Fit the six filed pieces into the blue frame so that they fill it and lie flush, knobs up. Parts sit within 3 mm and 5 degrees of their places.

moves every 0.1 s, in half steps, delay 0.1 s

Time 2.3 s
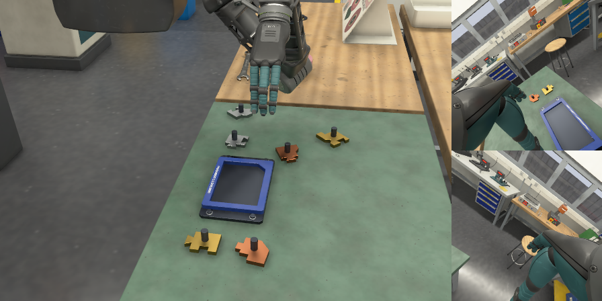C533 R403562408500600501479501402096t515488623i521606624m504606625r487607622e350541498 L515609463500600501521499598096t515512623i521394624m504394625r487393622e537630540

hold
B500496501
B500487505
B500474509
B500461513
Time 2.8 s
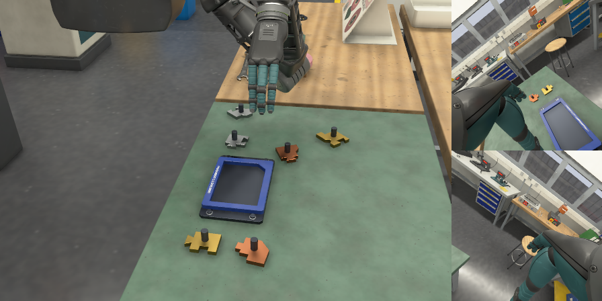C533 R401562408500600501480501402096t515488623i521606624m504606625r487607622e349541498 L513608465500600501520499598096t515512623i521394624m504394625r487393622e535630541

B500451517
B499443520
B498438522
B497436522
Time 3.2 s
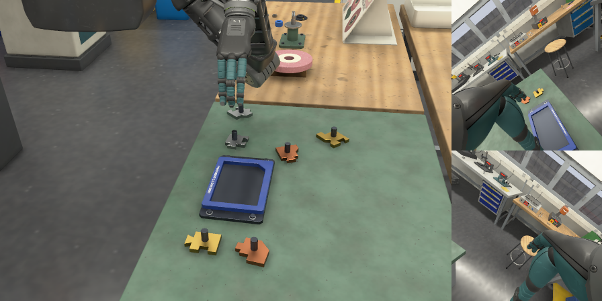C533 R388562412500600501485501401096t515488623i521606624m504606625r487607622e333541498 L497609474500600501515499599096t515512623i521394624m504394625r487393622e517630550

B496437522
B495442520
B495449518
B495458515
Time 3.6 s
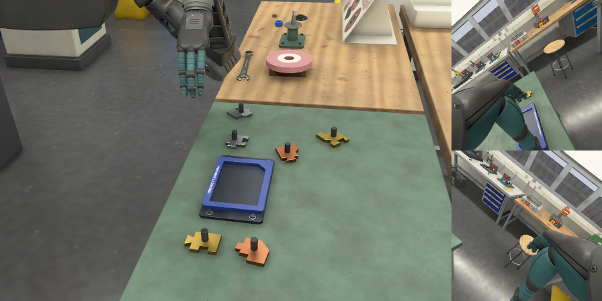C533 R372562417500600501491501400096t515488623i521606624m504606625r487607622e312541499 L477609486500600501509499600096t515512623i521394624m504394625r487393622e492630563

B496469511
B498481507
hold
hold
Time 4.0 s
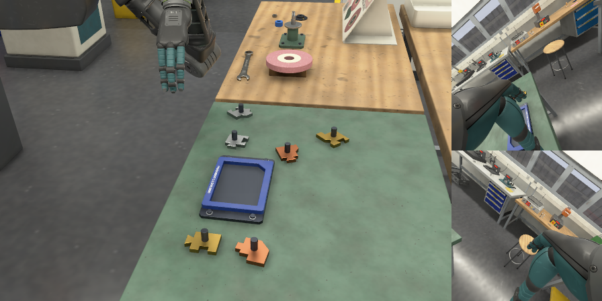C533 R365562419500600501494501400096t515488623i521606624m504606625r487607622e300541500 L467609491500600501505499600096t515512623i521394624m504394625r487393622e478630570

hold
hold
hold
hold
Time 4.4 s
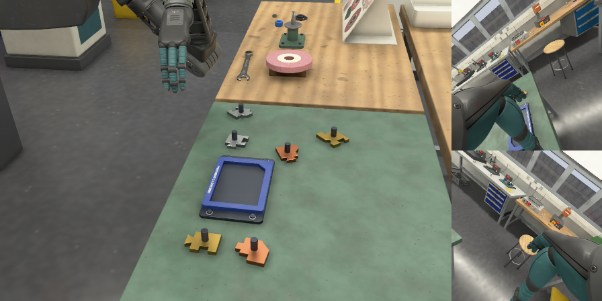C533 R366562419500600501494501400096t515488623i521606624m504606625r487607622e301541500 L468609491500600501506499600096t515512623i521394624m504394625r487393622e478630570

hold
hold
Lr500504501
Li501500500m501500500r500524499
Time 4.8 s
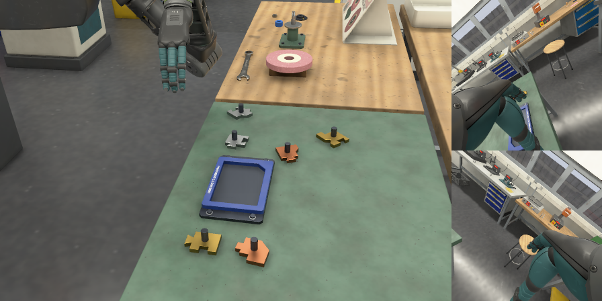C533 R366562419500600501494501400096t515488623i521606624m504606625r487607622e300541500 L468609491500600501506499600096t515512623i521394624m504394625r487393622e478630570

Li502500500m502500500r501558481
Li502500500r502559455
Lr503538450
hold
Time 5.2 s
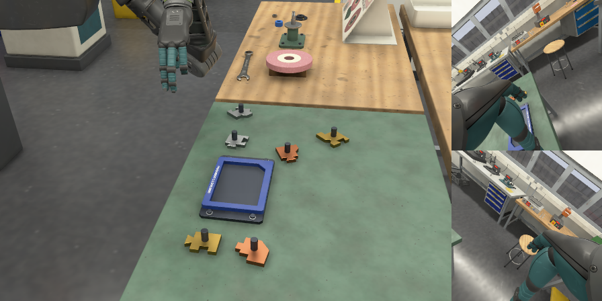C533 R366562419500600501494501400096t515488623i521606624m504606625r487607622e300541500 L468609491500600501506499600096t515512623i523395624m506394625r489457591e478630570

hold
Lr500500494
L501502503t500492501i501511501m500508500r500499496
L508504511t500488501i501515501m500512500e500500518
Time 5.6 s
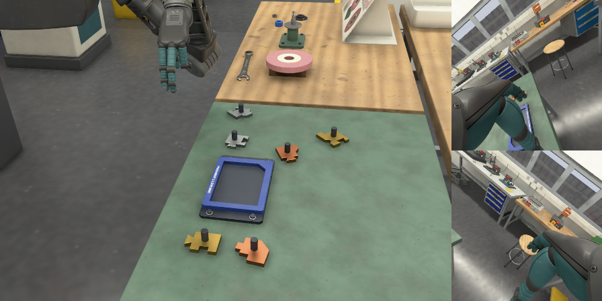C533 R366562419500600501494501400096t515488623i521606624m504606625r487607622e300541500 L468609491500600501506499600096t515512623i523395624m506394625r490460568e478630570

L514508521t500487501i500513500m500512500e500498536
L523514534t500488500i500511500m500512500e498498555
L531520545t500487500i500512500m500512500e491498572
L540524555498500499500t500487500i500513500m500512500e484496590
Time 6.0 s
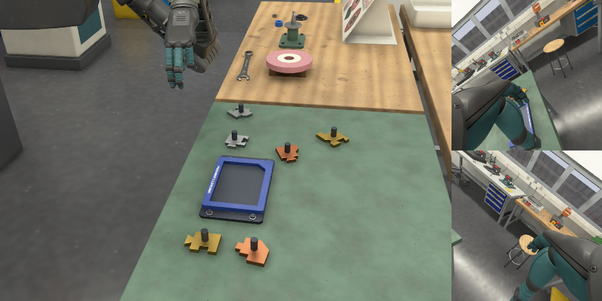C533 R366562419500600501494501400096t515488623i521606624m504606625r487607622e300541500 L472611496500600501506499600070t515496624i524413625m506410625r490460566e478629577

L545526562t500488500i500512500m500512500e474494597
L547528568498500499500t500489500i500505500m500512500e456504583
L549530569497500501500t500492500i500505500m500505500e443514565
L549532569t500498500i500503500m500505500
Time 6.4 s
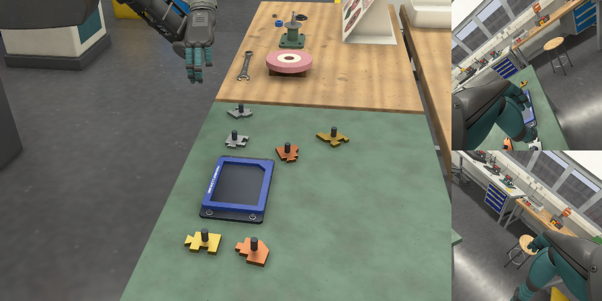C533 R366562419500600501494501400096t515488623i521606624m504606625r487607622e300540500 L482617510500600499506501600041t515481624i524426625m506425625r490460566e472629596

L549530569498498499500t500498500
L549528569t500497499i500502499m500504499r500500499
L549530569498500499500t500499500i500501500m501501500r500500499
L549532569t500497500i500502500m500502500e460496540
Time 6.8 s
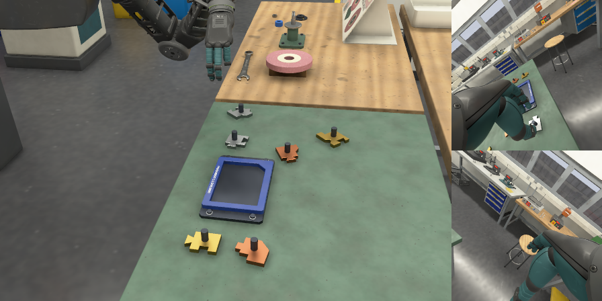C533 R366562419500600501494501400096t515488623i521606624m504606625r487607622e300541500 L492623525500600497505503600034t515477624i524429625m506429625r490460566e459632606

L548536566498500499500t500501500i500499500m500500501r500500501e466480555
L545542562t500500501i500499500r500500501e466480550
L539552557498500499500t500501500m500499500
L530564544
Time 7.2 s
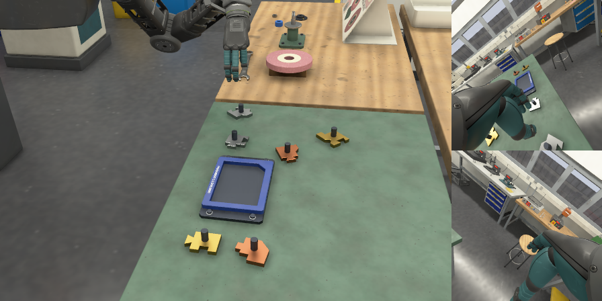C533 R366562419500600501494501400096t515488623i521606624m504606625r487607622e300541500 L502632539500600495506505600034t515478625i524429625m506429626r490460566e451629616

L521568530
L513562518500500500500
L507550508
L503536504
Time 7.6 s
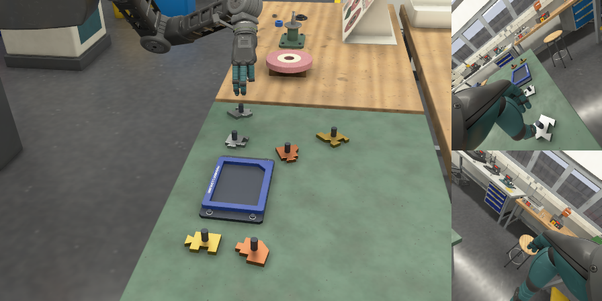C533 R366562419500600501494501400096t515488623i521606624m504606625r487607622e300541500 L506645545499600494506506600034t515478624i524429625m506429625r490460566e443630618

L500522500
L500510500
hold
hold
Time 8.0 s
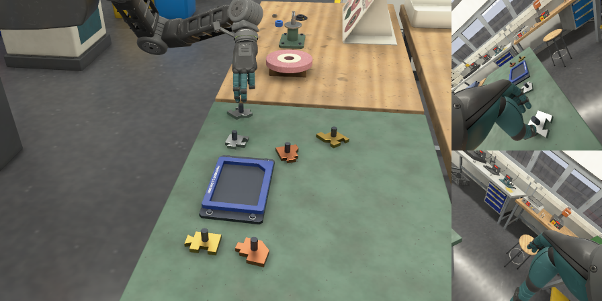C533 R366562419500600501494501400096t515488623i521606624m504606625r487607622e300541500 L506649545499600494506506600034t515478624i524429625m506429625r490460566e441631618

hold
hold
hold
L503498499
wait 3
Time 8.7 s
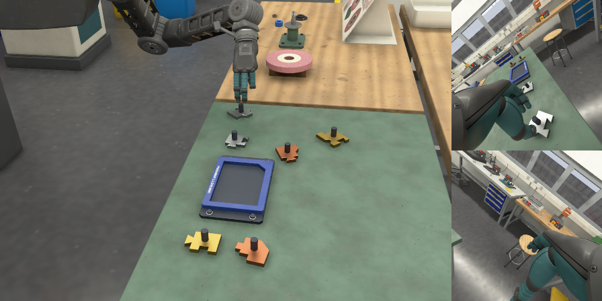C533 R366562419500600501494501400096t515488623i521606624m504606625r487607622e300541500 L506649545500600494506506600034t515478624i524429625m506429625r490460566e441631618

L496516498t500495500i500504500m500505500
L495530497
L495534497i500504500m500505500
L498532499t500496500i500504500m500505500
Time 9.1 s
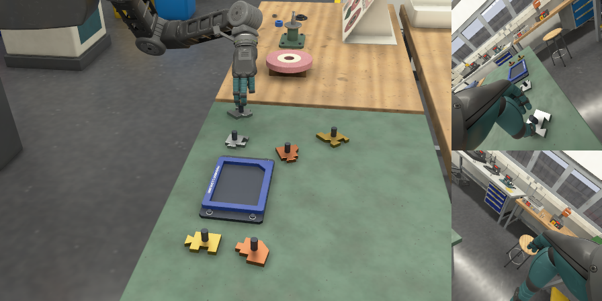C533 R366562419500600501494501400096t515488623i521606624m504606625r487607622e300541500 L505653544499600494506506600026t515474624i524432625m506433625r490460566e440632617

L500522500t500496500i500504500m500505500
L500512500t500496500i500504500m500505500
Lt500496500i500505500m500505500
Lt500496500i500505500m500505500
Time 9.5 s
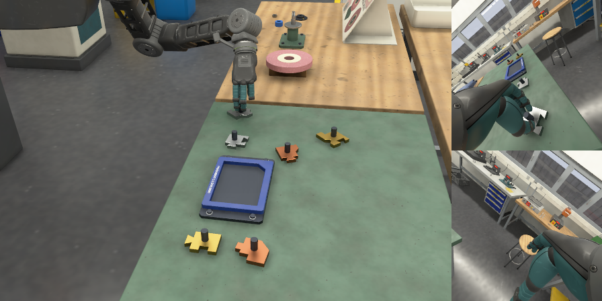C533 R366562419500600501494501400096t515488623i521606624m504606625r487607622e300541500 L505657544499600494506506600017t515469624i524437625m506439626r490460566e438632617

Lt500496500i500505500m500506500
Lt500496500i500505500m500500499
Lt500496500i500505500
Lt500501500
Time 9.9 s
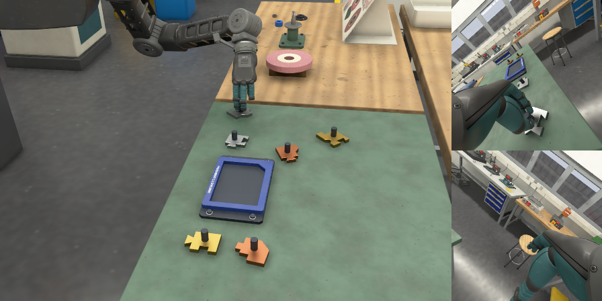C533 R366562419500600501494501400096t515488623i521606624m504606625r487607622e300541500 L505657544499600494506506600009t515466625i524442626m506442625r490460566e438632617

Lt500494498i499503499m500505499r500500499
Lt501489496i498504497m500508498r500500497
Lt501491497i499503498m500506499
Lt501490497i499504498m500505498r500500497
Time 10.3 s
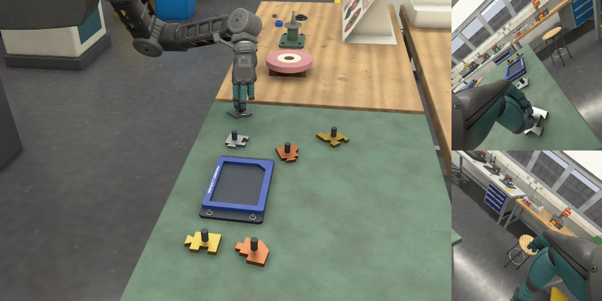C533 R366562419500600501494501400096t515488623i521606624m504606625r487607622e300541500 L505657544499600494506506600006t515464624i524443625m506443625r490460564e438632617

Lt501489497i499505499m500506498r500500497
Lt501488496i499506498
Lr500502498
Lm499506497r500502498
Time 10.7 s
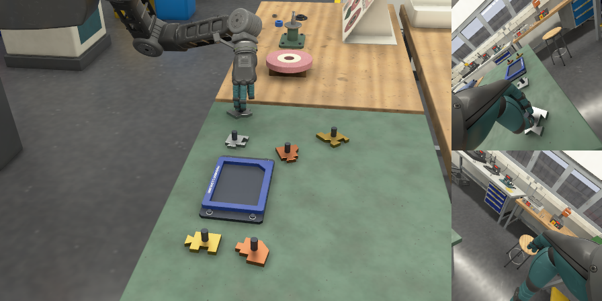C533 R366562419500600501494501400096t515488623i521606624m504606625r487607622e300541500 L505657544500600494506506600006t515464624i524443625m507444625r490460561e438632617

Lr500502498
hold
hold
Lm500505498
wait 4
L500486500
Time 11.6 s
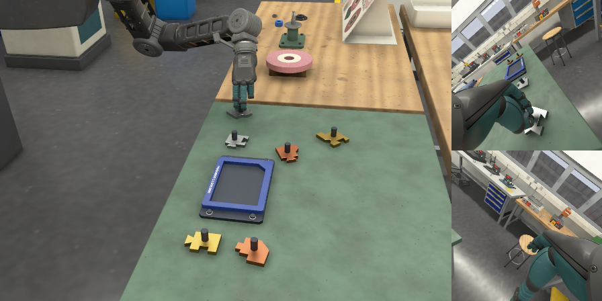C533 R366562419500600501494501400096t515488623i521606624m504606625r487607622e300541500 L505657544499600494506506600005t515463624i524443625m506444625r490462559e438632617

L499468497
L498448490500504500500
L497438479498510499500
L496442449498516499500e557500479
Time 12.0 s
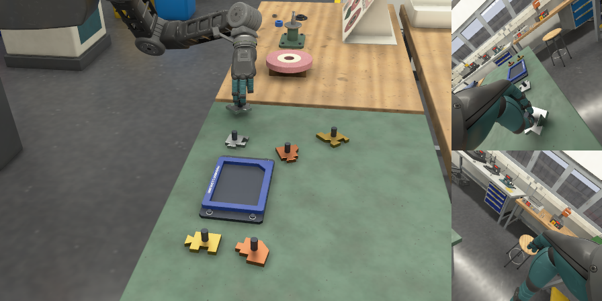C533 R366562419500600501494501400096t515488623i521606624m504606625r487607622e300541500 L505651543499600494507506600005t515463624i524443625m506444625r490462559e440631617

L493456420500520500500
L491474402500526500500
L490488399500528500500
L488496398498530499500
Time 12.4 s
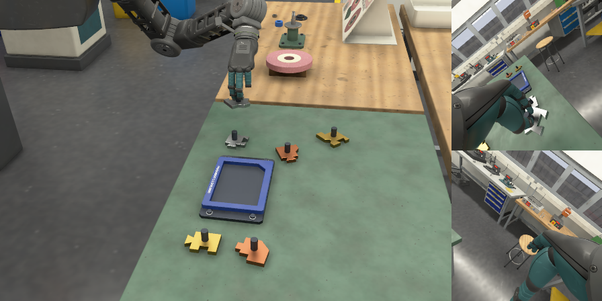C533 R366562419500600501494501400096t515488623i521606624m504606625r487607622e300541500 L504642528499600494522506597005t515463624i524443625m506444625r490462559e455631611

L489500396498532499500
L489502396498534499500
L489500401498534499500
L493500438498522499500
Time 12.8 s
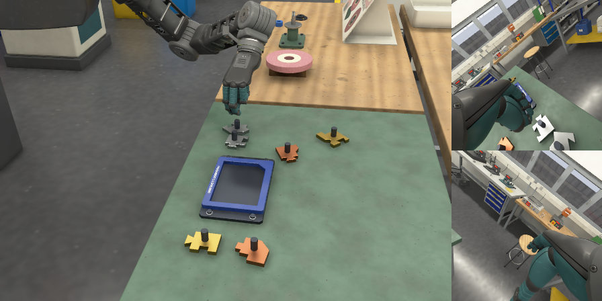C533 R366562419500600501494501400096t515488623i521606624m504606625r487607622e300541500 L501642506498600494544506589000t516456621i523447624m506448624r490462559e471629597

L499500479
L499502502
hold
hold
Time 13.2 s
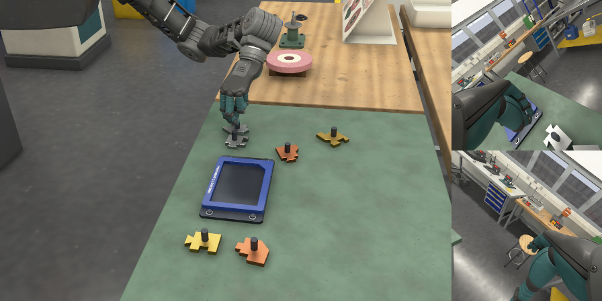C533 R366562419500600501494501400096t515488623i521606624m504606625r487607622e300541500 L501642498498600494553506585000t516456621i523447624m506448624r490462559e476628591

L501500512500498500500t500506502i500495501m500495501r500499503
L502500528500496500500t499521503i501486501m501481502r500498507
L505500545500490500500t499521503i501486501
L506502559502484501500i500487501
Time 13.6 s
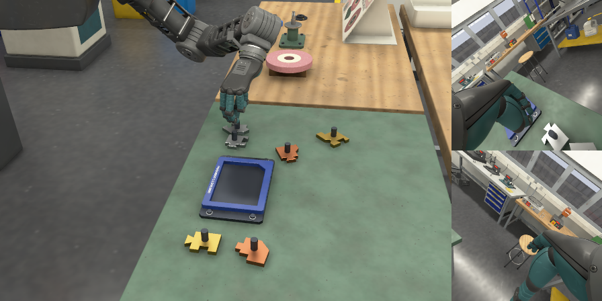C533 R366562419500600501494501400096t515488623i521606624m504606625r487607622e300541500 L501642501498600493552507585006t516462623i524442625m506442625r490461562e475628593

L507504572502480501500m500496500
L507510580502478501500
L506524568502480501500
L504534546502484501500
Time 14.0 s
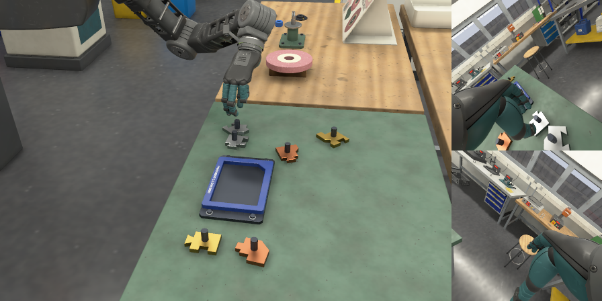C533 R366562419500600501494501400096t515488623i521606624m504606625r487607622e300541500 L502643516499600494539506592034t515477625i524429626m506429625r490460566e465630604

L502532523501490503500
L501524507
L502514501500498500500
hold
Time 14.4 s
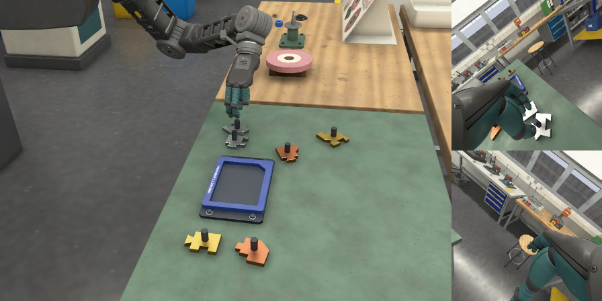C533 R366562419500600501494501400096t515488623i521606624m504606625r487607622e300541500 L503649522498600494531506595034t515478625i524429626m506429625r490460566e458631608

hold
hold
L500514500t500493500i500506500m500505500
L498528499
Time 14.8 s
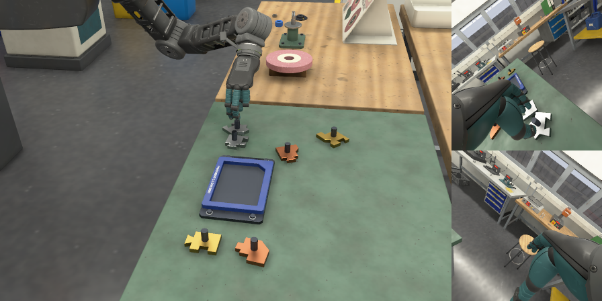C533 R366562419500600501494501400096t515488623i521606624m504606625r487607622e300541500 L503650522498600494531506595034t515478625i524429626m506429625r490460566e457632608

L498534499t500494500i500506500m500505500
L498532499t500495500i500506500m500506500
L500524500t500495500i500506500m500505500
L500512500t500495500i500506500m500506500
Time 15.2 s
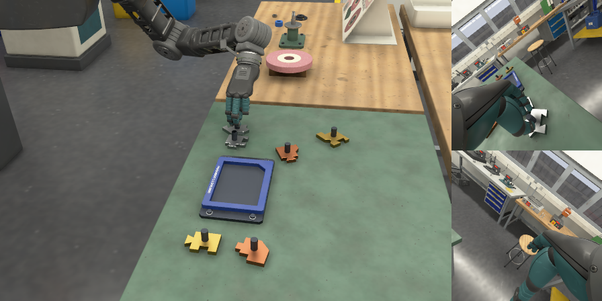C533 R366562419500600501494501400096t515488623i521606624m504606625r487607622e300541500 L502656522498600494531506595020t515470625i524436626m506435626r490460566e455633609

L500504500t500495500i500506500m500506500
Lt500495500i500506500m500506500
Lt500499500m500506500
Lt500497499i500503499m500501499
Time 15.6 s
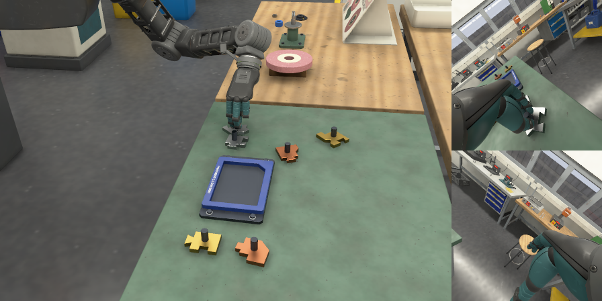C533 R366562419500600501494501400096t515488623i521606624m504606625r487607622e300541500 L502658522498600494531506595008t515465625i524443626m506442626r490460566e454633609

Lt501490497i499505498m500504498r500500499
Lt502482494i498507497m499506496r500500497
Lt502479492i498509496m499509495
Lr500500497
Li498510497m500510496r500500497
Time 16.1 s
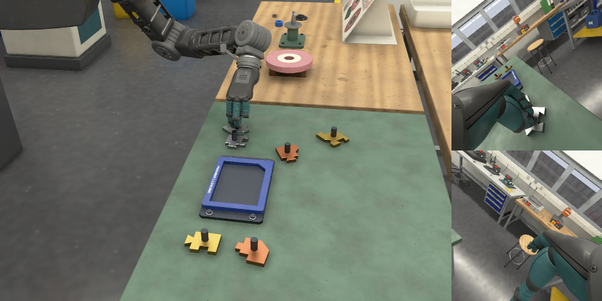C533 R366562419500600501494501400096t515488623i521606624m504606625r487607622e300541500 L502658522498600494531506595005t515463624i524444626m506444625r490460563e454633609

hold
Lt502482493i497510496r500500497
hold
Lm499510495r500499497
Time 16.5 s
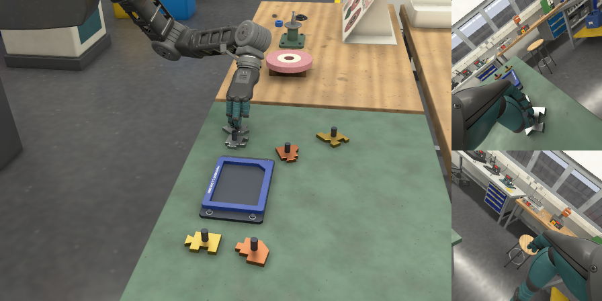C533 R366562419500600501494501400096t515488623i521606624m504606625r487607622e300541500 L502658522498600494531506595004t515463624i525445626m507443626r490460560e454633609

hold
hold
L499500502t502481493r500499499
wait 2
Lr500499499
hold
Li498508497m499507497r500502501
Lr500502501
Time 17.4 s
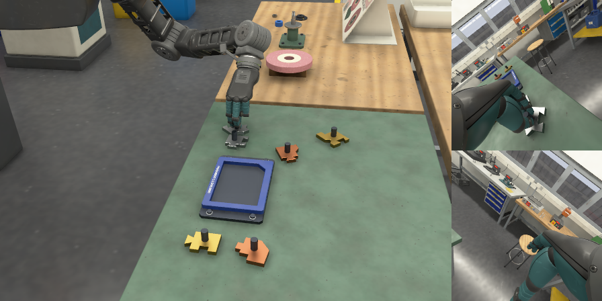C533 R366562419500600501494501400096t515488623i521606624m504606625r487607622e300541500 L502658522498600494531506595004t515463624i524445625m506444626r490459557e454633609

hold
Lr500502501
hold
Lr500502501
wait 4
L500484500
L501466498500502500500
L500444487501508498500
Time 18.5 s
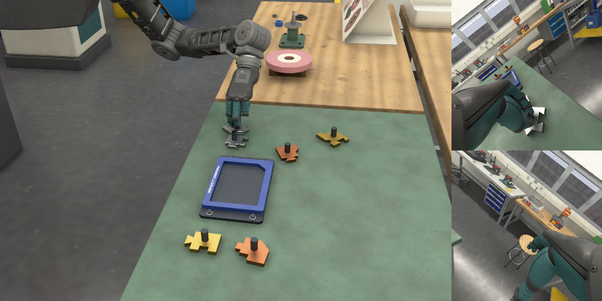C533 R366562419500600501494501400096t515488623i521606624m504606625r487607622e300541500 L502657522498600494531506595004t515463624i524445626m506443626r490462558e455633609

R501500498 L498432472500514500500
L494440439498524499500
L492458413498532499500
L491478402500536500500
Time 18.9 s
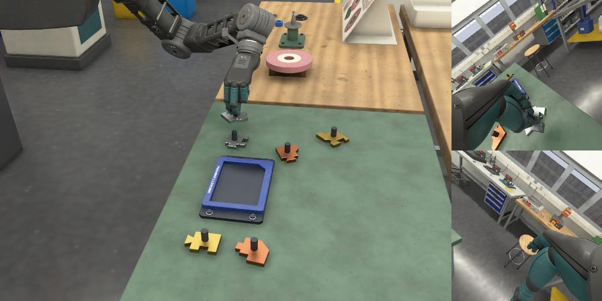C533 R366562419500600501494501400096t515488623i521606624m504606625r487607622e301541500 L502645516498600494541506591004t515463624i525445626m506443626r490462558e465630604

L492492404498538499500
L492498409498538499500
L489498410498538499500
L490498408498536499500
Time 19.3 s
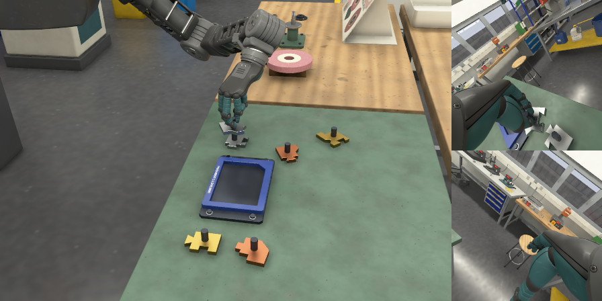C533 R366562419500600501494501400096t515488623i521606624m504606625r487607622e301541500 L500642495497600494565506576004t515463624i525445626m506443626r490462558e480625588

L492500404497536501500
L491502402497536501500
L490506399498534499500e522464393
L492518413496528498500
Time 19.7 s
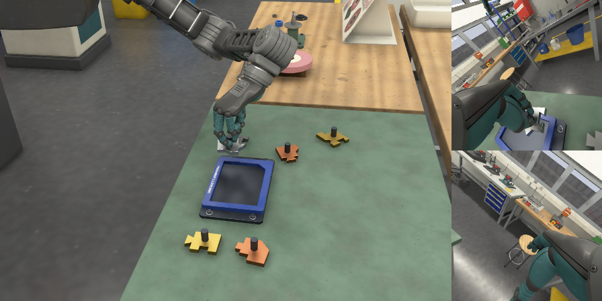C533 R366562419500600501494501400096t515488623i521606624m504606625r487607622e301541500 L498642475495600495583507555004t515463624i525445626m506443626r490462558e491617567

L494530435498520499500
L496534467
L498528490498502499500
L500518500
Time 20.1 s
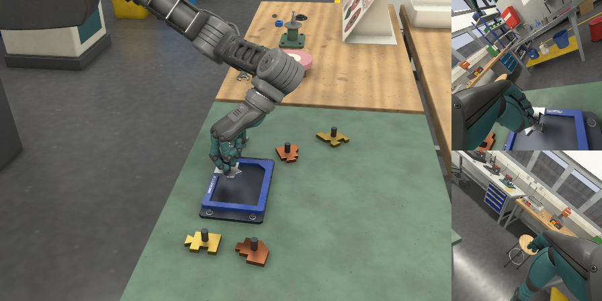C533 R366562419500600501494501400096t515488623i521606624m504606625r487607622e301541500 L496648461494600495591507542004t515463624i525445626m506443626r490462558e491613551

hold
hold
L500498500
hold
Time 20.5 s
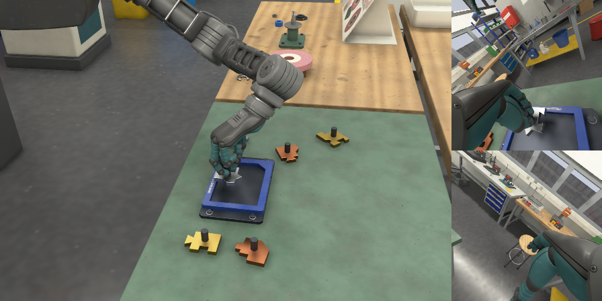C533 R366562419500600501494501400096t515488623i521606624m504606625r487607622e301541500 L496650460495600494591507542004t515463624i525445626m506443626r490462558e490614551

L503502499501500503500
L505506498500498504500
L505508498500498504500
L504508500
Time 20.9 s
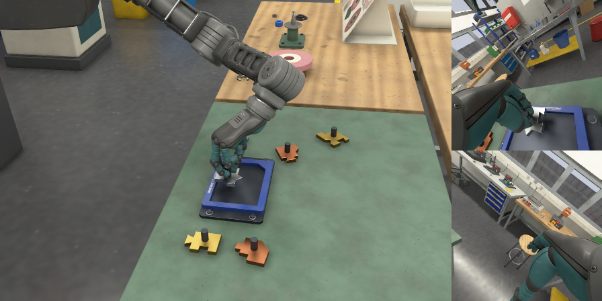C533 R366562419500600501494501400096t515488623i521606624m504606625r487607622e301541500 L497651460493600494590509542004t515463624i525445626m506443626r490462558e490614551

L503506499501500503500
L500504500
L500504500
L500504500
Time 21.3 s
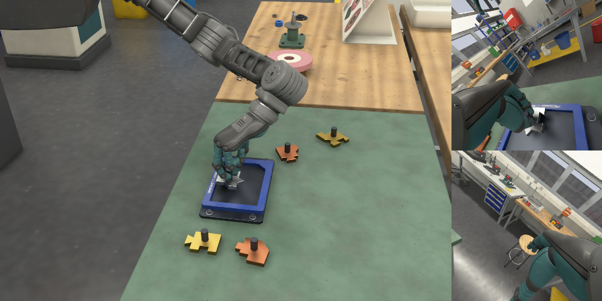C533 R366562419500600501494501400096t515488623i521606624m504606625r487607622e301541500 L497653460491599495590510543004t515463624i525445626m506443626r490462558e490615550

L500506500
L498506499
L498508499
L500508500
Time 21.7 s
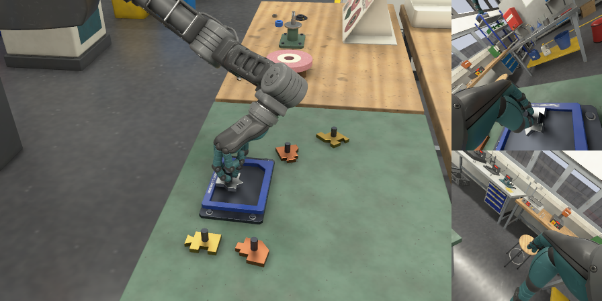C533 R366562419500600501494501400096t515488623i521606624m504606625r487607622e301541500 L497654460491599495590510543004t515463624i525445626m506443626r490462558e489615550

hold
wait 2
Lt501491497i499504498m500504498
L500496500t501500500i500501500m500501500
L500494500t500502500i500498500m500498500
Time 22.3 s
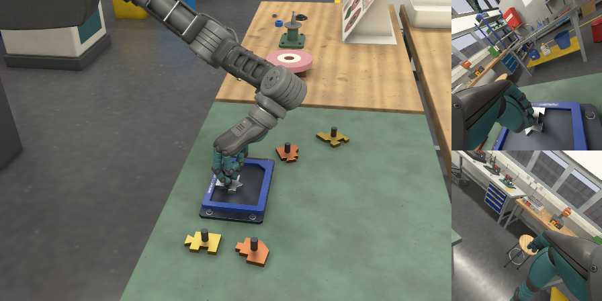C533 R366562419500600501494501400096t515488623i521606624m504606625r487607622e301541500 L497655460491599495590510543005t515463624i525444626m506443626r490462558e489615550

L500490500t500504500i500496500m500496500
L500482500t500510499i501489499m500490499r500500502
L499470497500498500500t500514499i499484499m500486499r500499505
L495458484500492500500t500510500i499489500m500490499
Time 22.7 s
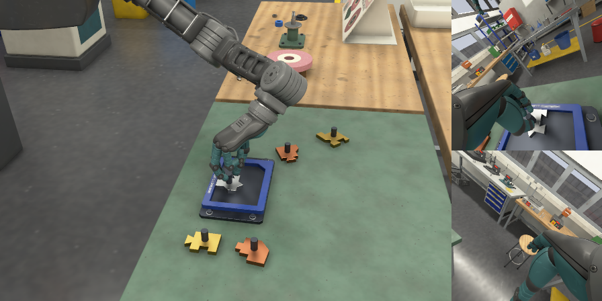C533 R366562419500600501494501400096t515488623i521606624m504606625r487607622e301541500 L497652460491599495590510543019t515470624i525437625m506436626r490462559e490615551

L489450463500486500500m500496500r500499504
L480460437501478498500r500499503
L473476415503470499500
L469490409503464499500r500499502
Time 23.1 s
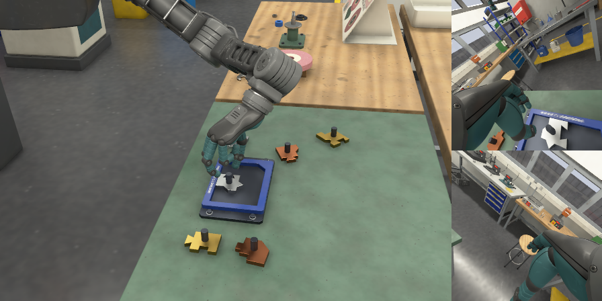C533 R366562419500600501494501400096t515488623i521606624m504606625r487607622e301541500 L494643450493600495584509554035t515478624i524428625m506429625r490460565e489613546

L471498410501464498500
L473504411501464498500
L471506410501464498500
L474514418501470498500
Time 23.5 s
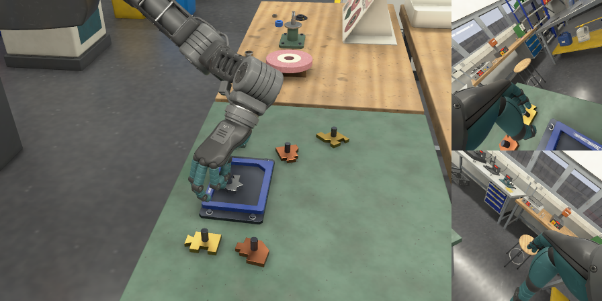C533 R366562419500600501494501400096t515488623i521606624m504606625r487607622e301541500 L488643431495600495566507575035t515478624i524428625m506429625r490460566e484612534

L479524434500478500500
L488528461498488499500
L495528484499494497500
L499518497
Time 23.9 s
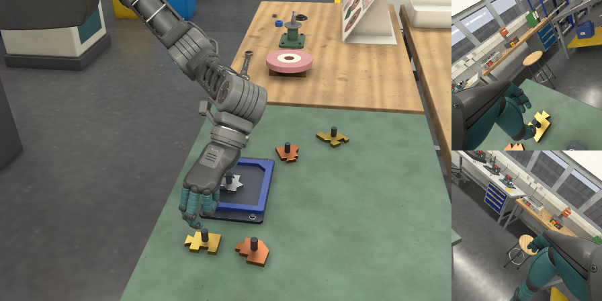C533 R366562419500600501494501400096t515488623i521606624m504606625r487607622e301541500 L484647419496600495555506583035t515478624i524428625m506429625r490460566e478611525

hold
hold
L503516499t500495500i500505500m500505500
L504532497
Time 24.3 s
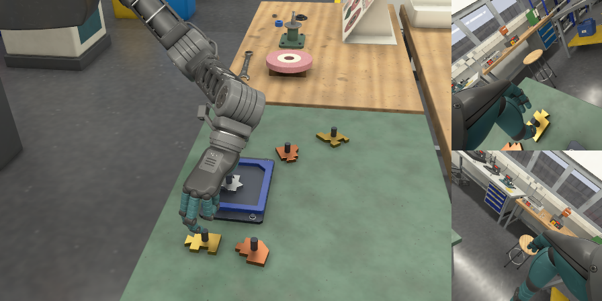C533 R366562419500600501494501400096t515488623i521606624m504606625r487607622e301541500 L484649419497600495555506583034t515478624i524429625m506429625r490460566e477612525

L502538496i500505500m500505500
L501534498t500496500i500505500m500505500
L500526500t500496500i500505500m500505500
L500514500t500496500i500505500m500505500
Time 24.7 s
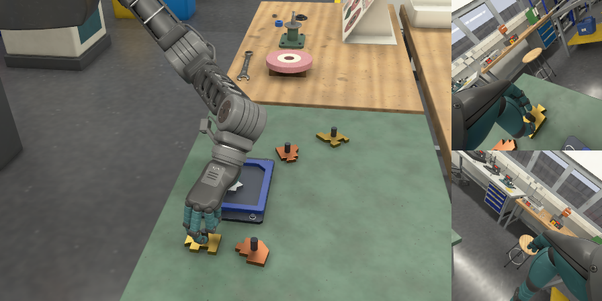C533 R366562419500600501494501400096t515488623i521606624m504606625r487607622e301541500 L485657418497600495555506583022t515472624i524435625m506436626r490460566e476613524

L500506500t500496500i500505500m500505500
Lt500496500i500505500m500505500
L500500500t500496500i500506500m500506500
Lt500496500i500506500m500506500
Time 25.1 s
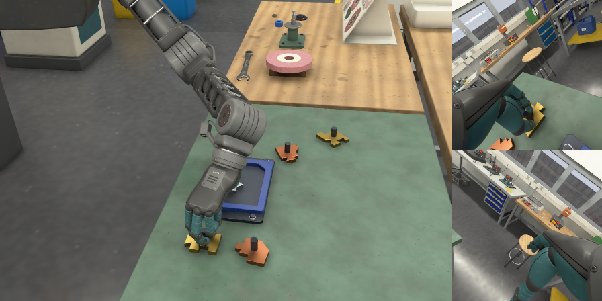C533 R366562419500600501494501400096t515488623i521606624m504606625r487607622e301541500 L485658418497600495555506583011t515467624i524441626m506442626r490460566e475613524

Lt500496500i499500499m500506499
Lt500496499i499503499m500502499
Lt501489496i498506498m500504497r500500498
Lt501484494i498510497m500506496r500500497
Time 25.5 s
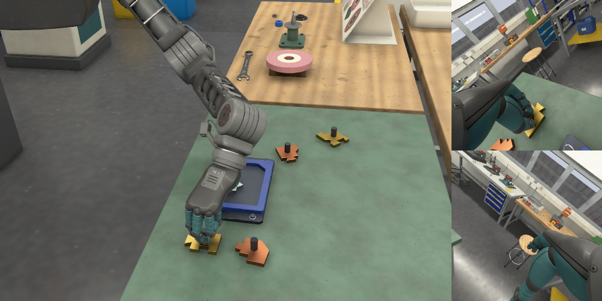C533 R366562419500600501494501400096t515488623i521606624m504606625r487607622e301541500 L485658418497600495555506583007t515466625i524443626m506445626r490460566e475613524

Lt501488496i498508497m500506497
Lt501487496i498509497m500506497r500500497
Lr500500497
hold
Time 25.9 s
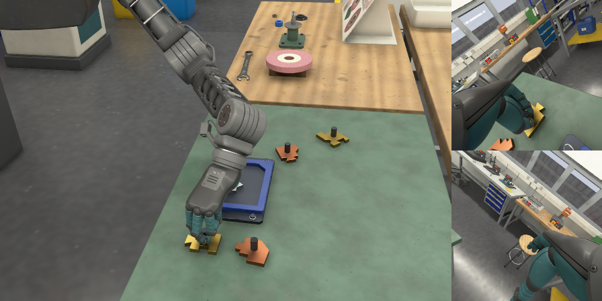C533 R366562419500600501494501400096t515488623i521606624m504606625r487607622e301541500 L485658418497600495555506583005t515464624i524444626m506446625r490460562e475613524

Lt501486495r500502498
Lm499506497
Lr500502498
hold
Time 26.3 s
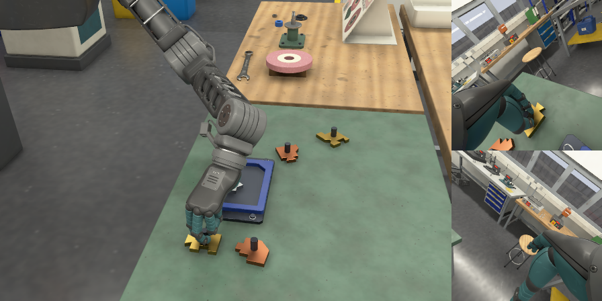C533 R366562419500600501494501400096t515488623i521606624m504606625r487607622e301541500 L485658418497600495555506583005t515464624i524444626m506446625r490461560e475613524

hold
hold
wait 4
L500484500
L500468500500498500500
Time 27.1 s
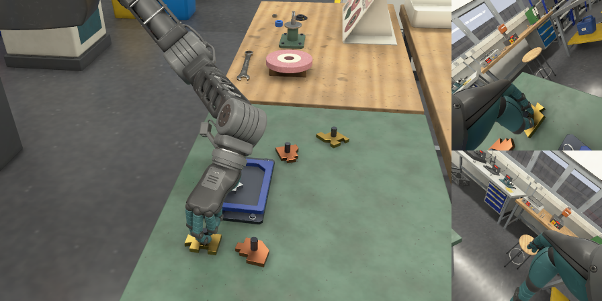C533 R366562419500600501494501400096t515488623i521606624m504606625r487607622e301541500 L485658418497600495555506583004t515464624i524444626m505447625r490462559e475613524

L502450505500488500500
L505440513500478500500
L508446529500470500500
L508458542499466502500
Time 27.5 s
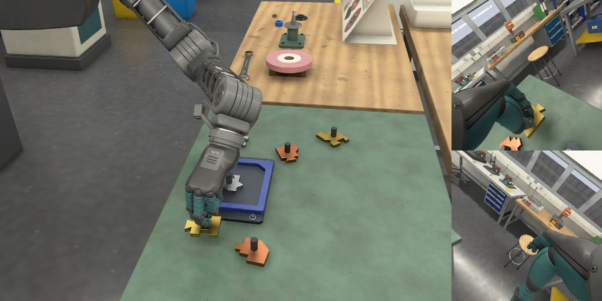C533 R366562419500600501494501400096t515488623i521606624m504606625r487607622e301541500 L485647420498600495545506589004t515464624i524443626m505447625r490462559e478613528

L510472547499464502500
L512484548500464500500
L511490546500464500500
L509494545500464500500
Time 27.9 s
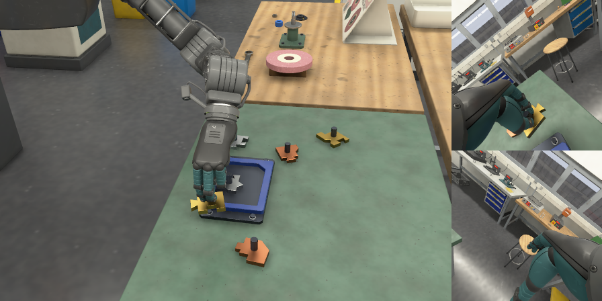C533 R366562419500600501494501400096t515488623i521606624m504606625r487607622e301541500 L488643431500600494520506598004t515464624i524443626m505447625r490462559e484617541

L509496545500462500500
L510498543500462500500
L509500540500464500500
L509500540500464500500
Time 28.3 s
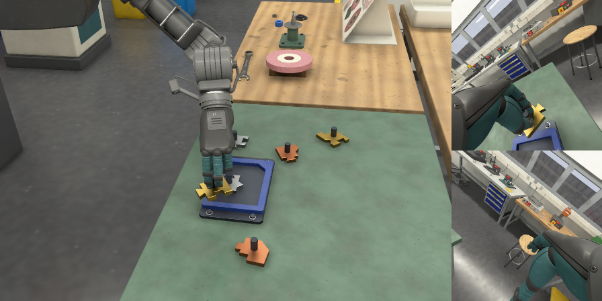C533 R366562419500600501494501400096t515488623i521606624m504606625r487607622e301541500 L490642440501600494491506599004t515464624i524443626m505447625r490462559e485621552

L509498540502462501500
L508498542503462499500
L509498540501464498500
L510500543500464500500
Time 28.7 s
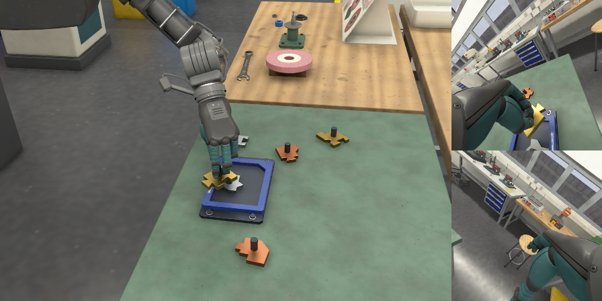C533 R366562419500600501494501400096t515488623i521606624m504606625r487607622e301541500 L492642449503600495464506593004t515464624i524443626m505447625r490462559e483625559

L510500543502464501500
L510500543502462501500
L511500546501462498500
L511502550501464498500
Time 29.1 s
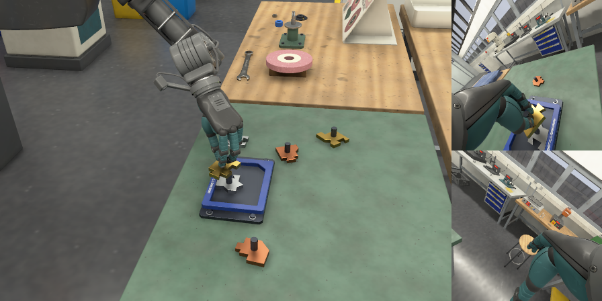C533 R366562419500600501494501400096t515488623i521606624m504606625r487607622e301541500 L494642459504600496440506580004t515464624i524443626m505447625r490462559e480628565

L514504554503464499500
L514510554502464501500
L510520547500468500500
L508534538502476501500
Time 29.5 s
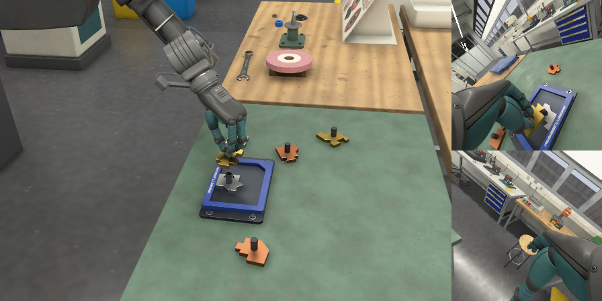C533 R366562419500600501494501400096t515488623i521606624m504606625r487607622e301541500 L497644470505600498421505561004t515464624i524443626m505447625r490462559e476632570

L505536521503488499500
L502530505501496498500
hold
L500504500
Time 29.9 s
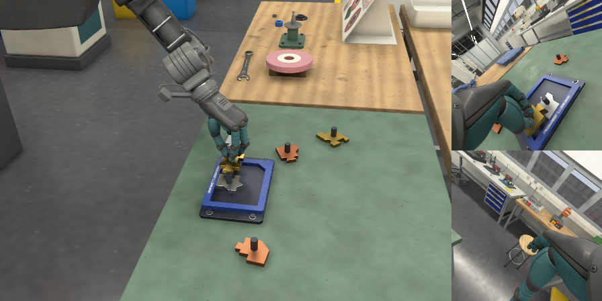C533 R366562419500600501494501400096t515488623i521606624m504606625r487607622e301541500 L497651474506600499416505554004t515464624i524443626m505447625r490462559e472634574

hold
hold
hold
L500502500495496497500
L499506502491494496500
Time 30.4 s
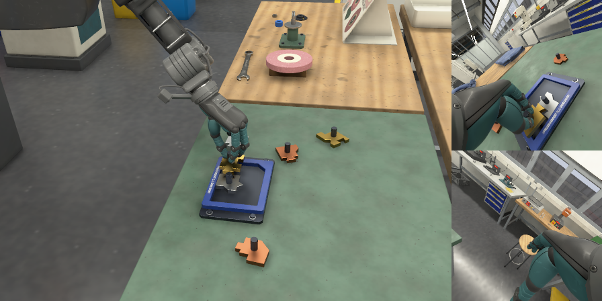C533 R366562419500600501494501400096t515488623i521606624m504606625r487607622e301541500 L497651474506600499416505554004t515464624i524443626m505447625r490462559e472634575

L496508503491494496500
L499506502493496496500
L501506498e500498509
L500504500
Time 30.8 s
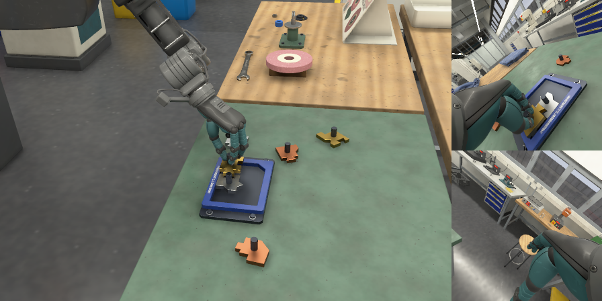C533 R366562419500600501494501400096t515488623i521606624m504606625r487607622e301541500 L497653474509599493414511550004t515464624i524443626m505447625r490462559e470636577

L500504500
L500504500
L500506500
L500508500
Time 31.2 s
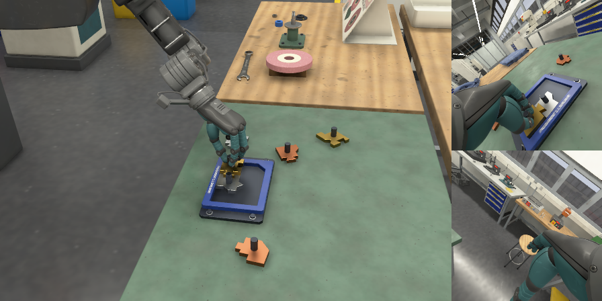C533 R366562419500600501494501400096t515488623i521606624m504606625r487607622e301541500 L497654474509599493414512550004t515464624i524443626m505447625r490462559e470635578

L500508500
L502508501
hold
L500500500
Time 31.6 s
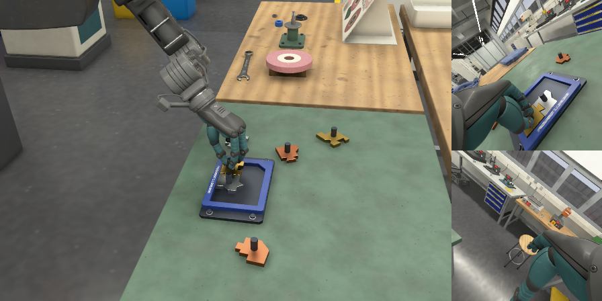C533 R366562419500600501494501400096t515488623i521606624m504606625r487607622e300541500 L497656474509599493414511550004t515464624i524443626m505447625r490462559e469635578

hold
hold
Lt501493498i499505499m500503499
Lt499500500i500501500m500501500
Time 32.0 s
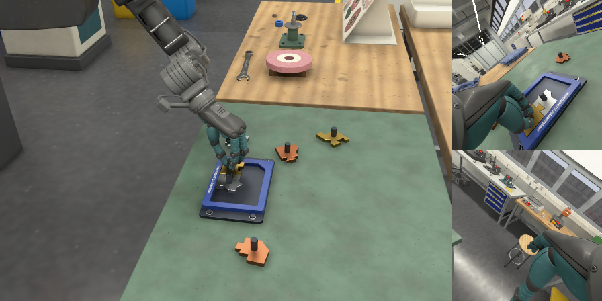C533 R366562419500600501494501400096t515488623i521606624m504606625r487607622e300541500 L497656474509599493414512550004t515464624i524443626m505447625r490462559e469635579

L500494500t500502500i500498500m500498500
L500490500t500504500i500495500m500496500
L500480500t500510500i501488499m500487500r500500502
L504468502t500514500i499485499m500482500r500499504
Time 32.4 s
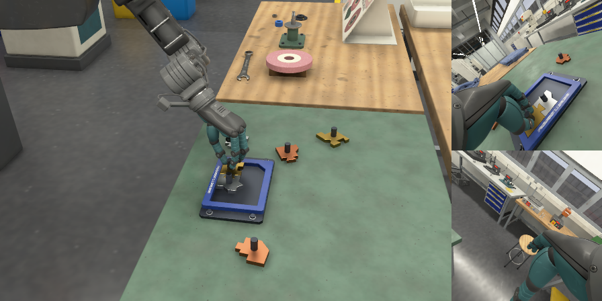C533 R366562419500600501494501400096t515488623i521606624m504606625r487607622e300541500 L497655474509599493414512550009t515466624i524440627m505445625r490462559e469635578

L520454510t500509500i499491499m501487500r500499505
L541450520502500501500m501494500r500499504
L565462535501502503500i500501500r500499503
L587480545501502503500i500501500r500499502e521482535
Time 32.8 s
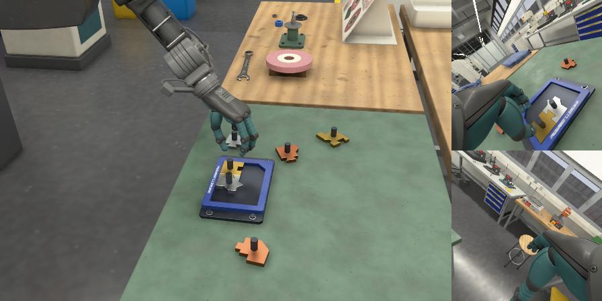C533 R366562419500600501494501400096t515488623i521606624m504606625r487607622e300541500 L501646476509599493414511550035t515478624i524428625m506428625r490461563e472634578

L598492551502502501500r500499502e518480540
L599496552502502501500
L598500551502502501500
L597502552502502501500
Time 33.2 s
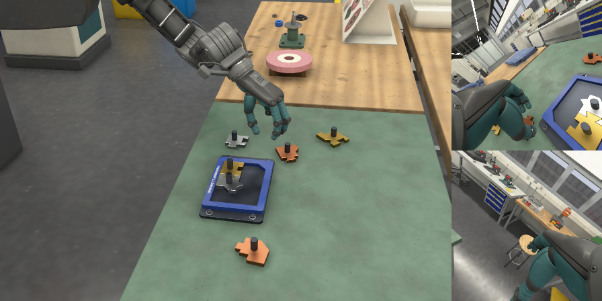C533 R366562419500600501494501400096t515488623i521606624m504606625r487607622e300541500 L521644487507600494415509552035t515478624i524429626m506428625r490460566e475630585

L597500552502502501500
L598500551502502501500
L598500551503502499500
L594502549503502499500e524476510
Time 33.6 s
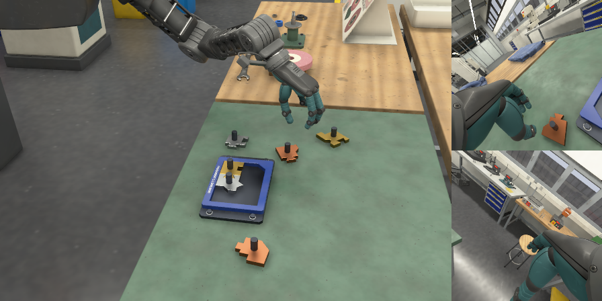C533 R366562419500600501494501400096t515488623i521606624m504606625r487607622e300541500 L542644498505600495416507553035t515478624i524429626m506428625r490460566e478627589

L583510544
L569516536
L542522523500500500500
L520524510
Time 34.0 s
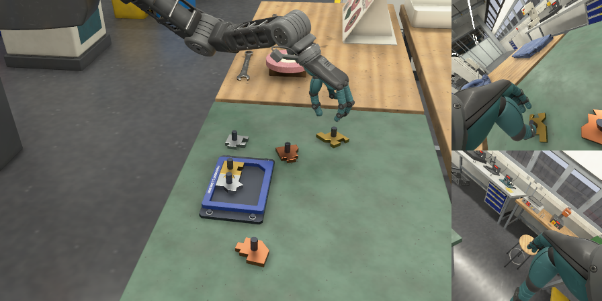C533 R366562419500600501494501400096t515488623i521606624m504606625r487607622e301541500 L560646507505600496416506555035t515478624i524429626m506428625r490460566e482623591

L505516503
hold
hold
hold
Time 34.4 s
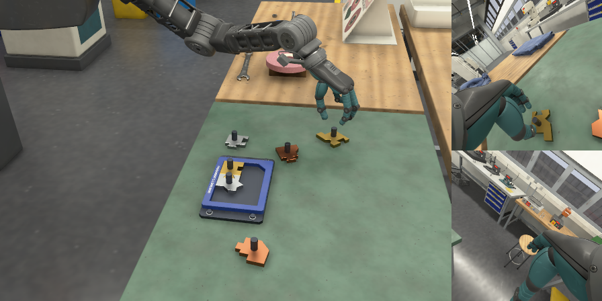C533 R366562419500600501494501400096t515488623i521606624m504606625r487607622e301541500 L563649509505600496416506555035t515478624i524429626m506428625r490460566e482623590

L499516497t500496500i500506500m500505500
L498532495
L497538496i500506500m500505500
L498536499t500497500i500506500m500505500
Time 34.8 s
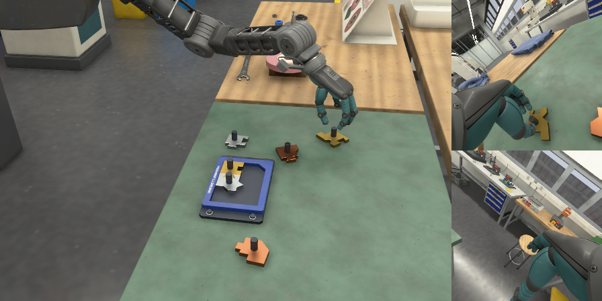C533 R366562419500600501494501400096t515488623i521606624m504606625r487607622e301541500 L562653508505600496416506555027t515475624i524434626m506433625r490460566e481624590

L500524500t500497500i500506500m500505500
L500512500t500497500i500506500m500505500
Lt500497500i500506500m500505500
L500502500t500496500i500506500m500505500
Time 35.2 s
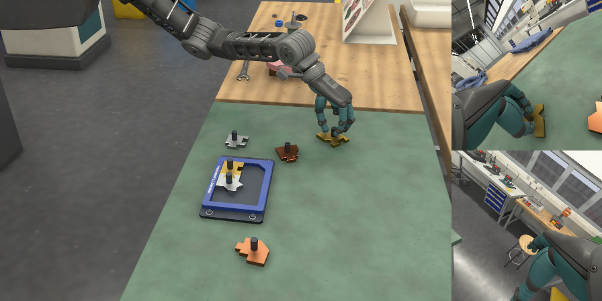C533 R366562419500600501494501400096t515488623i521606624m504606625r487607622e301541500 L562658508505600496416506555017t515471624i524441626m506439625r490460566e480625590

Lt500496500i500502499m500505500
Lt500496500m500505500
Lt500496501m500499500
Lt500496500
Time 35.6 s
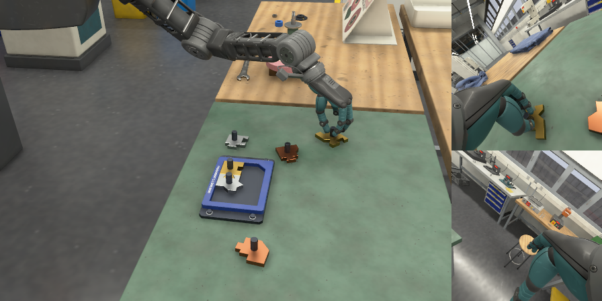C533 R366562419500600501494501400096t515488623i521606624m504606625r487607622e301541500 L562658508505600496416506555009t515467624i524444625m507443626r490460566e480625590

Lt500496498i499502499m500504498r500500499
Lt500491497i499504499m499507498r500500497
Lt500493497
Lt501491497i499504499r500500497
Lt501489496i499505498m500505497r500500497
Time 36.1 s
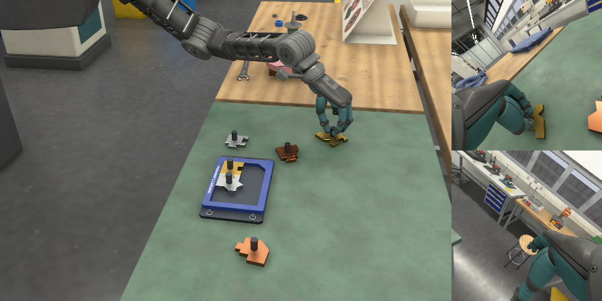C533 R366562419500600501494501400096t515488623i521606624m504606625r487607622e301541500 L562658508505600496416506555007t515466624i524444625m506444625r490460564e480625590

hold
Li499506498m500506497r500502498
Lm500506498r500502498
Lr500502498
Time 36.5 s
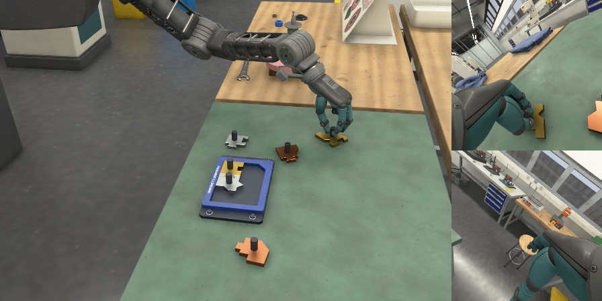C533 R366562419500600501494501400096t515488623i521606624m504606625r487607622e301541500 L562658508505600496416506555006t516465624i524445625m506445625r490460561e480625590

Lt501489497
hold
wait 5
L500486500
L499470497
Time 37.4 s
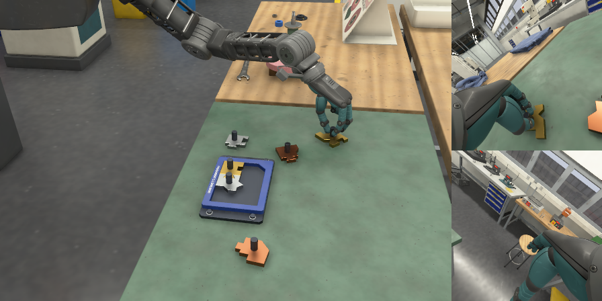C533 R366562419500600501494501400096t515488623i521606624m504606625r487607622e301541500 L562658508505600496416506555006t516465624i524445625m506445625r490462559e480625590

L495448493500506500500
L486434484500510500500
L463440466500516500500
L442456447500522500500e513488495
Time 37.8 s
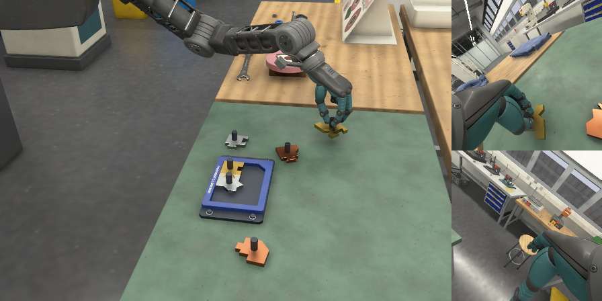C533 R366562419500600501494501400096t515488623i521606624m504606625r487607622e301541500 L561649506505600496418506558006t516465624i524445625m506445625r490462559e482623590

L427476435500528500500
L425490431500532500500
L426496430500534500500
L424496429499534502500
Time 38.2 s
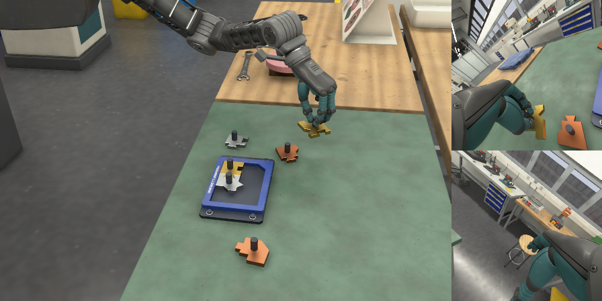C533 R366562419500600501494501400096t515488623i521606624m504606625r487607622e301541500 L546643494505600495431507572006t516465624i524445625m506445625r490462559e484622588

L426498430499534502500
L425498431498536499500
L425498431498534499500
L425500431499532502500
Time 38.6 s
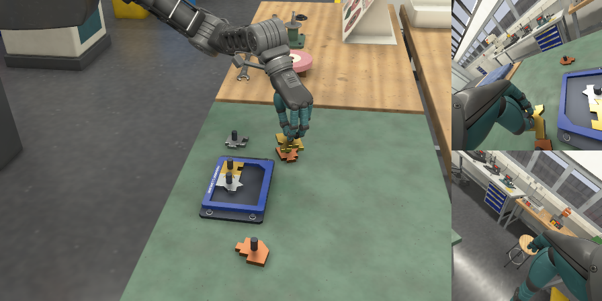C533 R366562419500600501494501400096t515488623i521606624m504606625r487607622e301541500 L530642478503600494452507588006t516465624i524445625m506445625r490462559e486621584

L426502430499528502500
L430510434499524502500
L444524450499520502500
L463534466498514499500
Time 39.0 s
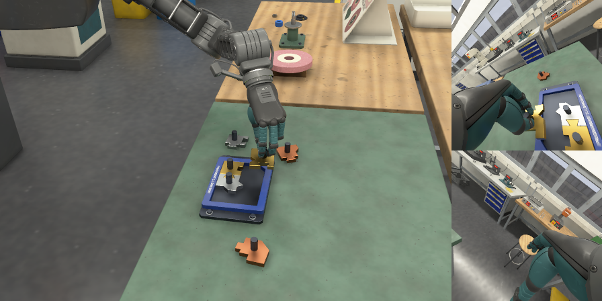C533 R366562419500600501494501400096t515488623i521606624m504606625r487607622e301541500 L514644464501600493472507596006t516465624i524445625m506445625r490462559e488619576

L481536484
L494528495
L500514500
hold
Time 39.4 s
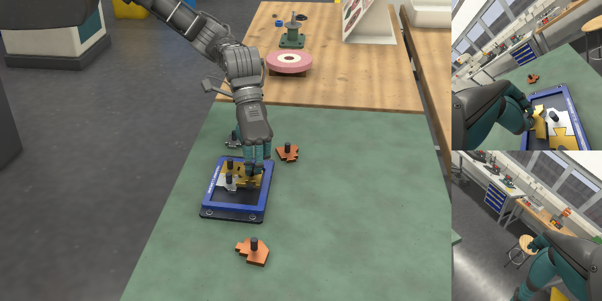C533 R366562419500600501494501400096t515488623i521606624m504606625r487607622e301541500 L509651459501600493478507597006t516465624i524445625m506445625r490462559e487621573

hold
hold
L500500500
L502502501499500502500
L501502503498498504500
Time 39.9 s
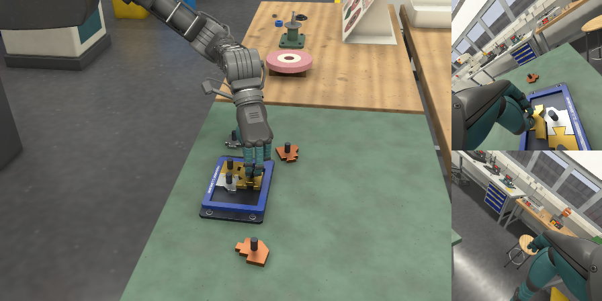C533 R366562419500600501494501400096t515488623i521606624m504606625r487607622e301541500 L509651459501600493478508597006t516465624i524445625m506445625r490462559e487621574

L501502503
L502502501
L503504499
L500504500
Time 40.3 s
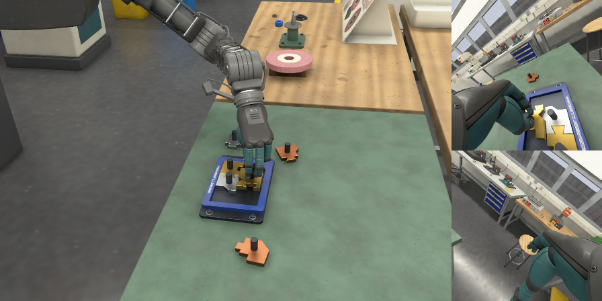C533 R366562419500600501494501400096t515488623i521606624m504606625r487607622e301541500 L509652460500600492477508597006t516465624i524445625m506445625r490462559e486622574

L500504500
L500504500
L501504498
L500506500
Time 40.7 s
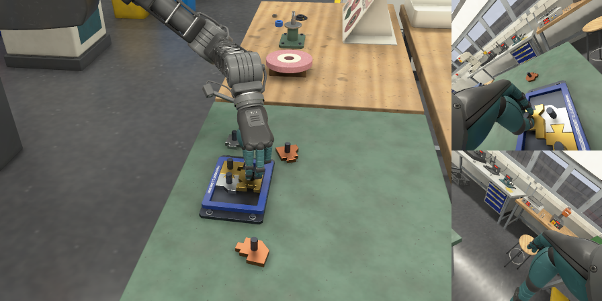C533 R366562419500600501494501400096t515488623i521606624m504606625r487607622e301541500 L509654460500600492477508597006t516465624i524445625m506445625r490462559e486622574

L500508500
L500508500
hold
hold
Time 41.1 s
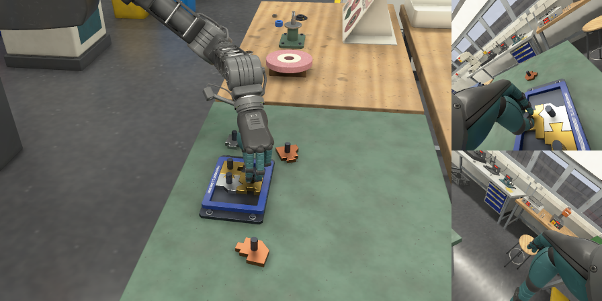C533 R366562419500600501494501400096t515488623i521606624m504606625r487607622e301541500 L509656460500600492477508597006t516465624i524445625m506445625r490462559e486623574

hold
Lt500494499i499503499m500503499
L500496500t501500500i500501500m500501500
L500494500t500502500i500498500m500498500
L500490500t500504500i500496500m500496500
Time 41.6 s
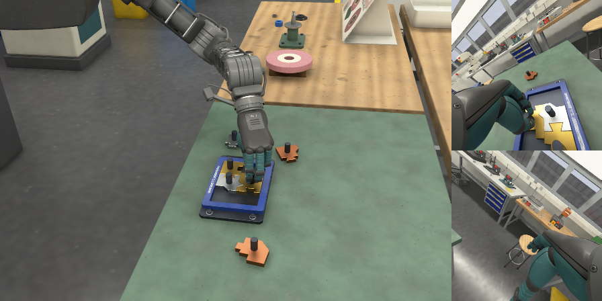C533 R366562419500600501494501400096t515488623i521606624m504606625r487607622e301541500 L509656459500600492477508597007t516466624i524445625m506444626r490462559e486623574

L500482500t499510499i501490499m500487499r500500502
L501472503t499512500i500486500m500484499r500499504
L509458513500506500500t500507500m500489499r500499505
L522450529503514499500m500496500r500499504
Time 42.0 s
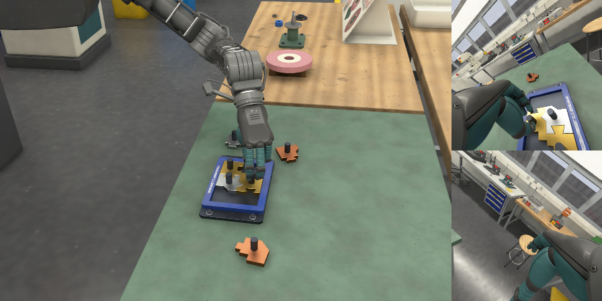C533 R366562419500600501494501400096t515488623i521606624m504606625r487607622e301541500 L509652460500600492477508597026t515475624i525435625m506433625r490462561e486622574

L538462550503524499500r500499503
L548478566501532498500r500499502
L549492571501536498500
L550498570503536499500
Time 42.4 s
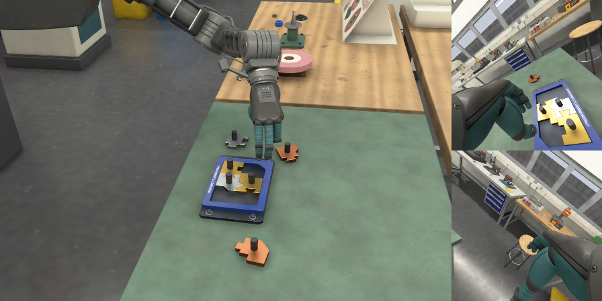C533 R366562419500600501494501400096t515488623i521606624m504606625r487607622e301541500 L516644469500600492493508600034t515478624i524429625m506429625r490460565e489618580

L551502568503534499500
L551504568501534498500
L545514562501528498500
L537522552503522499500
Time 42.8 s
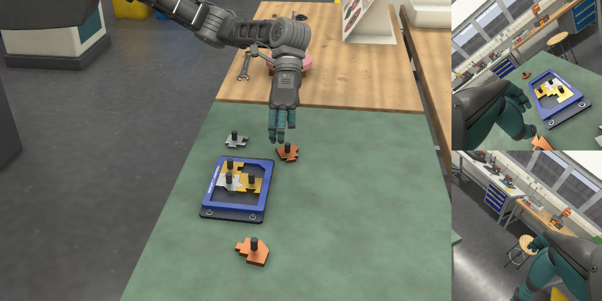C533 R366562419500600501494501400096t515488623i521606624m504606625r487607622e301541500 L526644484498600493520507598034t515478624i524429625m506429625r490460566e490615585

L522526531503514499500
L511522514
L503514504500502500500
L502506501
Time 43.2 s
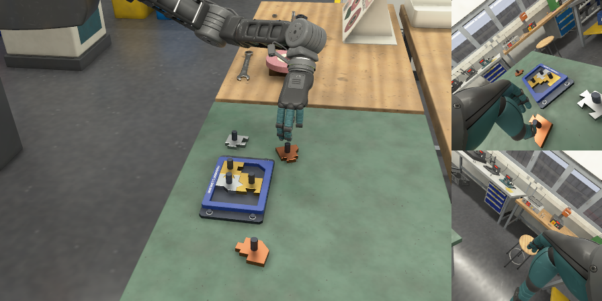C533 R366562419500600501494501400096t515488623i521606624m504606625r487607622e301541500 L532648492498600494531506595034t515478624i524429625m506429625r490460566e490615587

hold
L500500500
L498502499t500496500i500504500m500505500
L500516500
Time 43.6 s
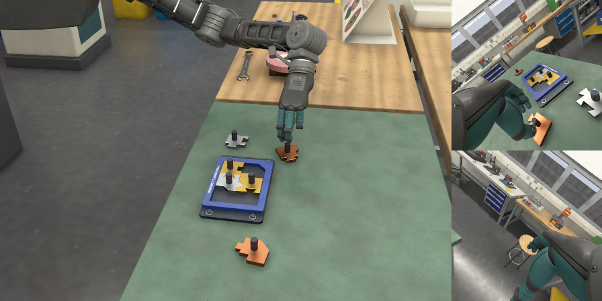C533 R366562419500600501494501400096t515488623i521606624m504606625r487607622e301541500 L532649492498600494531507595034t515477624i524429625m506429625r490460566e490615587

L501530498t499496500i500504500m500505500
L501536498t499496500i500504500m500505500
L500534500t500496500i500504500m500505500
L499524502t500496500i500504500m500505500
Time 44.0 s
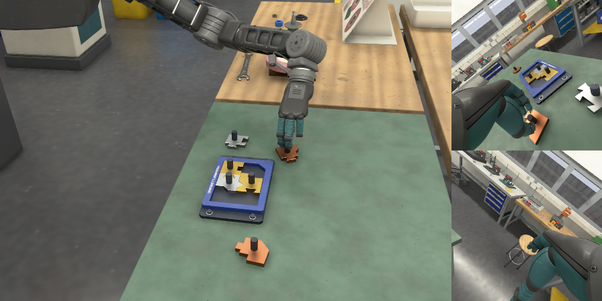C533 R366562419500600501494501400096t515488623i521606624m504606625r487607622e301541500 L532655492498600494531507595022t515472624i524435625m506436625r490460566e489617586

L500514500t500496500i500504500m500505500
Lt500496500i500504500m500505500
Lt500496500i500504500m500505500
Lt500496500i500504500m500505500
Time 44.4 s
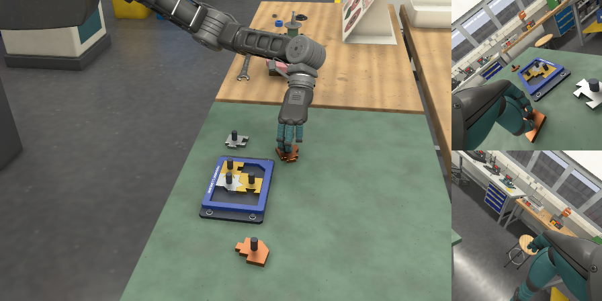C533 R366562419500600501494501400096t515488623i521606624m504606625r487607622e301541500 L532658492498600494531506595012t515467624i524440625m506442625r490460566e488618586

Lt500496500i500504500m500500499
Lt500501500i500504500m500499499
Lt500499500i499501500m500502499
Lt500493498i499502499m500506499
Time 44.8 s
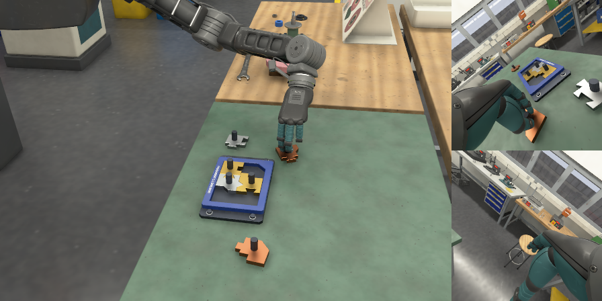C533 R366562419500600501494501400096t515488623i521606624m504606625r487607622e301541500 L532658492498600494531507595009t515466625i524443626m506442625r490460566e488618586

Lt501486496i498505498m500508498r500500497
Li499506498m499507497
Lt501487496i499507498m499508497r500500497
Lm499508496r500500497
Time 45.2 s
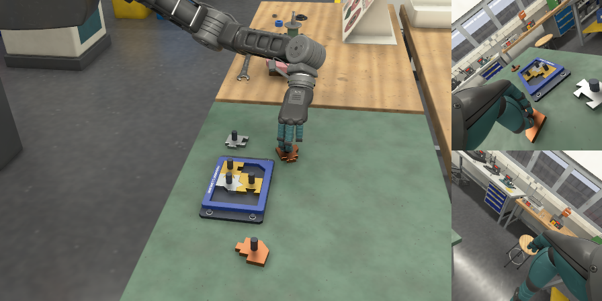C533 R366562419500600501494501400096t515488623i521606624m504606625r487607622e301541500 L532658492498600494531507595006t515464624i524443625m506444626r490460563e488618586

Lt501486495
Lr500502498
Lr500502498
hold
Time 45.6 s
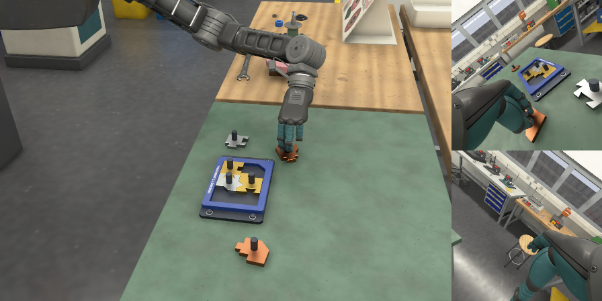C533 R366562419500600501494501400096t515488623i521606624m504606625r487607622e301541500 L532658492498600494531506595005t515464624i524444625m506445625r490461560e488618586

Lm500507497
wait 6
L500486500
L498468499500498500500
L493444492501490498500
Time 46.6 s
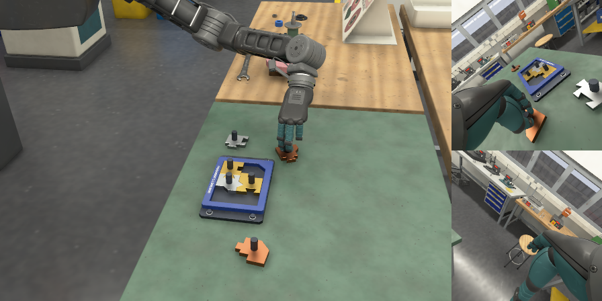C533 R366562419500600501494501400096t515488623i521606624m504606625r487607622e301541500 L532657492498600494531506595005t515464624i524444626m506445626r490462559e488618586

L485432481500480500500e507486512
L471442468500472500500
L458460455500466500500
L452478449500464500500
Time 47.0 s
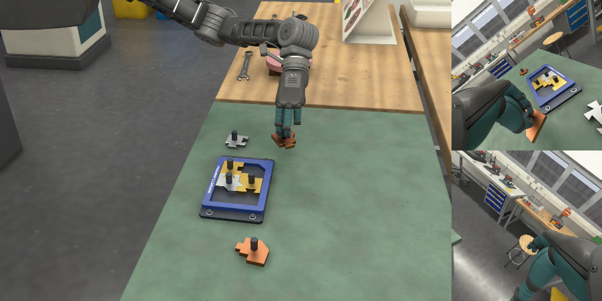C533 R366562419500600501494501400096t515488623i521606624m504606625r487607622e301541500 L529645488499600494518506598005t515464624i524444626m506445626r490462559e489615588

L453488450500462500500
L457496452499462502500
L458498455499462502500
L460498455500462500500
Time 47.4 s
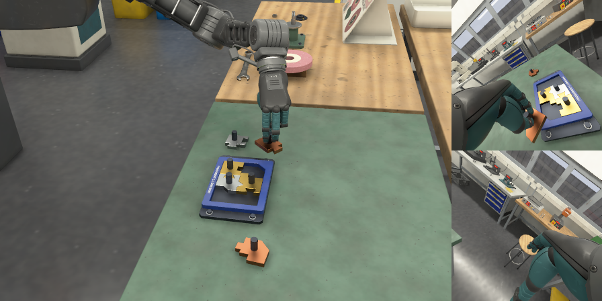C533 R366562419500600501494501400096t515488623i521606624m504606625r487607622e301541500 L519642478501600495490505599005t515464624i524443626m506445626r490462559e489617586

L460498455500464500500
L460498455500464500500
L458498455500462500500
L457498452500462500500
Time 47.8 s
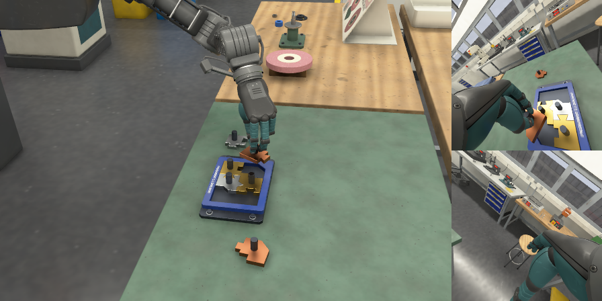C533 R366562419500600501494501400096t515488623i521606624m504606625r487607622e301541500 L510643468502600496463505593005t515464624i524443626m506445626r490462559e489619580

L455498451499462502500
L452502447499464502500
L452508445502464501500
L456522449500470500500
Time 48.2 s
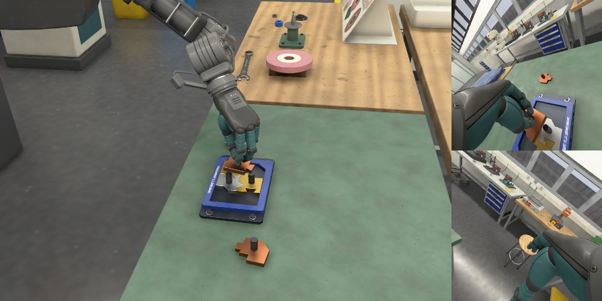C533 R366562419500600501494501400096t515488623i521606624m504606625r487607622e301541500 L501643458503600497439504579005t515464624i524443626m506445626r490462559e488620567

L464534460500476500500
L480538481
L494530495500496500500
L502516501
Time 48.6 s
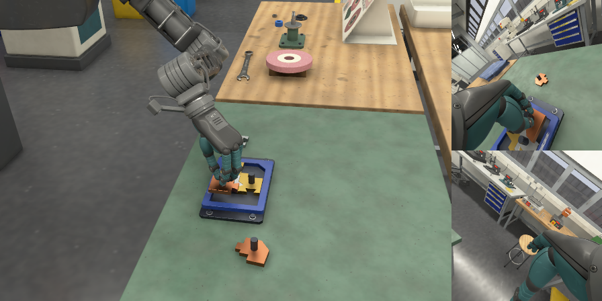C533 R366562419500600501494501400096t515488623i521606624m504606625r487607622e301541500 L493649449504600498426504567005t515464624i524443626m506445626r490462559e483624555

hold
hold
hold
L502502501498502499500
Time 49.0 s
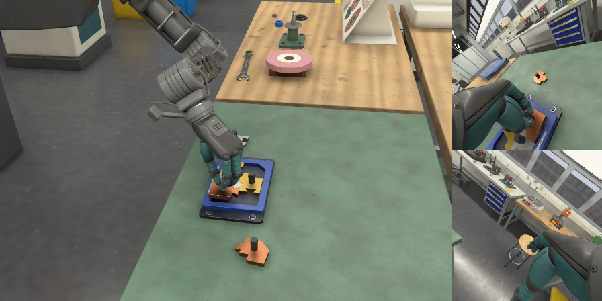C533 R366562419500600501494501400096t515488623i521606624m504606625r487607622e301541500 L493651449504600498425504567005t515464624i524443626m506445626r490462559e482624556

L503504499497502496500
L503504499
L501504498498502499500
L500504500
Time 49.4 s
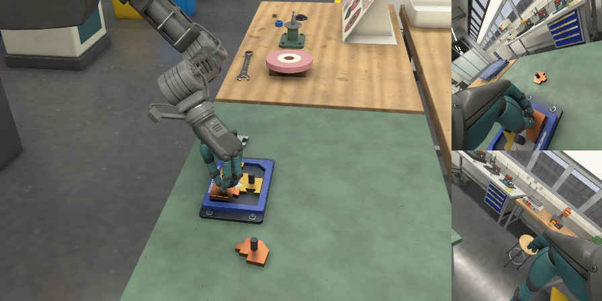C533 R366562419500600501494501400096t515488623i521606624m504606625r487607622e301541500 L494652449505600497426506567005t515464624i524443626m506445626r490462559e482625557

L499504502
L500504500
L501504498
L501506498
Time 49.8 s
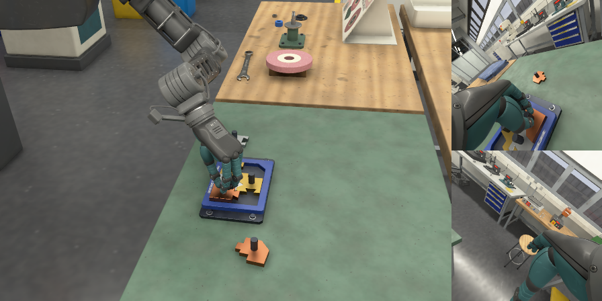C533 R366562419500600501494501400096t515488623i521606624m504606625r487607622e301541500 L493653449505600496427506568005t515464624i524443626m506445626r490462559e482625557

L500506500
L500508500
L500506500
hold
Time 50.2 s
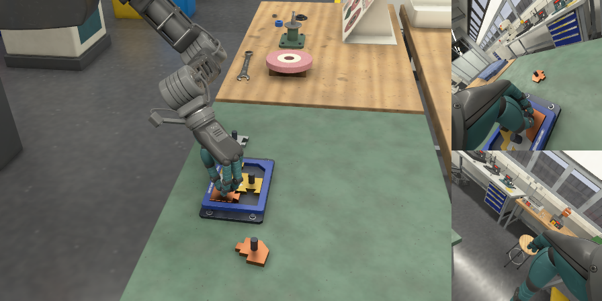C533 R366562419500600501494501400096t515488623i521606624m504606625r487607622e301541500 L494655449505600496427506568005t515464624i524443626m506445626r490462559e482625558

hold
hold
Lt500493498i499503499m500504499
Lt500501500i500501500m500501500
L500496500t500502500i500498500m500498500
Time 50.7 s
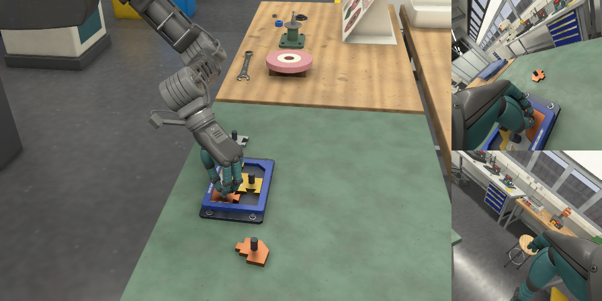C533 R366562419500600501494501400096t515488623i521606624m504606625r487607622e301541500 L494656449505600496427506568006t515464624i524443626m506445626r490462559e482626558

L500492500t500504500i500496500m500496500
L500478500t500510500i501489500m500487500r500500502
L500466496500498500500t500513500i499486499m500484499r500499504
L509454478500492500500t500509500i499490500m500489499r500499504
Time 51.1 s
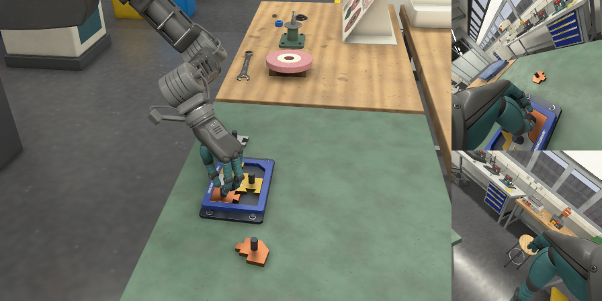C533 R366562419500600501494501400096t515488623i521606624m504606625r487607622e301541500 L494652449505600496427507568021t515471624i525436626m506436626r490462560e482625558

L516452454500484500500i499496500r500498504
L527464424500476500500r500499503
L535482403499468502500
L536494395499464502500r500500502
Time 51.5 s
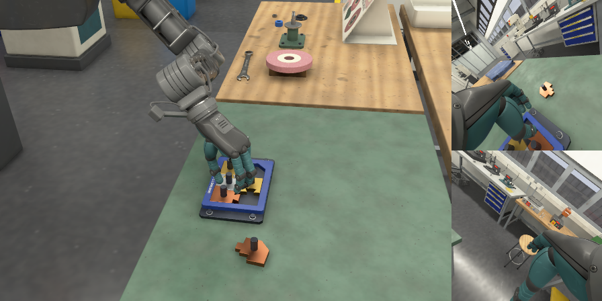C533 R366562419500600501494501400096t515488623i521606624m504606625r487607622e301541500 L498644437505600497418506557035t515478624i524429626m506428625r490460565e480622544

L535502397500464500500t500499500
L532512409500470500500
L527520424498478499500
L514526453499488497500
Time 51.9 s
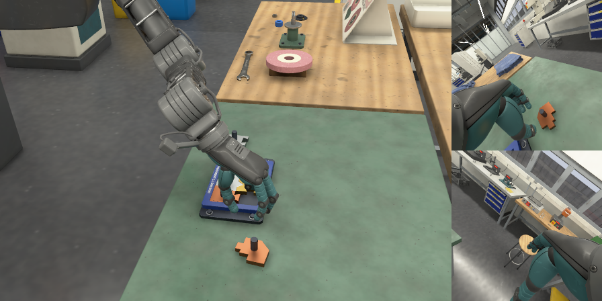C533 R366562418500600501494501400096t515488623i521606624m504606625r487607622e301541500 L505645416504600499407505535034t515477624i524429626m506428625r490460566e469613519

L505528480499494497500
L503520495
hold
hold
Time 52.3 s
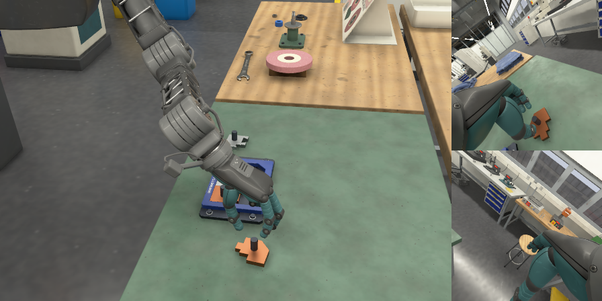C533 R366562419500600501494501400096t515488623i521606624m504606625r487607622e301541500 L507649412506600498405506531034t515477624i524429626m506428625r490460566e464608511

hold
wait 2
L501516498t500495500i500506500m500505500
L500532496
L499538497t500495500i500506500m500505500
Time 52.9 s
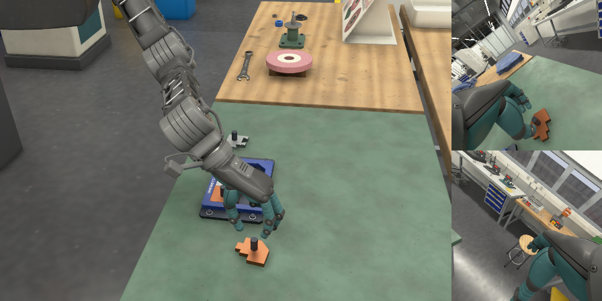C533 R366562419500600501494501400096t515488623i521606624m504606625r487607622e301541500 L507650412506600498405506531032t515476624i524430626m506429625r490460566e464609511

L499534497t500496500i500506500m500505500
L500524500t500496500i500506500m500505500
L498512499t500496500i500506500m500505500
Lt500496500i500506500m500505500
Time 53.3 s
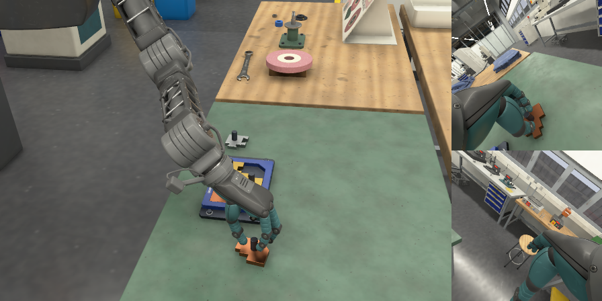C533 R366562419500600501494501400096t515488623i521606624m504606625r487607622e301541500 L507657411506600498405506531018t515470624i524438626m506436625r490460566e463609510

L500502500t500496500i500506500m500505500
Lt500496500i500501499m500505500
Lt500495500m500505500
Lt500499499i499503499m500501499
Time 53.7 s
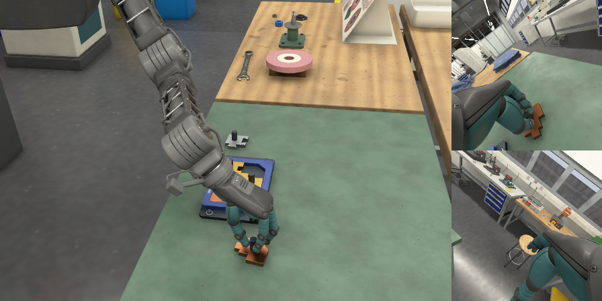C533 R366562419500600501494501400096t515488623i521606624m504606625r487607622e301541500 L507658411506600498405506531009t515466625i524444626m506442625r490460566e462609510

Lt500493498i499508499m500503498r500499499
Lt501487495i498511497m500506496r500500497
Li498509497
Lt501487496r500500497
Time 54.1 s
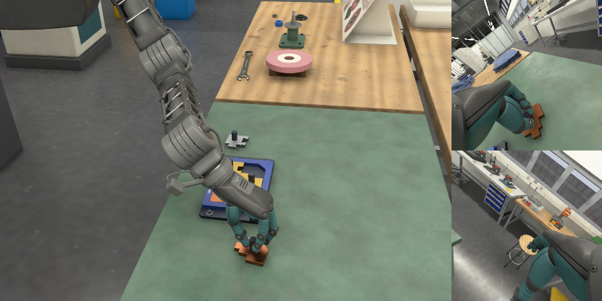C533 R366562419500600501494501400096t515488623i521606624m504606625r487607622e301541500 L507658411506600498405506531006t515465624i524445626m506443625r490460565e462609510

Lm499506498r500500497
Lr500500497
Lr500500497
Lr500502498
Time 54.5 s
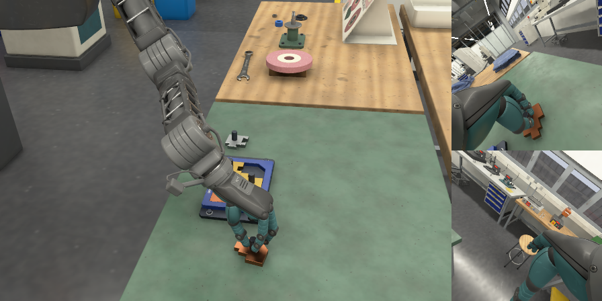C533 R366562419500600501494501400096t515488623i521606624m504606625r487607622e301541500 L507658411506600498405506531005t515464624i524446626m506443625r490460561e462609510

Lr500502498
hold
hold
hold
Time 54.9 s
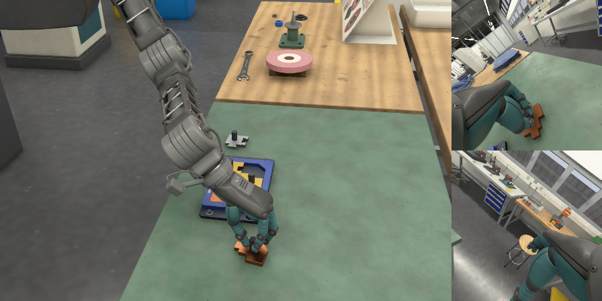C533 R366562419500600501494501400096t515488623i521606624m504606625r487607622e301541500 L507658411506600498405506531005t515464624i524446626m506443625r490462558e462609510

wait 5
L500486500
L501470503
L503448508
L504436520500498500500
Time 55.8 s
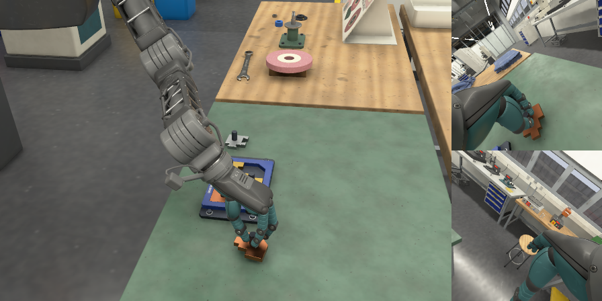C533 R366562419500600501494501400096t515488623i521606624m504606625r487607622e301541500 L507654412506600498405506531005t515464624i524446626m506443625r490462558e463609511

L503440548500494500500e539520544
L504456578500494500500e549534567
L506476597502492501500e545540580
L506490601502492501500e541536583
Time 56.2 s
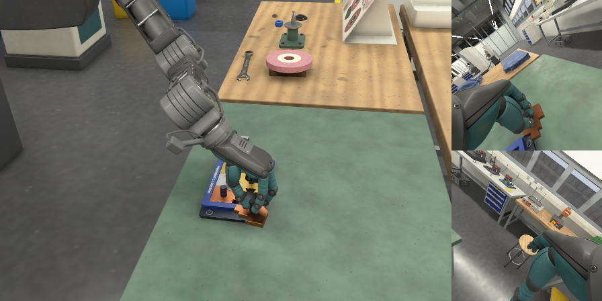C533 R366562419500600501494501400096t515488623i521606624m504606625r487607622e301541500 L508643424506600498404507528005t515464624i524446626m506443625r490462558e471614520

L506496601502492501500e540532587
L507500604502490501500e535526587
L507500604502490501500
L506500601502492501500
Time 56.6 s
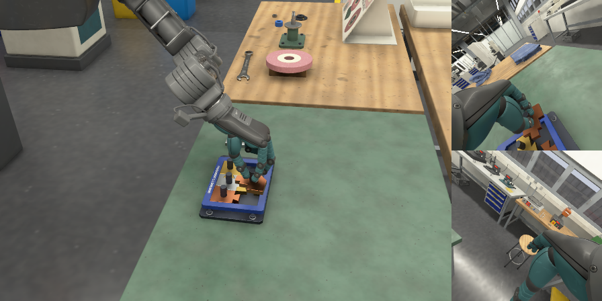C533 R366562419500600501494501400096t515488623i521606624m504606625r487607622e301541500 L509642446506600499403506521005t515464624i524446626m506443625r490462558e479621538

L507504599503492499500
L506512597501492498500
L505526576500494500500
L504536551
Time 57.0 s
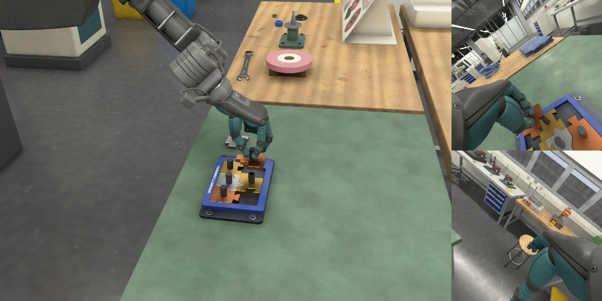C533 R366562419500600501494501400096t515488623i521606624m504606625r487607622e301541500 L509644467507600499402507516005t515464624i524446626m506443625r490462558e482625557

L504534524502498501500
L501528507
L501514498
L501504498
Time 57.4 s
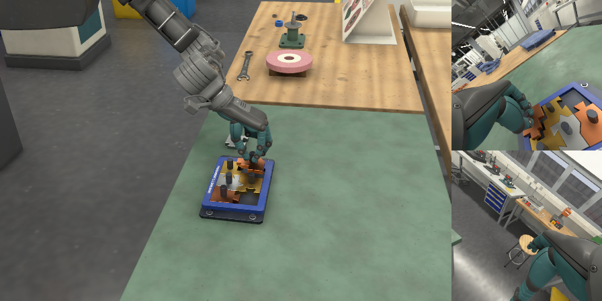C533 R366562419500600501494501400096t515488623i521606624m504606625r487607622e301541500 L510651472506600500401506515005t515464624i524446626m506443625r490462558e481628565

hold
hold
L502500501
L502502501496498498500e504498506
L500506500
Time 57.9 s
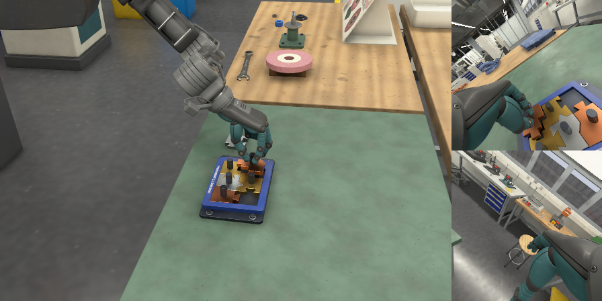C533 R366562419500600501494501400096t515488623i521606624m504606625r487607622e301541500 L510652472507600500401506515005t515464624i524446626m506443625r490462558e480628565

L501506498496498498500
L501504498
L500504500
L500504500
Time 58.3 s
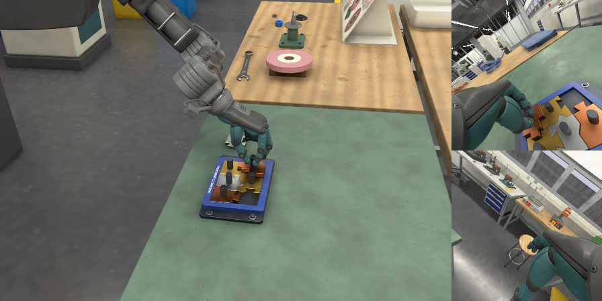C533 R366562419500600501494501400096t515488623i521606624m504606625r487607622e301541500 L510653472508600498401508514005t515464624i524446626m506443625r490462558e480628566

L500504500
L501504498
L500506500
L500508500
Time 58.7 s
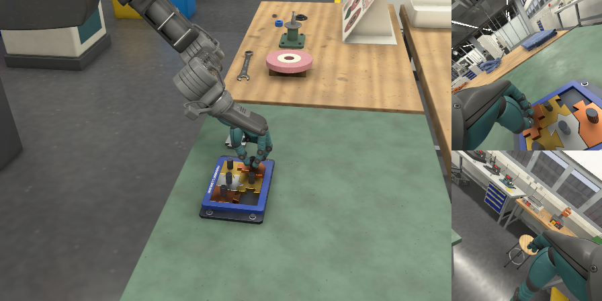C533 R366562419500600501494501400096t515488623i521606624m504606625r487607622e301541500 L510654471508600497401508514005t515464624i524446625m506444625r490462558e480628566

L502510501
L503506499500502500500
L500502500
L500500500
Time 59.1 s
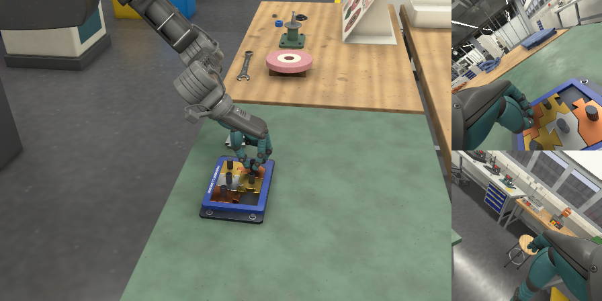C533 R366562419500600501494501400096t515488623i521606624m504606625r487607622e301541500 L510656472508600498401508514005t515465624i524446625m506444625r490462558e480629566

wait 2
Lt501493498i499503499m500503499
L500498500t500501500i500501500m500501500
L500496500t500502500i500498500m500498500
L500492500t500504500i500496500m500496500
L500480500t500510500i501488500m500489500r500500502
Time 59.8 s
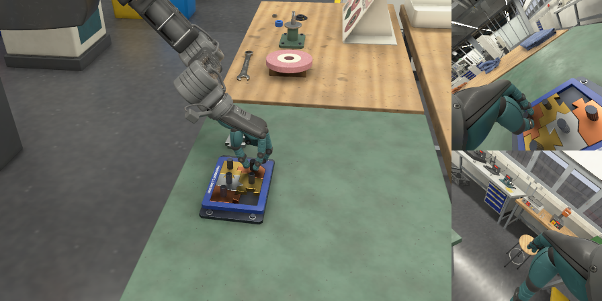C533 R366562419500600501494501400096t515488623i521606624m504606625r487607622e301541500 L510656472508600498401508514009t515467625i524445626m506442626r490462558e480629566

L498468504500498500500t500513500i499484500m500486500r500499504
L496456518500490500500t500508500i500487500m500490500r500498506
L491450536500482500500i499494500
L485462557502472501500r500499503e496502512
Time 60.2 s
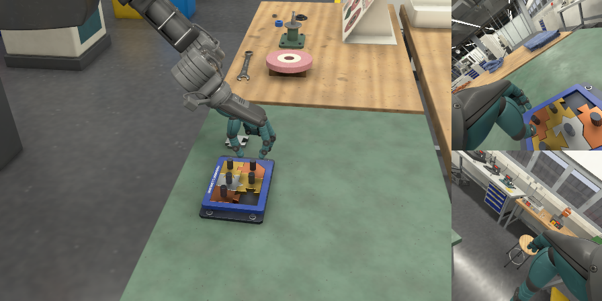C533 R366562419500600501494501400096t515488623i521606624m504606625r487607622e301541500 L509648474508600497401508510034t515478625i524429626m506429625r490461563e480628566

L481480569502466501500m501500500r500500502e480516517
L484492559502470501500e425556498
L488498543502478501500r500500501e379578474
L487504536502480501500e375566465
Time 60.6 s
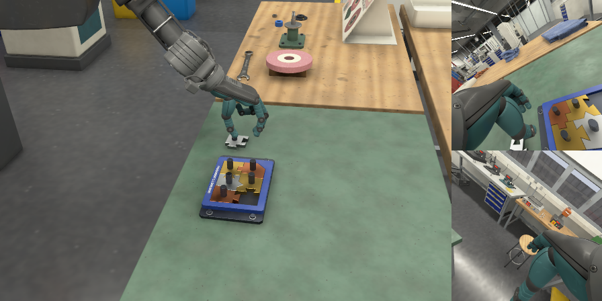C533 R366562419500600501494501400096t515488623i521606624m504606625r487607622e301541500 L506643487507600499401507489034t515478625i523429626m507429625r490460566e473633568

L490504538502480501500e396544471
L488504552502474501500e401534475
L483504565503468499500e396528480
L479512570503468499500e411520496
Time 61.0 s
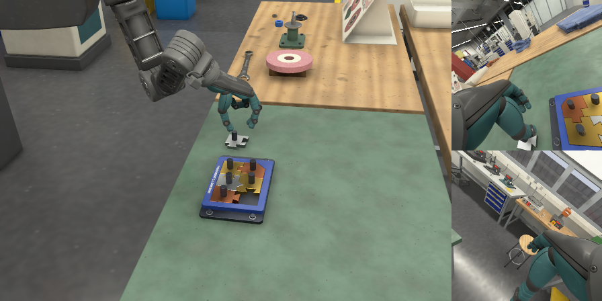C533 R366562419500600501494501400096t515488623i521606624m504606625r487607622e301541500 L503644496506600500404506472034t515478625i523429626m507429625r490460566e449645561

L481520564502472501500e434512512
L490524547502482501500e458506517
L496524522502490501500
L497516505
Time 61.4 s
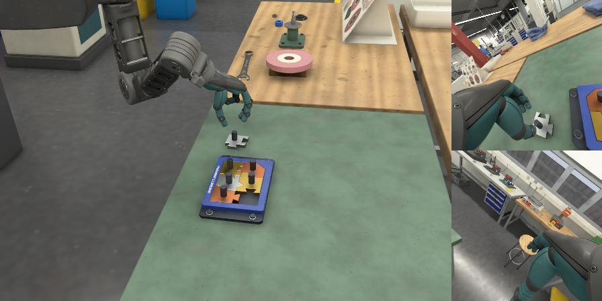C533 R366562419500600501494501400096t515488623i521606624m504606625r487607622e301541500 L500648508505600502410506456034t515478625i523429626m507429625r490460566e434648562

hold
L500500500
hold
L500502500t500495500i500506500m500505500
L500514496t500494500
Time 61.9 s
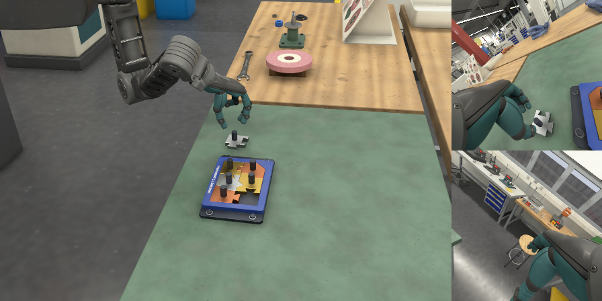C533 R366562419500600501494501400096t515488623i521606624m504606625r487607622e301541500 L500649508505600503411506455034t515478625i523429626m507429625r490460566e433648563

L498526490i500506500m500506500
L498534490t500495500i500507500m500506500
L498534495t500495500i500506500m500506500
L500524500i500507500m500506500
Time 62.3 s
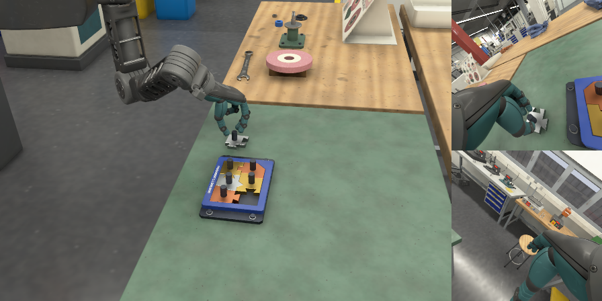C533 R366562419500600501494501400096t515488623i521606624m504606625r487607622e301541500 L500655507505600503411506455019t515471625i523438626m507437626r490460566e431648564

L500514500t500495500i500507500m500506500
Lt500495500i500501500m500506500
Lt500495500i500499499m500506500
Lt500497499i500505499m499502499
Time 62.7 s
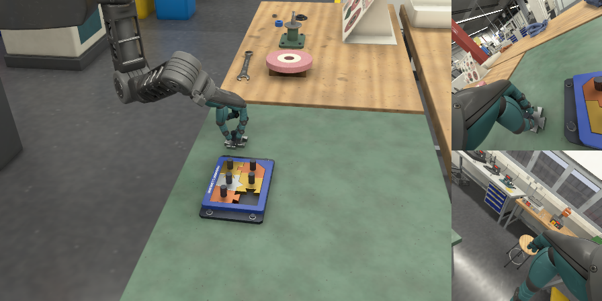C533 R366562419500600501494501400096t515488623i521606624m504606625r487607622e301541500 L500657507505600503411506455009t515466625i524443626m507442626r490460566e430648565

Lt501492497i499508498m499505497r500499498
Lr500500497
Lt501489497m500506497r500500497
Lt501488496i499505498m500506497r500500497
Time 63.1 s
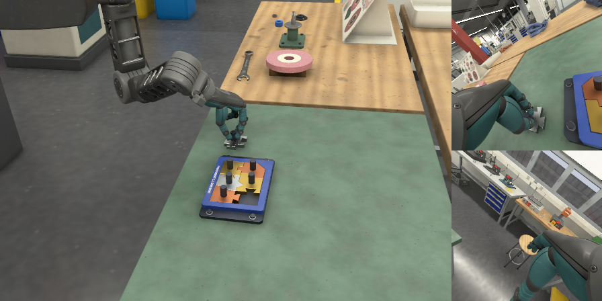C533 R366562419500600501494501400096t515488623i521606624m504606625r487607622e301541500 L499658507505600503411506455006t515465624i524446625m506443626r490460564e430648565

Lt501487496i499506498r500500497
Lr500500497
Lm499507497r500500497
Lr500499497
hold
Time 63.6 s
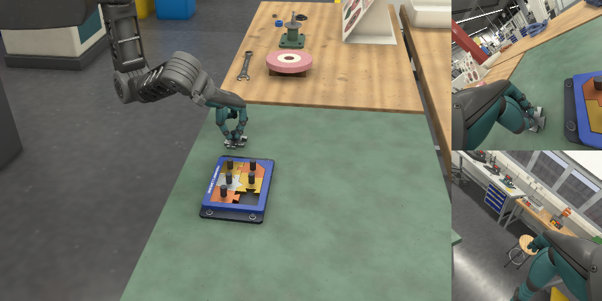C533 R366562419500600501494501400096t515488623i521606624m504606625r487607622e301541500 L499658507505600503411506455005t515465624i524446625m506444626r490460560e430648565

Lt501487496r500503500
Lr500502500
Lr500502500
Lm500507496r500501500
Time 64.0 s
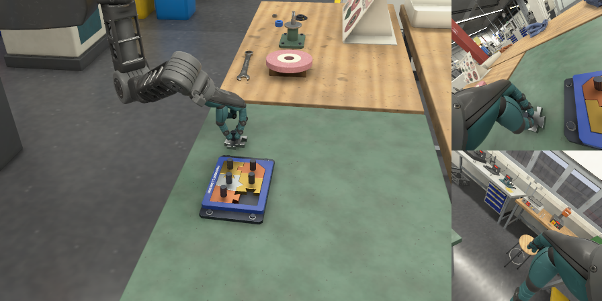C533 R366562419500600501494501400096t515488623i521606624m504606625r487607622e301541500 L499658507505600503411506455005t515464624i524446625m506444626r490462558e430648565

hold
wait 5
L500484500
L500466500500502500500
L502458496500512500500
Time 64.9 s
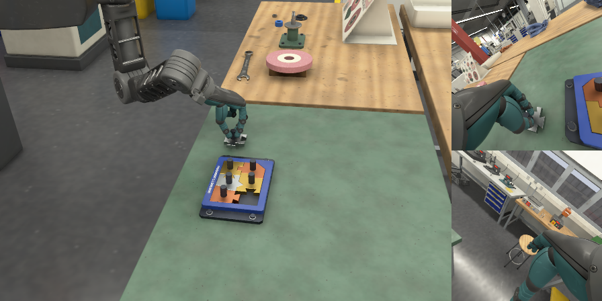C533 R366562419500600501494501400096t515488623i521606624m504606625r487607622e301541500 L499655507505600503411506455005t515464624i524446625m506443625r490462558e430648564

L502456492500524500500
L501460485501532498500e526500511
L502466479501536498500e528498512
L503476475500538500500e524498510
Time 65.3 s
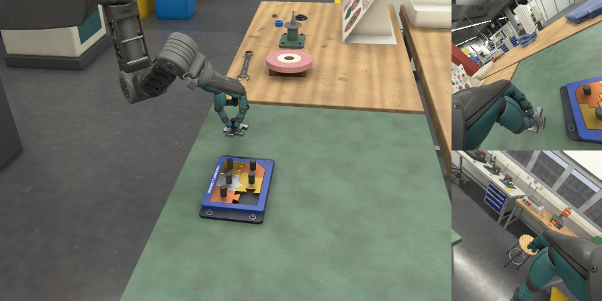C533 R366562419500600501494501400096t515488623i521606624m504606625r487607622e301541500 L500647504506600502404506472005t515464624i524446625m506443625r490462558e434648565

L503482470500538500500e520498510
L503486470500538500500
L503488470500540500500
L503492472498540499500
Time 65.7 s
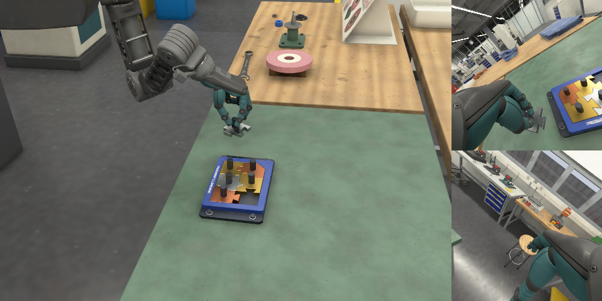C533 R366562419500600501494501400096t515488623i521606624m504606625r487607622e301541500 L500643498506600500400506501005t515464624i524446625m506443625r490462558e439647567

L504494473498538499500e535494524
L504496473500538500500e551490532
L504496473500538500500e541490525
L503496475499538502500e525492517
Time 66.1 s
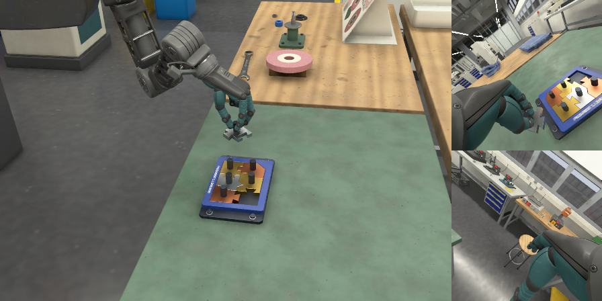C533 R366562419500600501494501400096t515488623i521606624m504606625r487607622e300541500 L501642492506600499405507530005t515464624i524446625m506443625r490462558e446646571

L502498474499538502500e520494514
L503500475498538499500e521494512
L505498476498538499500
L503498477500540500500
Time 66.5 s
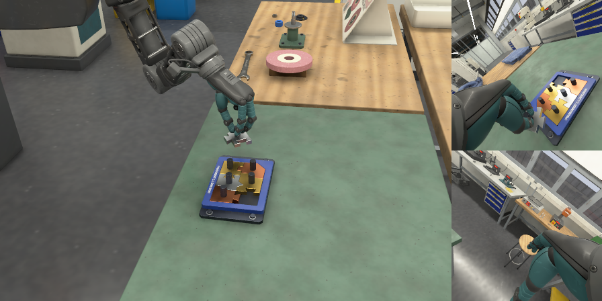C533 R366562419500600501494501400096t515488623i521606624m504606625r487607622e300541500 L502643487505600496417507556005t515464624i524446625m506443625r490462558e451644574

L503498477500538500500
L503498477499538502500
L503498477497538501500
L505498476498538499500
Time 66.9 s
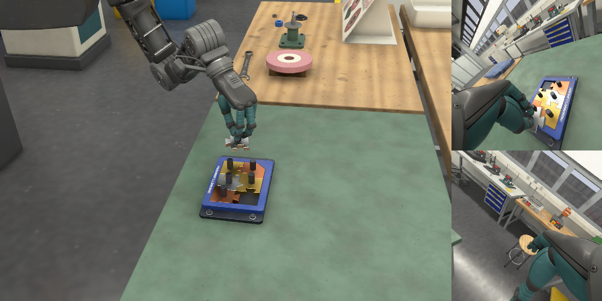C533 R366562419500600501494501400096t515488623i521606624m504606625r487607622e301541500 L502642482503600495437506577005t515464624i524446625m506443625r490462558e457642575

L504498478500538500500
L503498477500538500500
L503498477500538500500
L503500477500538500500
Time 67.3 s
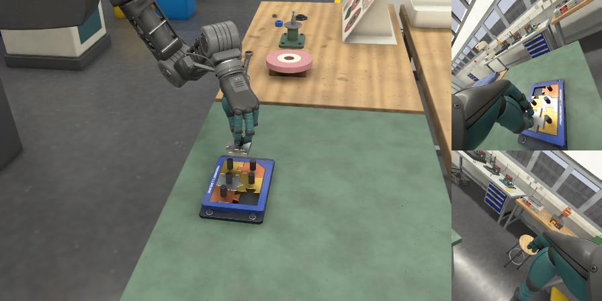C533 R366562419500600501494501400096t515488623i521606624m504606625r487607622e301541500 L503642477502600494461506592005t515464624i524446625m506443625r490462558e463640575

L505498476497538501500
L505498476497538501500
L503498475500538500500
L503500475500538500500
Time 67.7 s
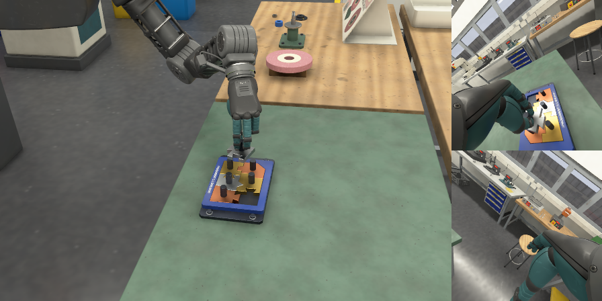C533 R366562419500600501494501400096t515488623i521606624m504606625r487607622e301541500 L503642471500600493489507599005t515464624i524446625m506443625r490462558e470636573

L503498475500538500500
L503498475500540500500
L503498475500540500500
L504498473500538500500
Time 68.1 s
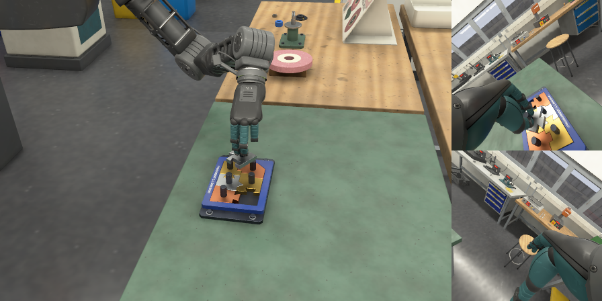C533 R366562419500600501494501400096t515488623i521606624m504606625r487607622e301541500 L504642466498600494519507598005t515464624i524446625m506443625r490462558e477631568

L504500473500538500500
L504500473500538500500
L503500472500538500500
L503500470500538500500
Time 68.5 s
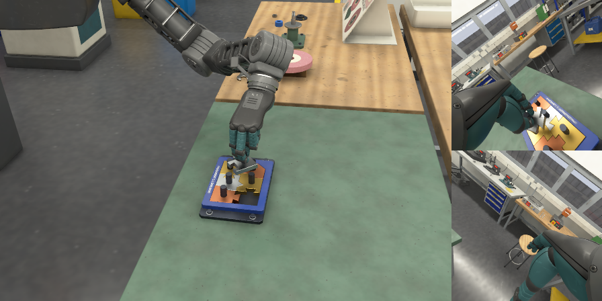C533 R366562419500600501494501400096t515488623i521606624m504606625r487607622e301541500 L505643460496600495546506588005t515464624i524446625m506443625r490462558e483625560

L504500469500538500500
L505502467500538500500
L503504466500538500500
L504506464500538500500
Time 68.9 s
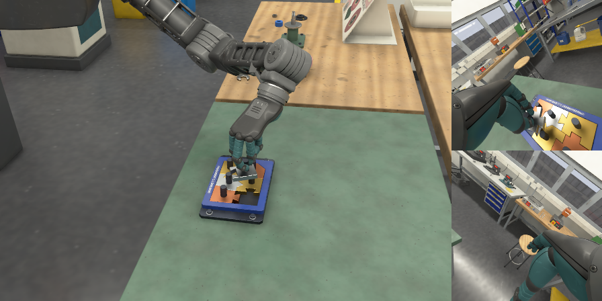C533 R366562419500600501494501400096t515488623i521606624m504606625r487607622e301541500 L506643454495600496570507571005t515464624i524446625m506443625r490462558e487617548

L504510464500536500500
L504518469500532500500
L503526477500526500500
L501532489500516500500
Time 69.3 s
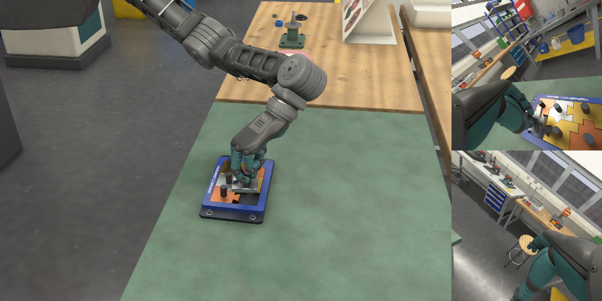C533 R366562419500600501494501400096t515488623i521606624m504606625r487607622e301541500 L506646447493600497585507551005t515464624i524446625m506443625r490462558e487608534

L499530497
L500518500
hold
hold
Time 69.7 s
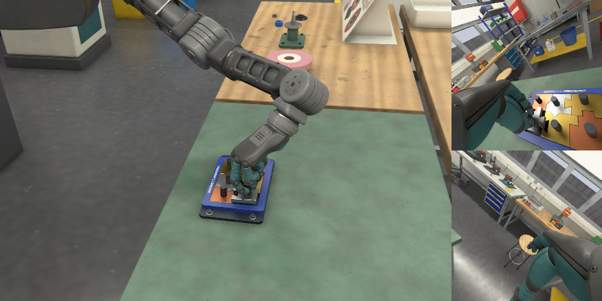C533 R366562419500600501494501400096t515488623i521606624m504606625r487607622e301541500 L506652446493600498588508547005t515464624i524446625m506443625r490462558e485606529

hold
hold
L501498503503502499500
L504500504504504500500
hold
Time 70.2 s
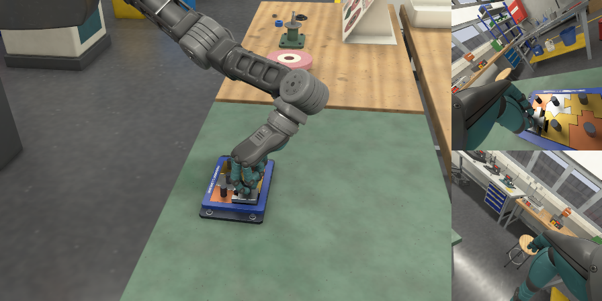C533 R366562419500600501494501400096t515488623i521606624m504606625r487607622e301541500 L506651446493600499588507546005t515464624i524446625m506443625r490462558e485606529

L504500502502502501500
L502502501
L500504500
L500506500
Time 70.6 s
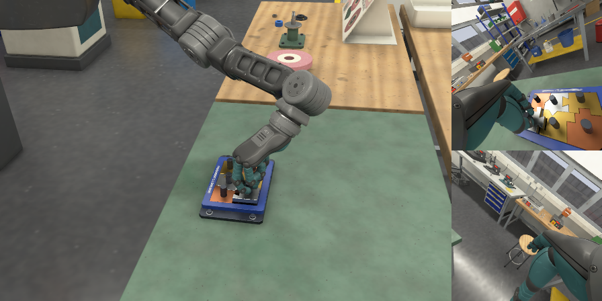C533 R366562419500600501494501400096t515488623i521606624m504606625r487607622e301541500 L507652447492600500589507545005t515464624i524446625m506443625r490462558e485604527

L500504500
L501504498
L501506498
L500508500
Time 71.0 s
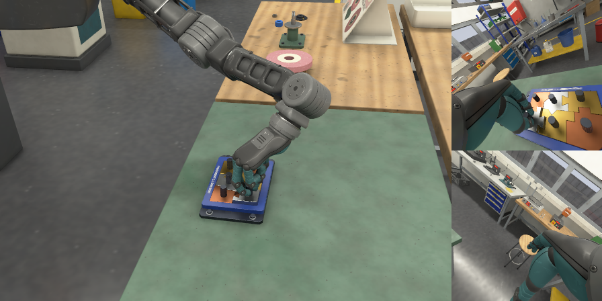C533 R366562419500600501494501400096t515488623i521606624m504606625r487607622e301541500 L507653447492600500589507545005t515464624i524446625m506444625r490462558e485604527

L500508500
hold
hold
hold
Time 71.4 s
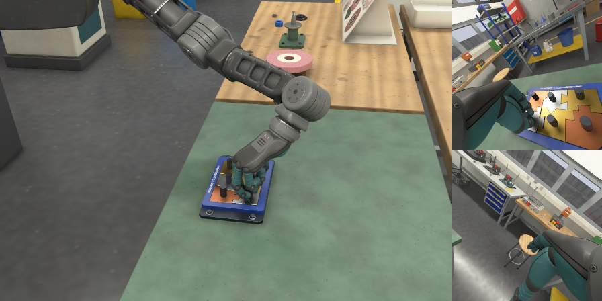C533 R366562419500600501494501400096t515488623i521606624m504606625r487607622e301541500 L507655447492600500589507545005t515464624i524446625m506444625r490462558e484605527

Lt500494498i499503499m500504498
L500496500t500501500i500501500m500501500
L500494500t500502500i500498500m500498500
L500492500t500504500i500496500m500496500
L500484500t500509500i500487500m500489500r500500502
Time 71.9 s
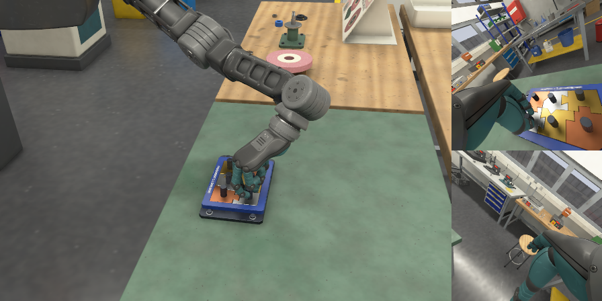C533 R366562419500600501494501400096t515488623i521606624m504606625r487607622e301541500 L507654447492600500589507545009t515467624i524445626m506442626r490462558e484605527

L500472500t500519500i500477500m500481500r500499504
L500454500t500515500i500481500r500499504
L498436504t500509500i499490500r500499504
L490422515t500502500r500498504
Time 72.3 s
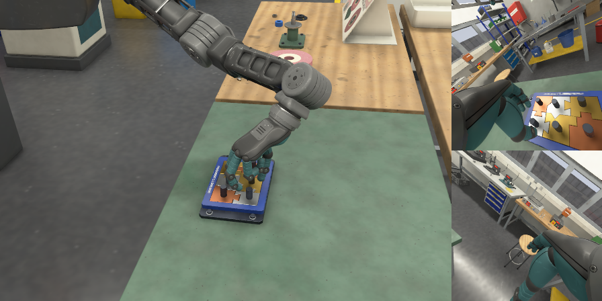C533 R366562419500600501494501400096t515488623i521606624m504606625r487607622e301541500 L507646447493600500589506545045t515483624i524423626m506424626r490461562e486604528

L482416527
L473422545e531506555
L464432556e541498579
L458444566e543492588
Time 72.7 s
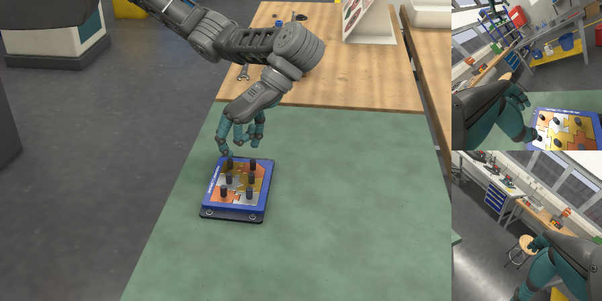C533 R366562418500600501494501400096t515488623i521606624m504606625r487607622e301541500 L502629454493600500589506546046t515484625i523423626m506422625r490460566e490605536

L455454569501500503500e534494584
L458464562e516504566
L466470550e510502552
L476480535e510496538
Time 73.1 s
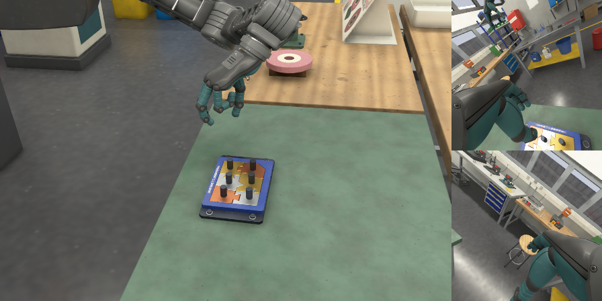C533 R366562419500600501494501400096t515488623i521606624m504606625r487607622e301541500 L494620468493600500589506546046t515484625i523423626m506422625r490460566e497604553

L486486524e509494527
L494492513e505496512
hold
hold
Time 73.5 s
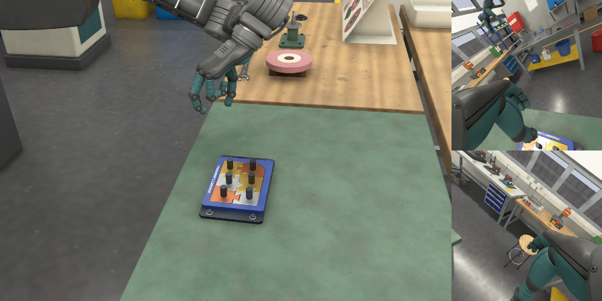C533 R366562419500600501494501400096t515488623i521606624m504606625r487607622e301541500 L491617472493600501589506546046t515484625i523423626m506422625r490460566e498604559

hold
hold
hold
hold
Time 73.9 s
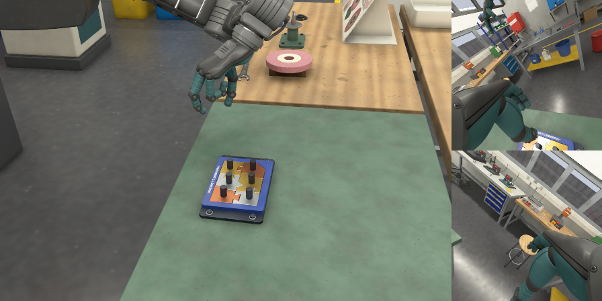C533 R366562419500600501494501400096t515488623i521606624m504606625r487607622e301541500 L491617472493600501589506546046t515484625i523423626m506422625r490460566e499604559

hold
hold
hold
hold
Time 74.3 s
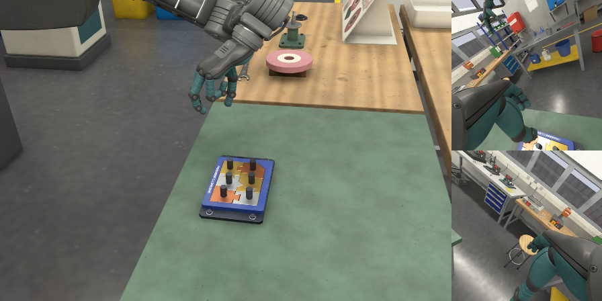C533 R366562419500600501494501400096t515488623i521606624m504606625r487607622e301541500 L491617472493600501589506546046t515484625i523423626m506422625r490460566e499604559

done
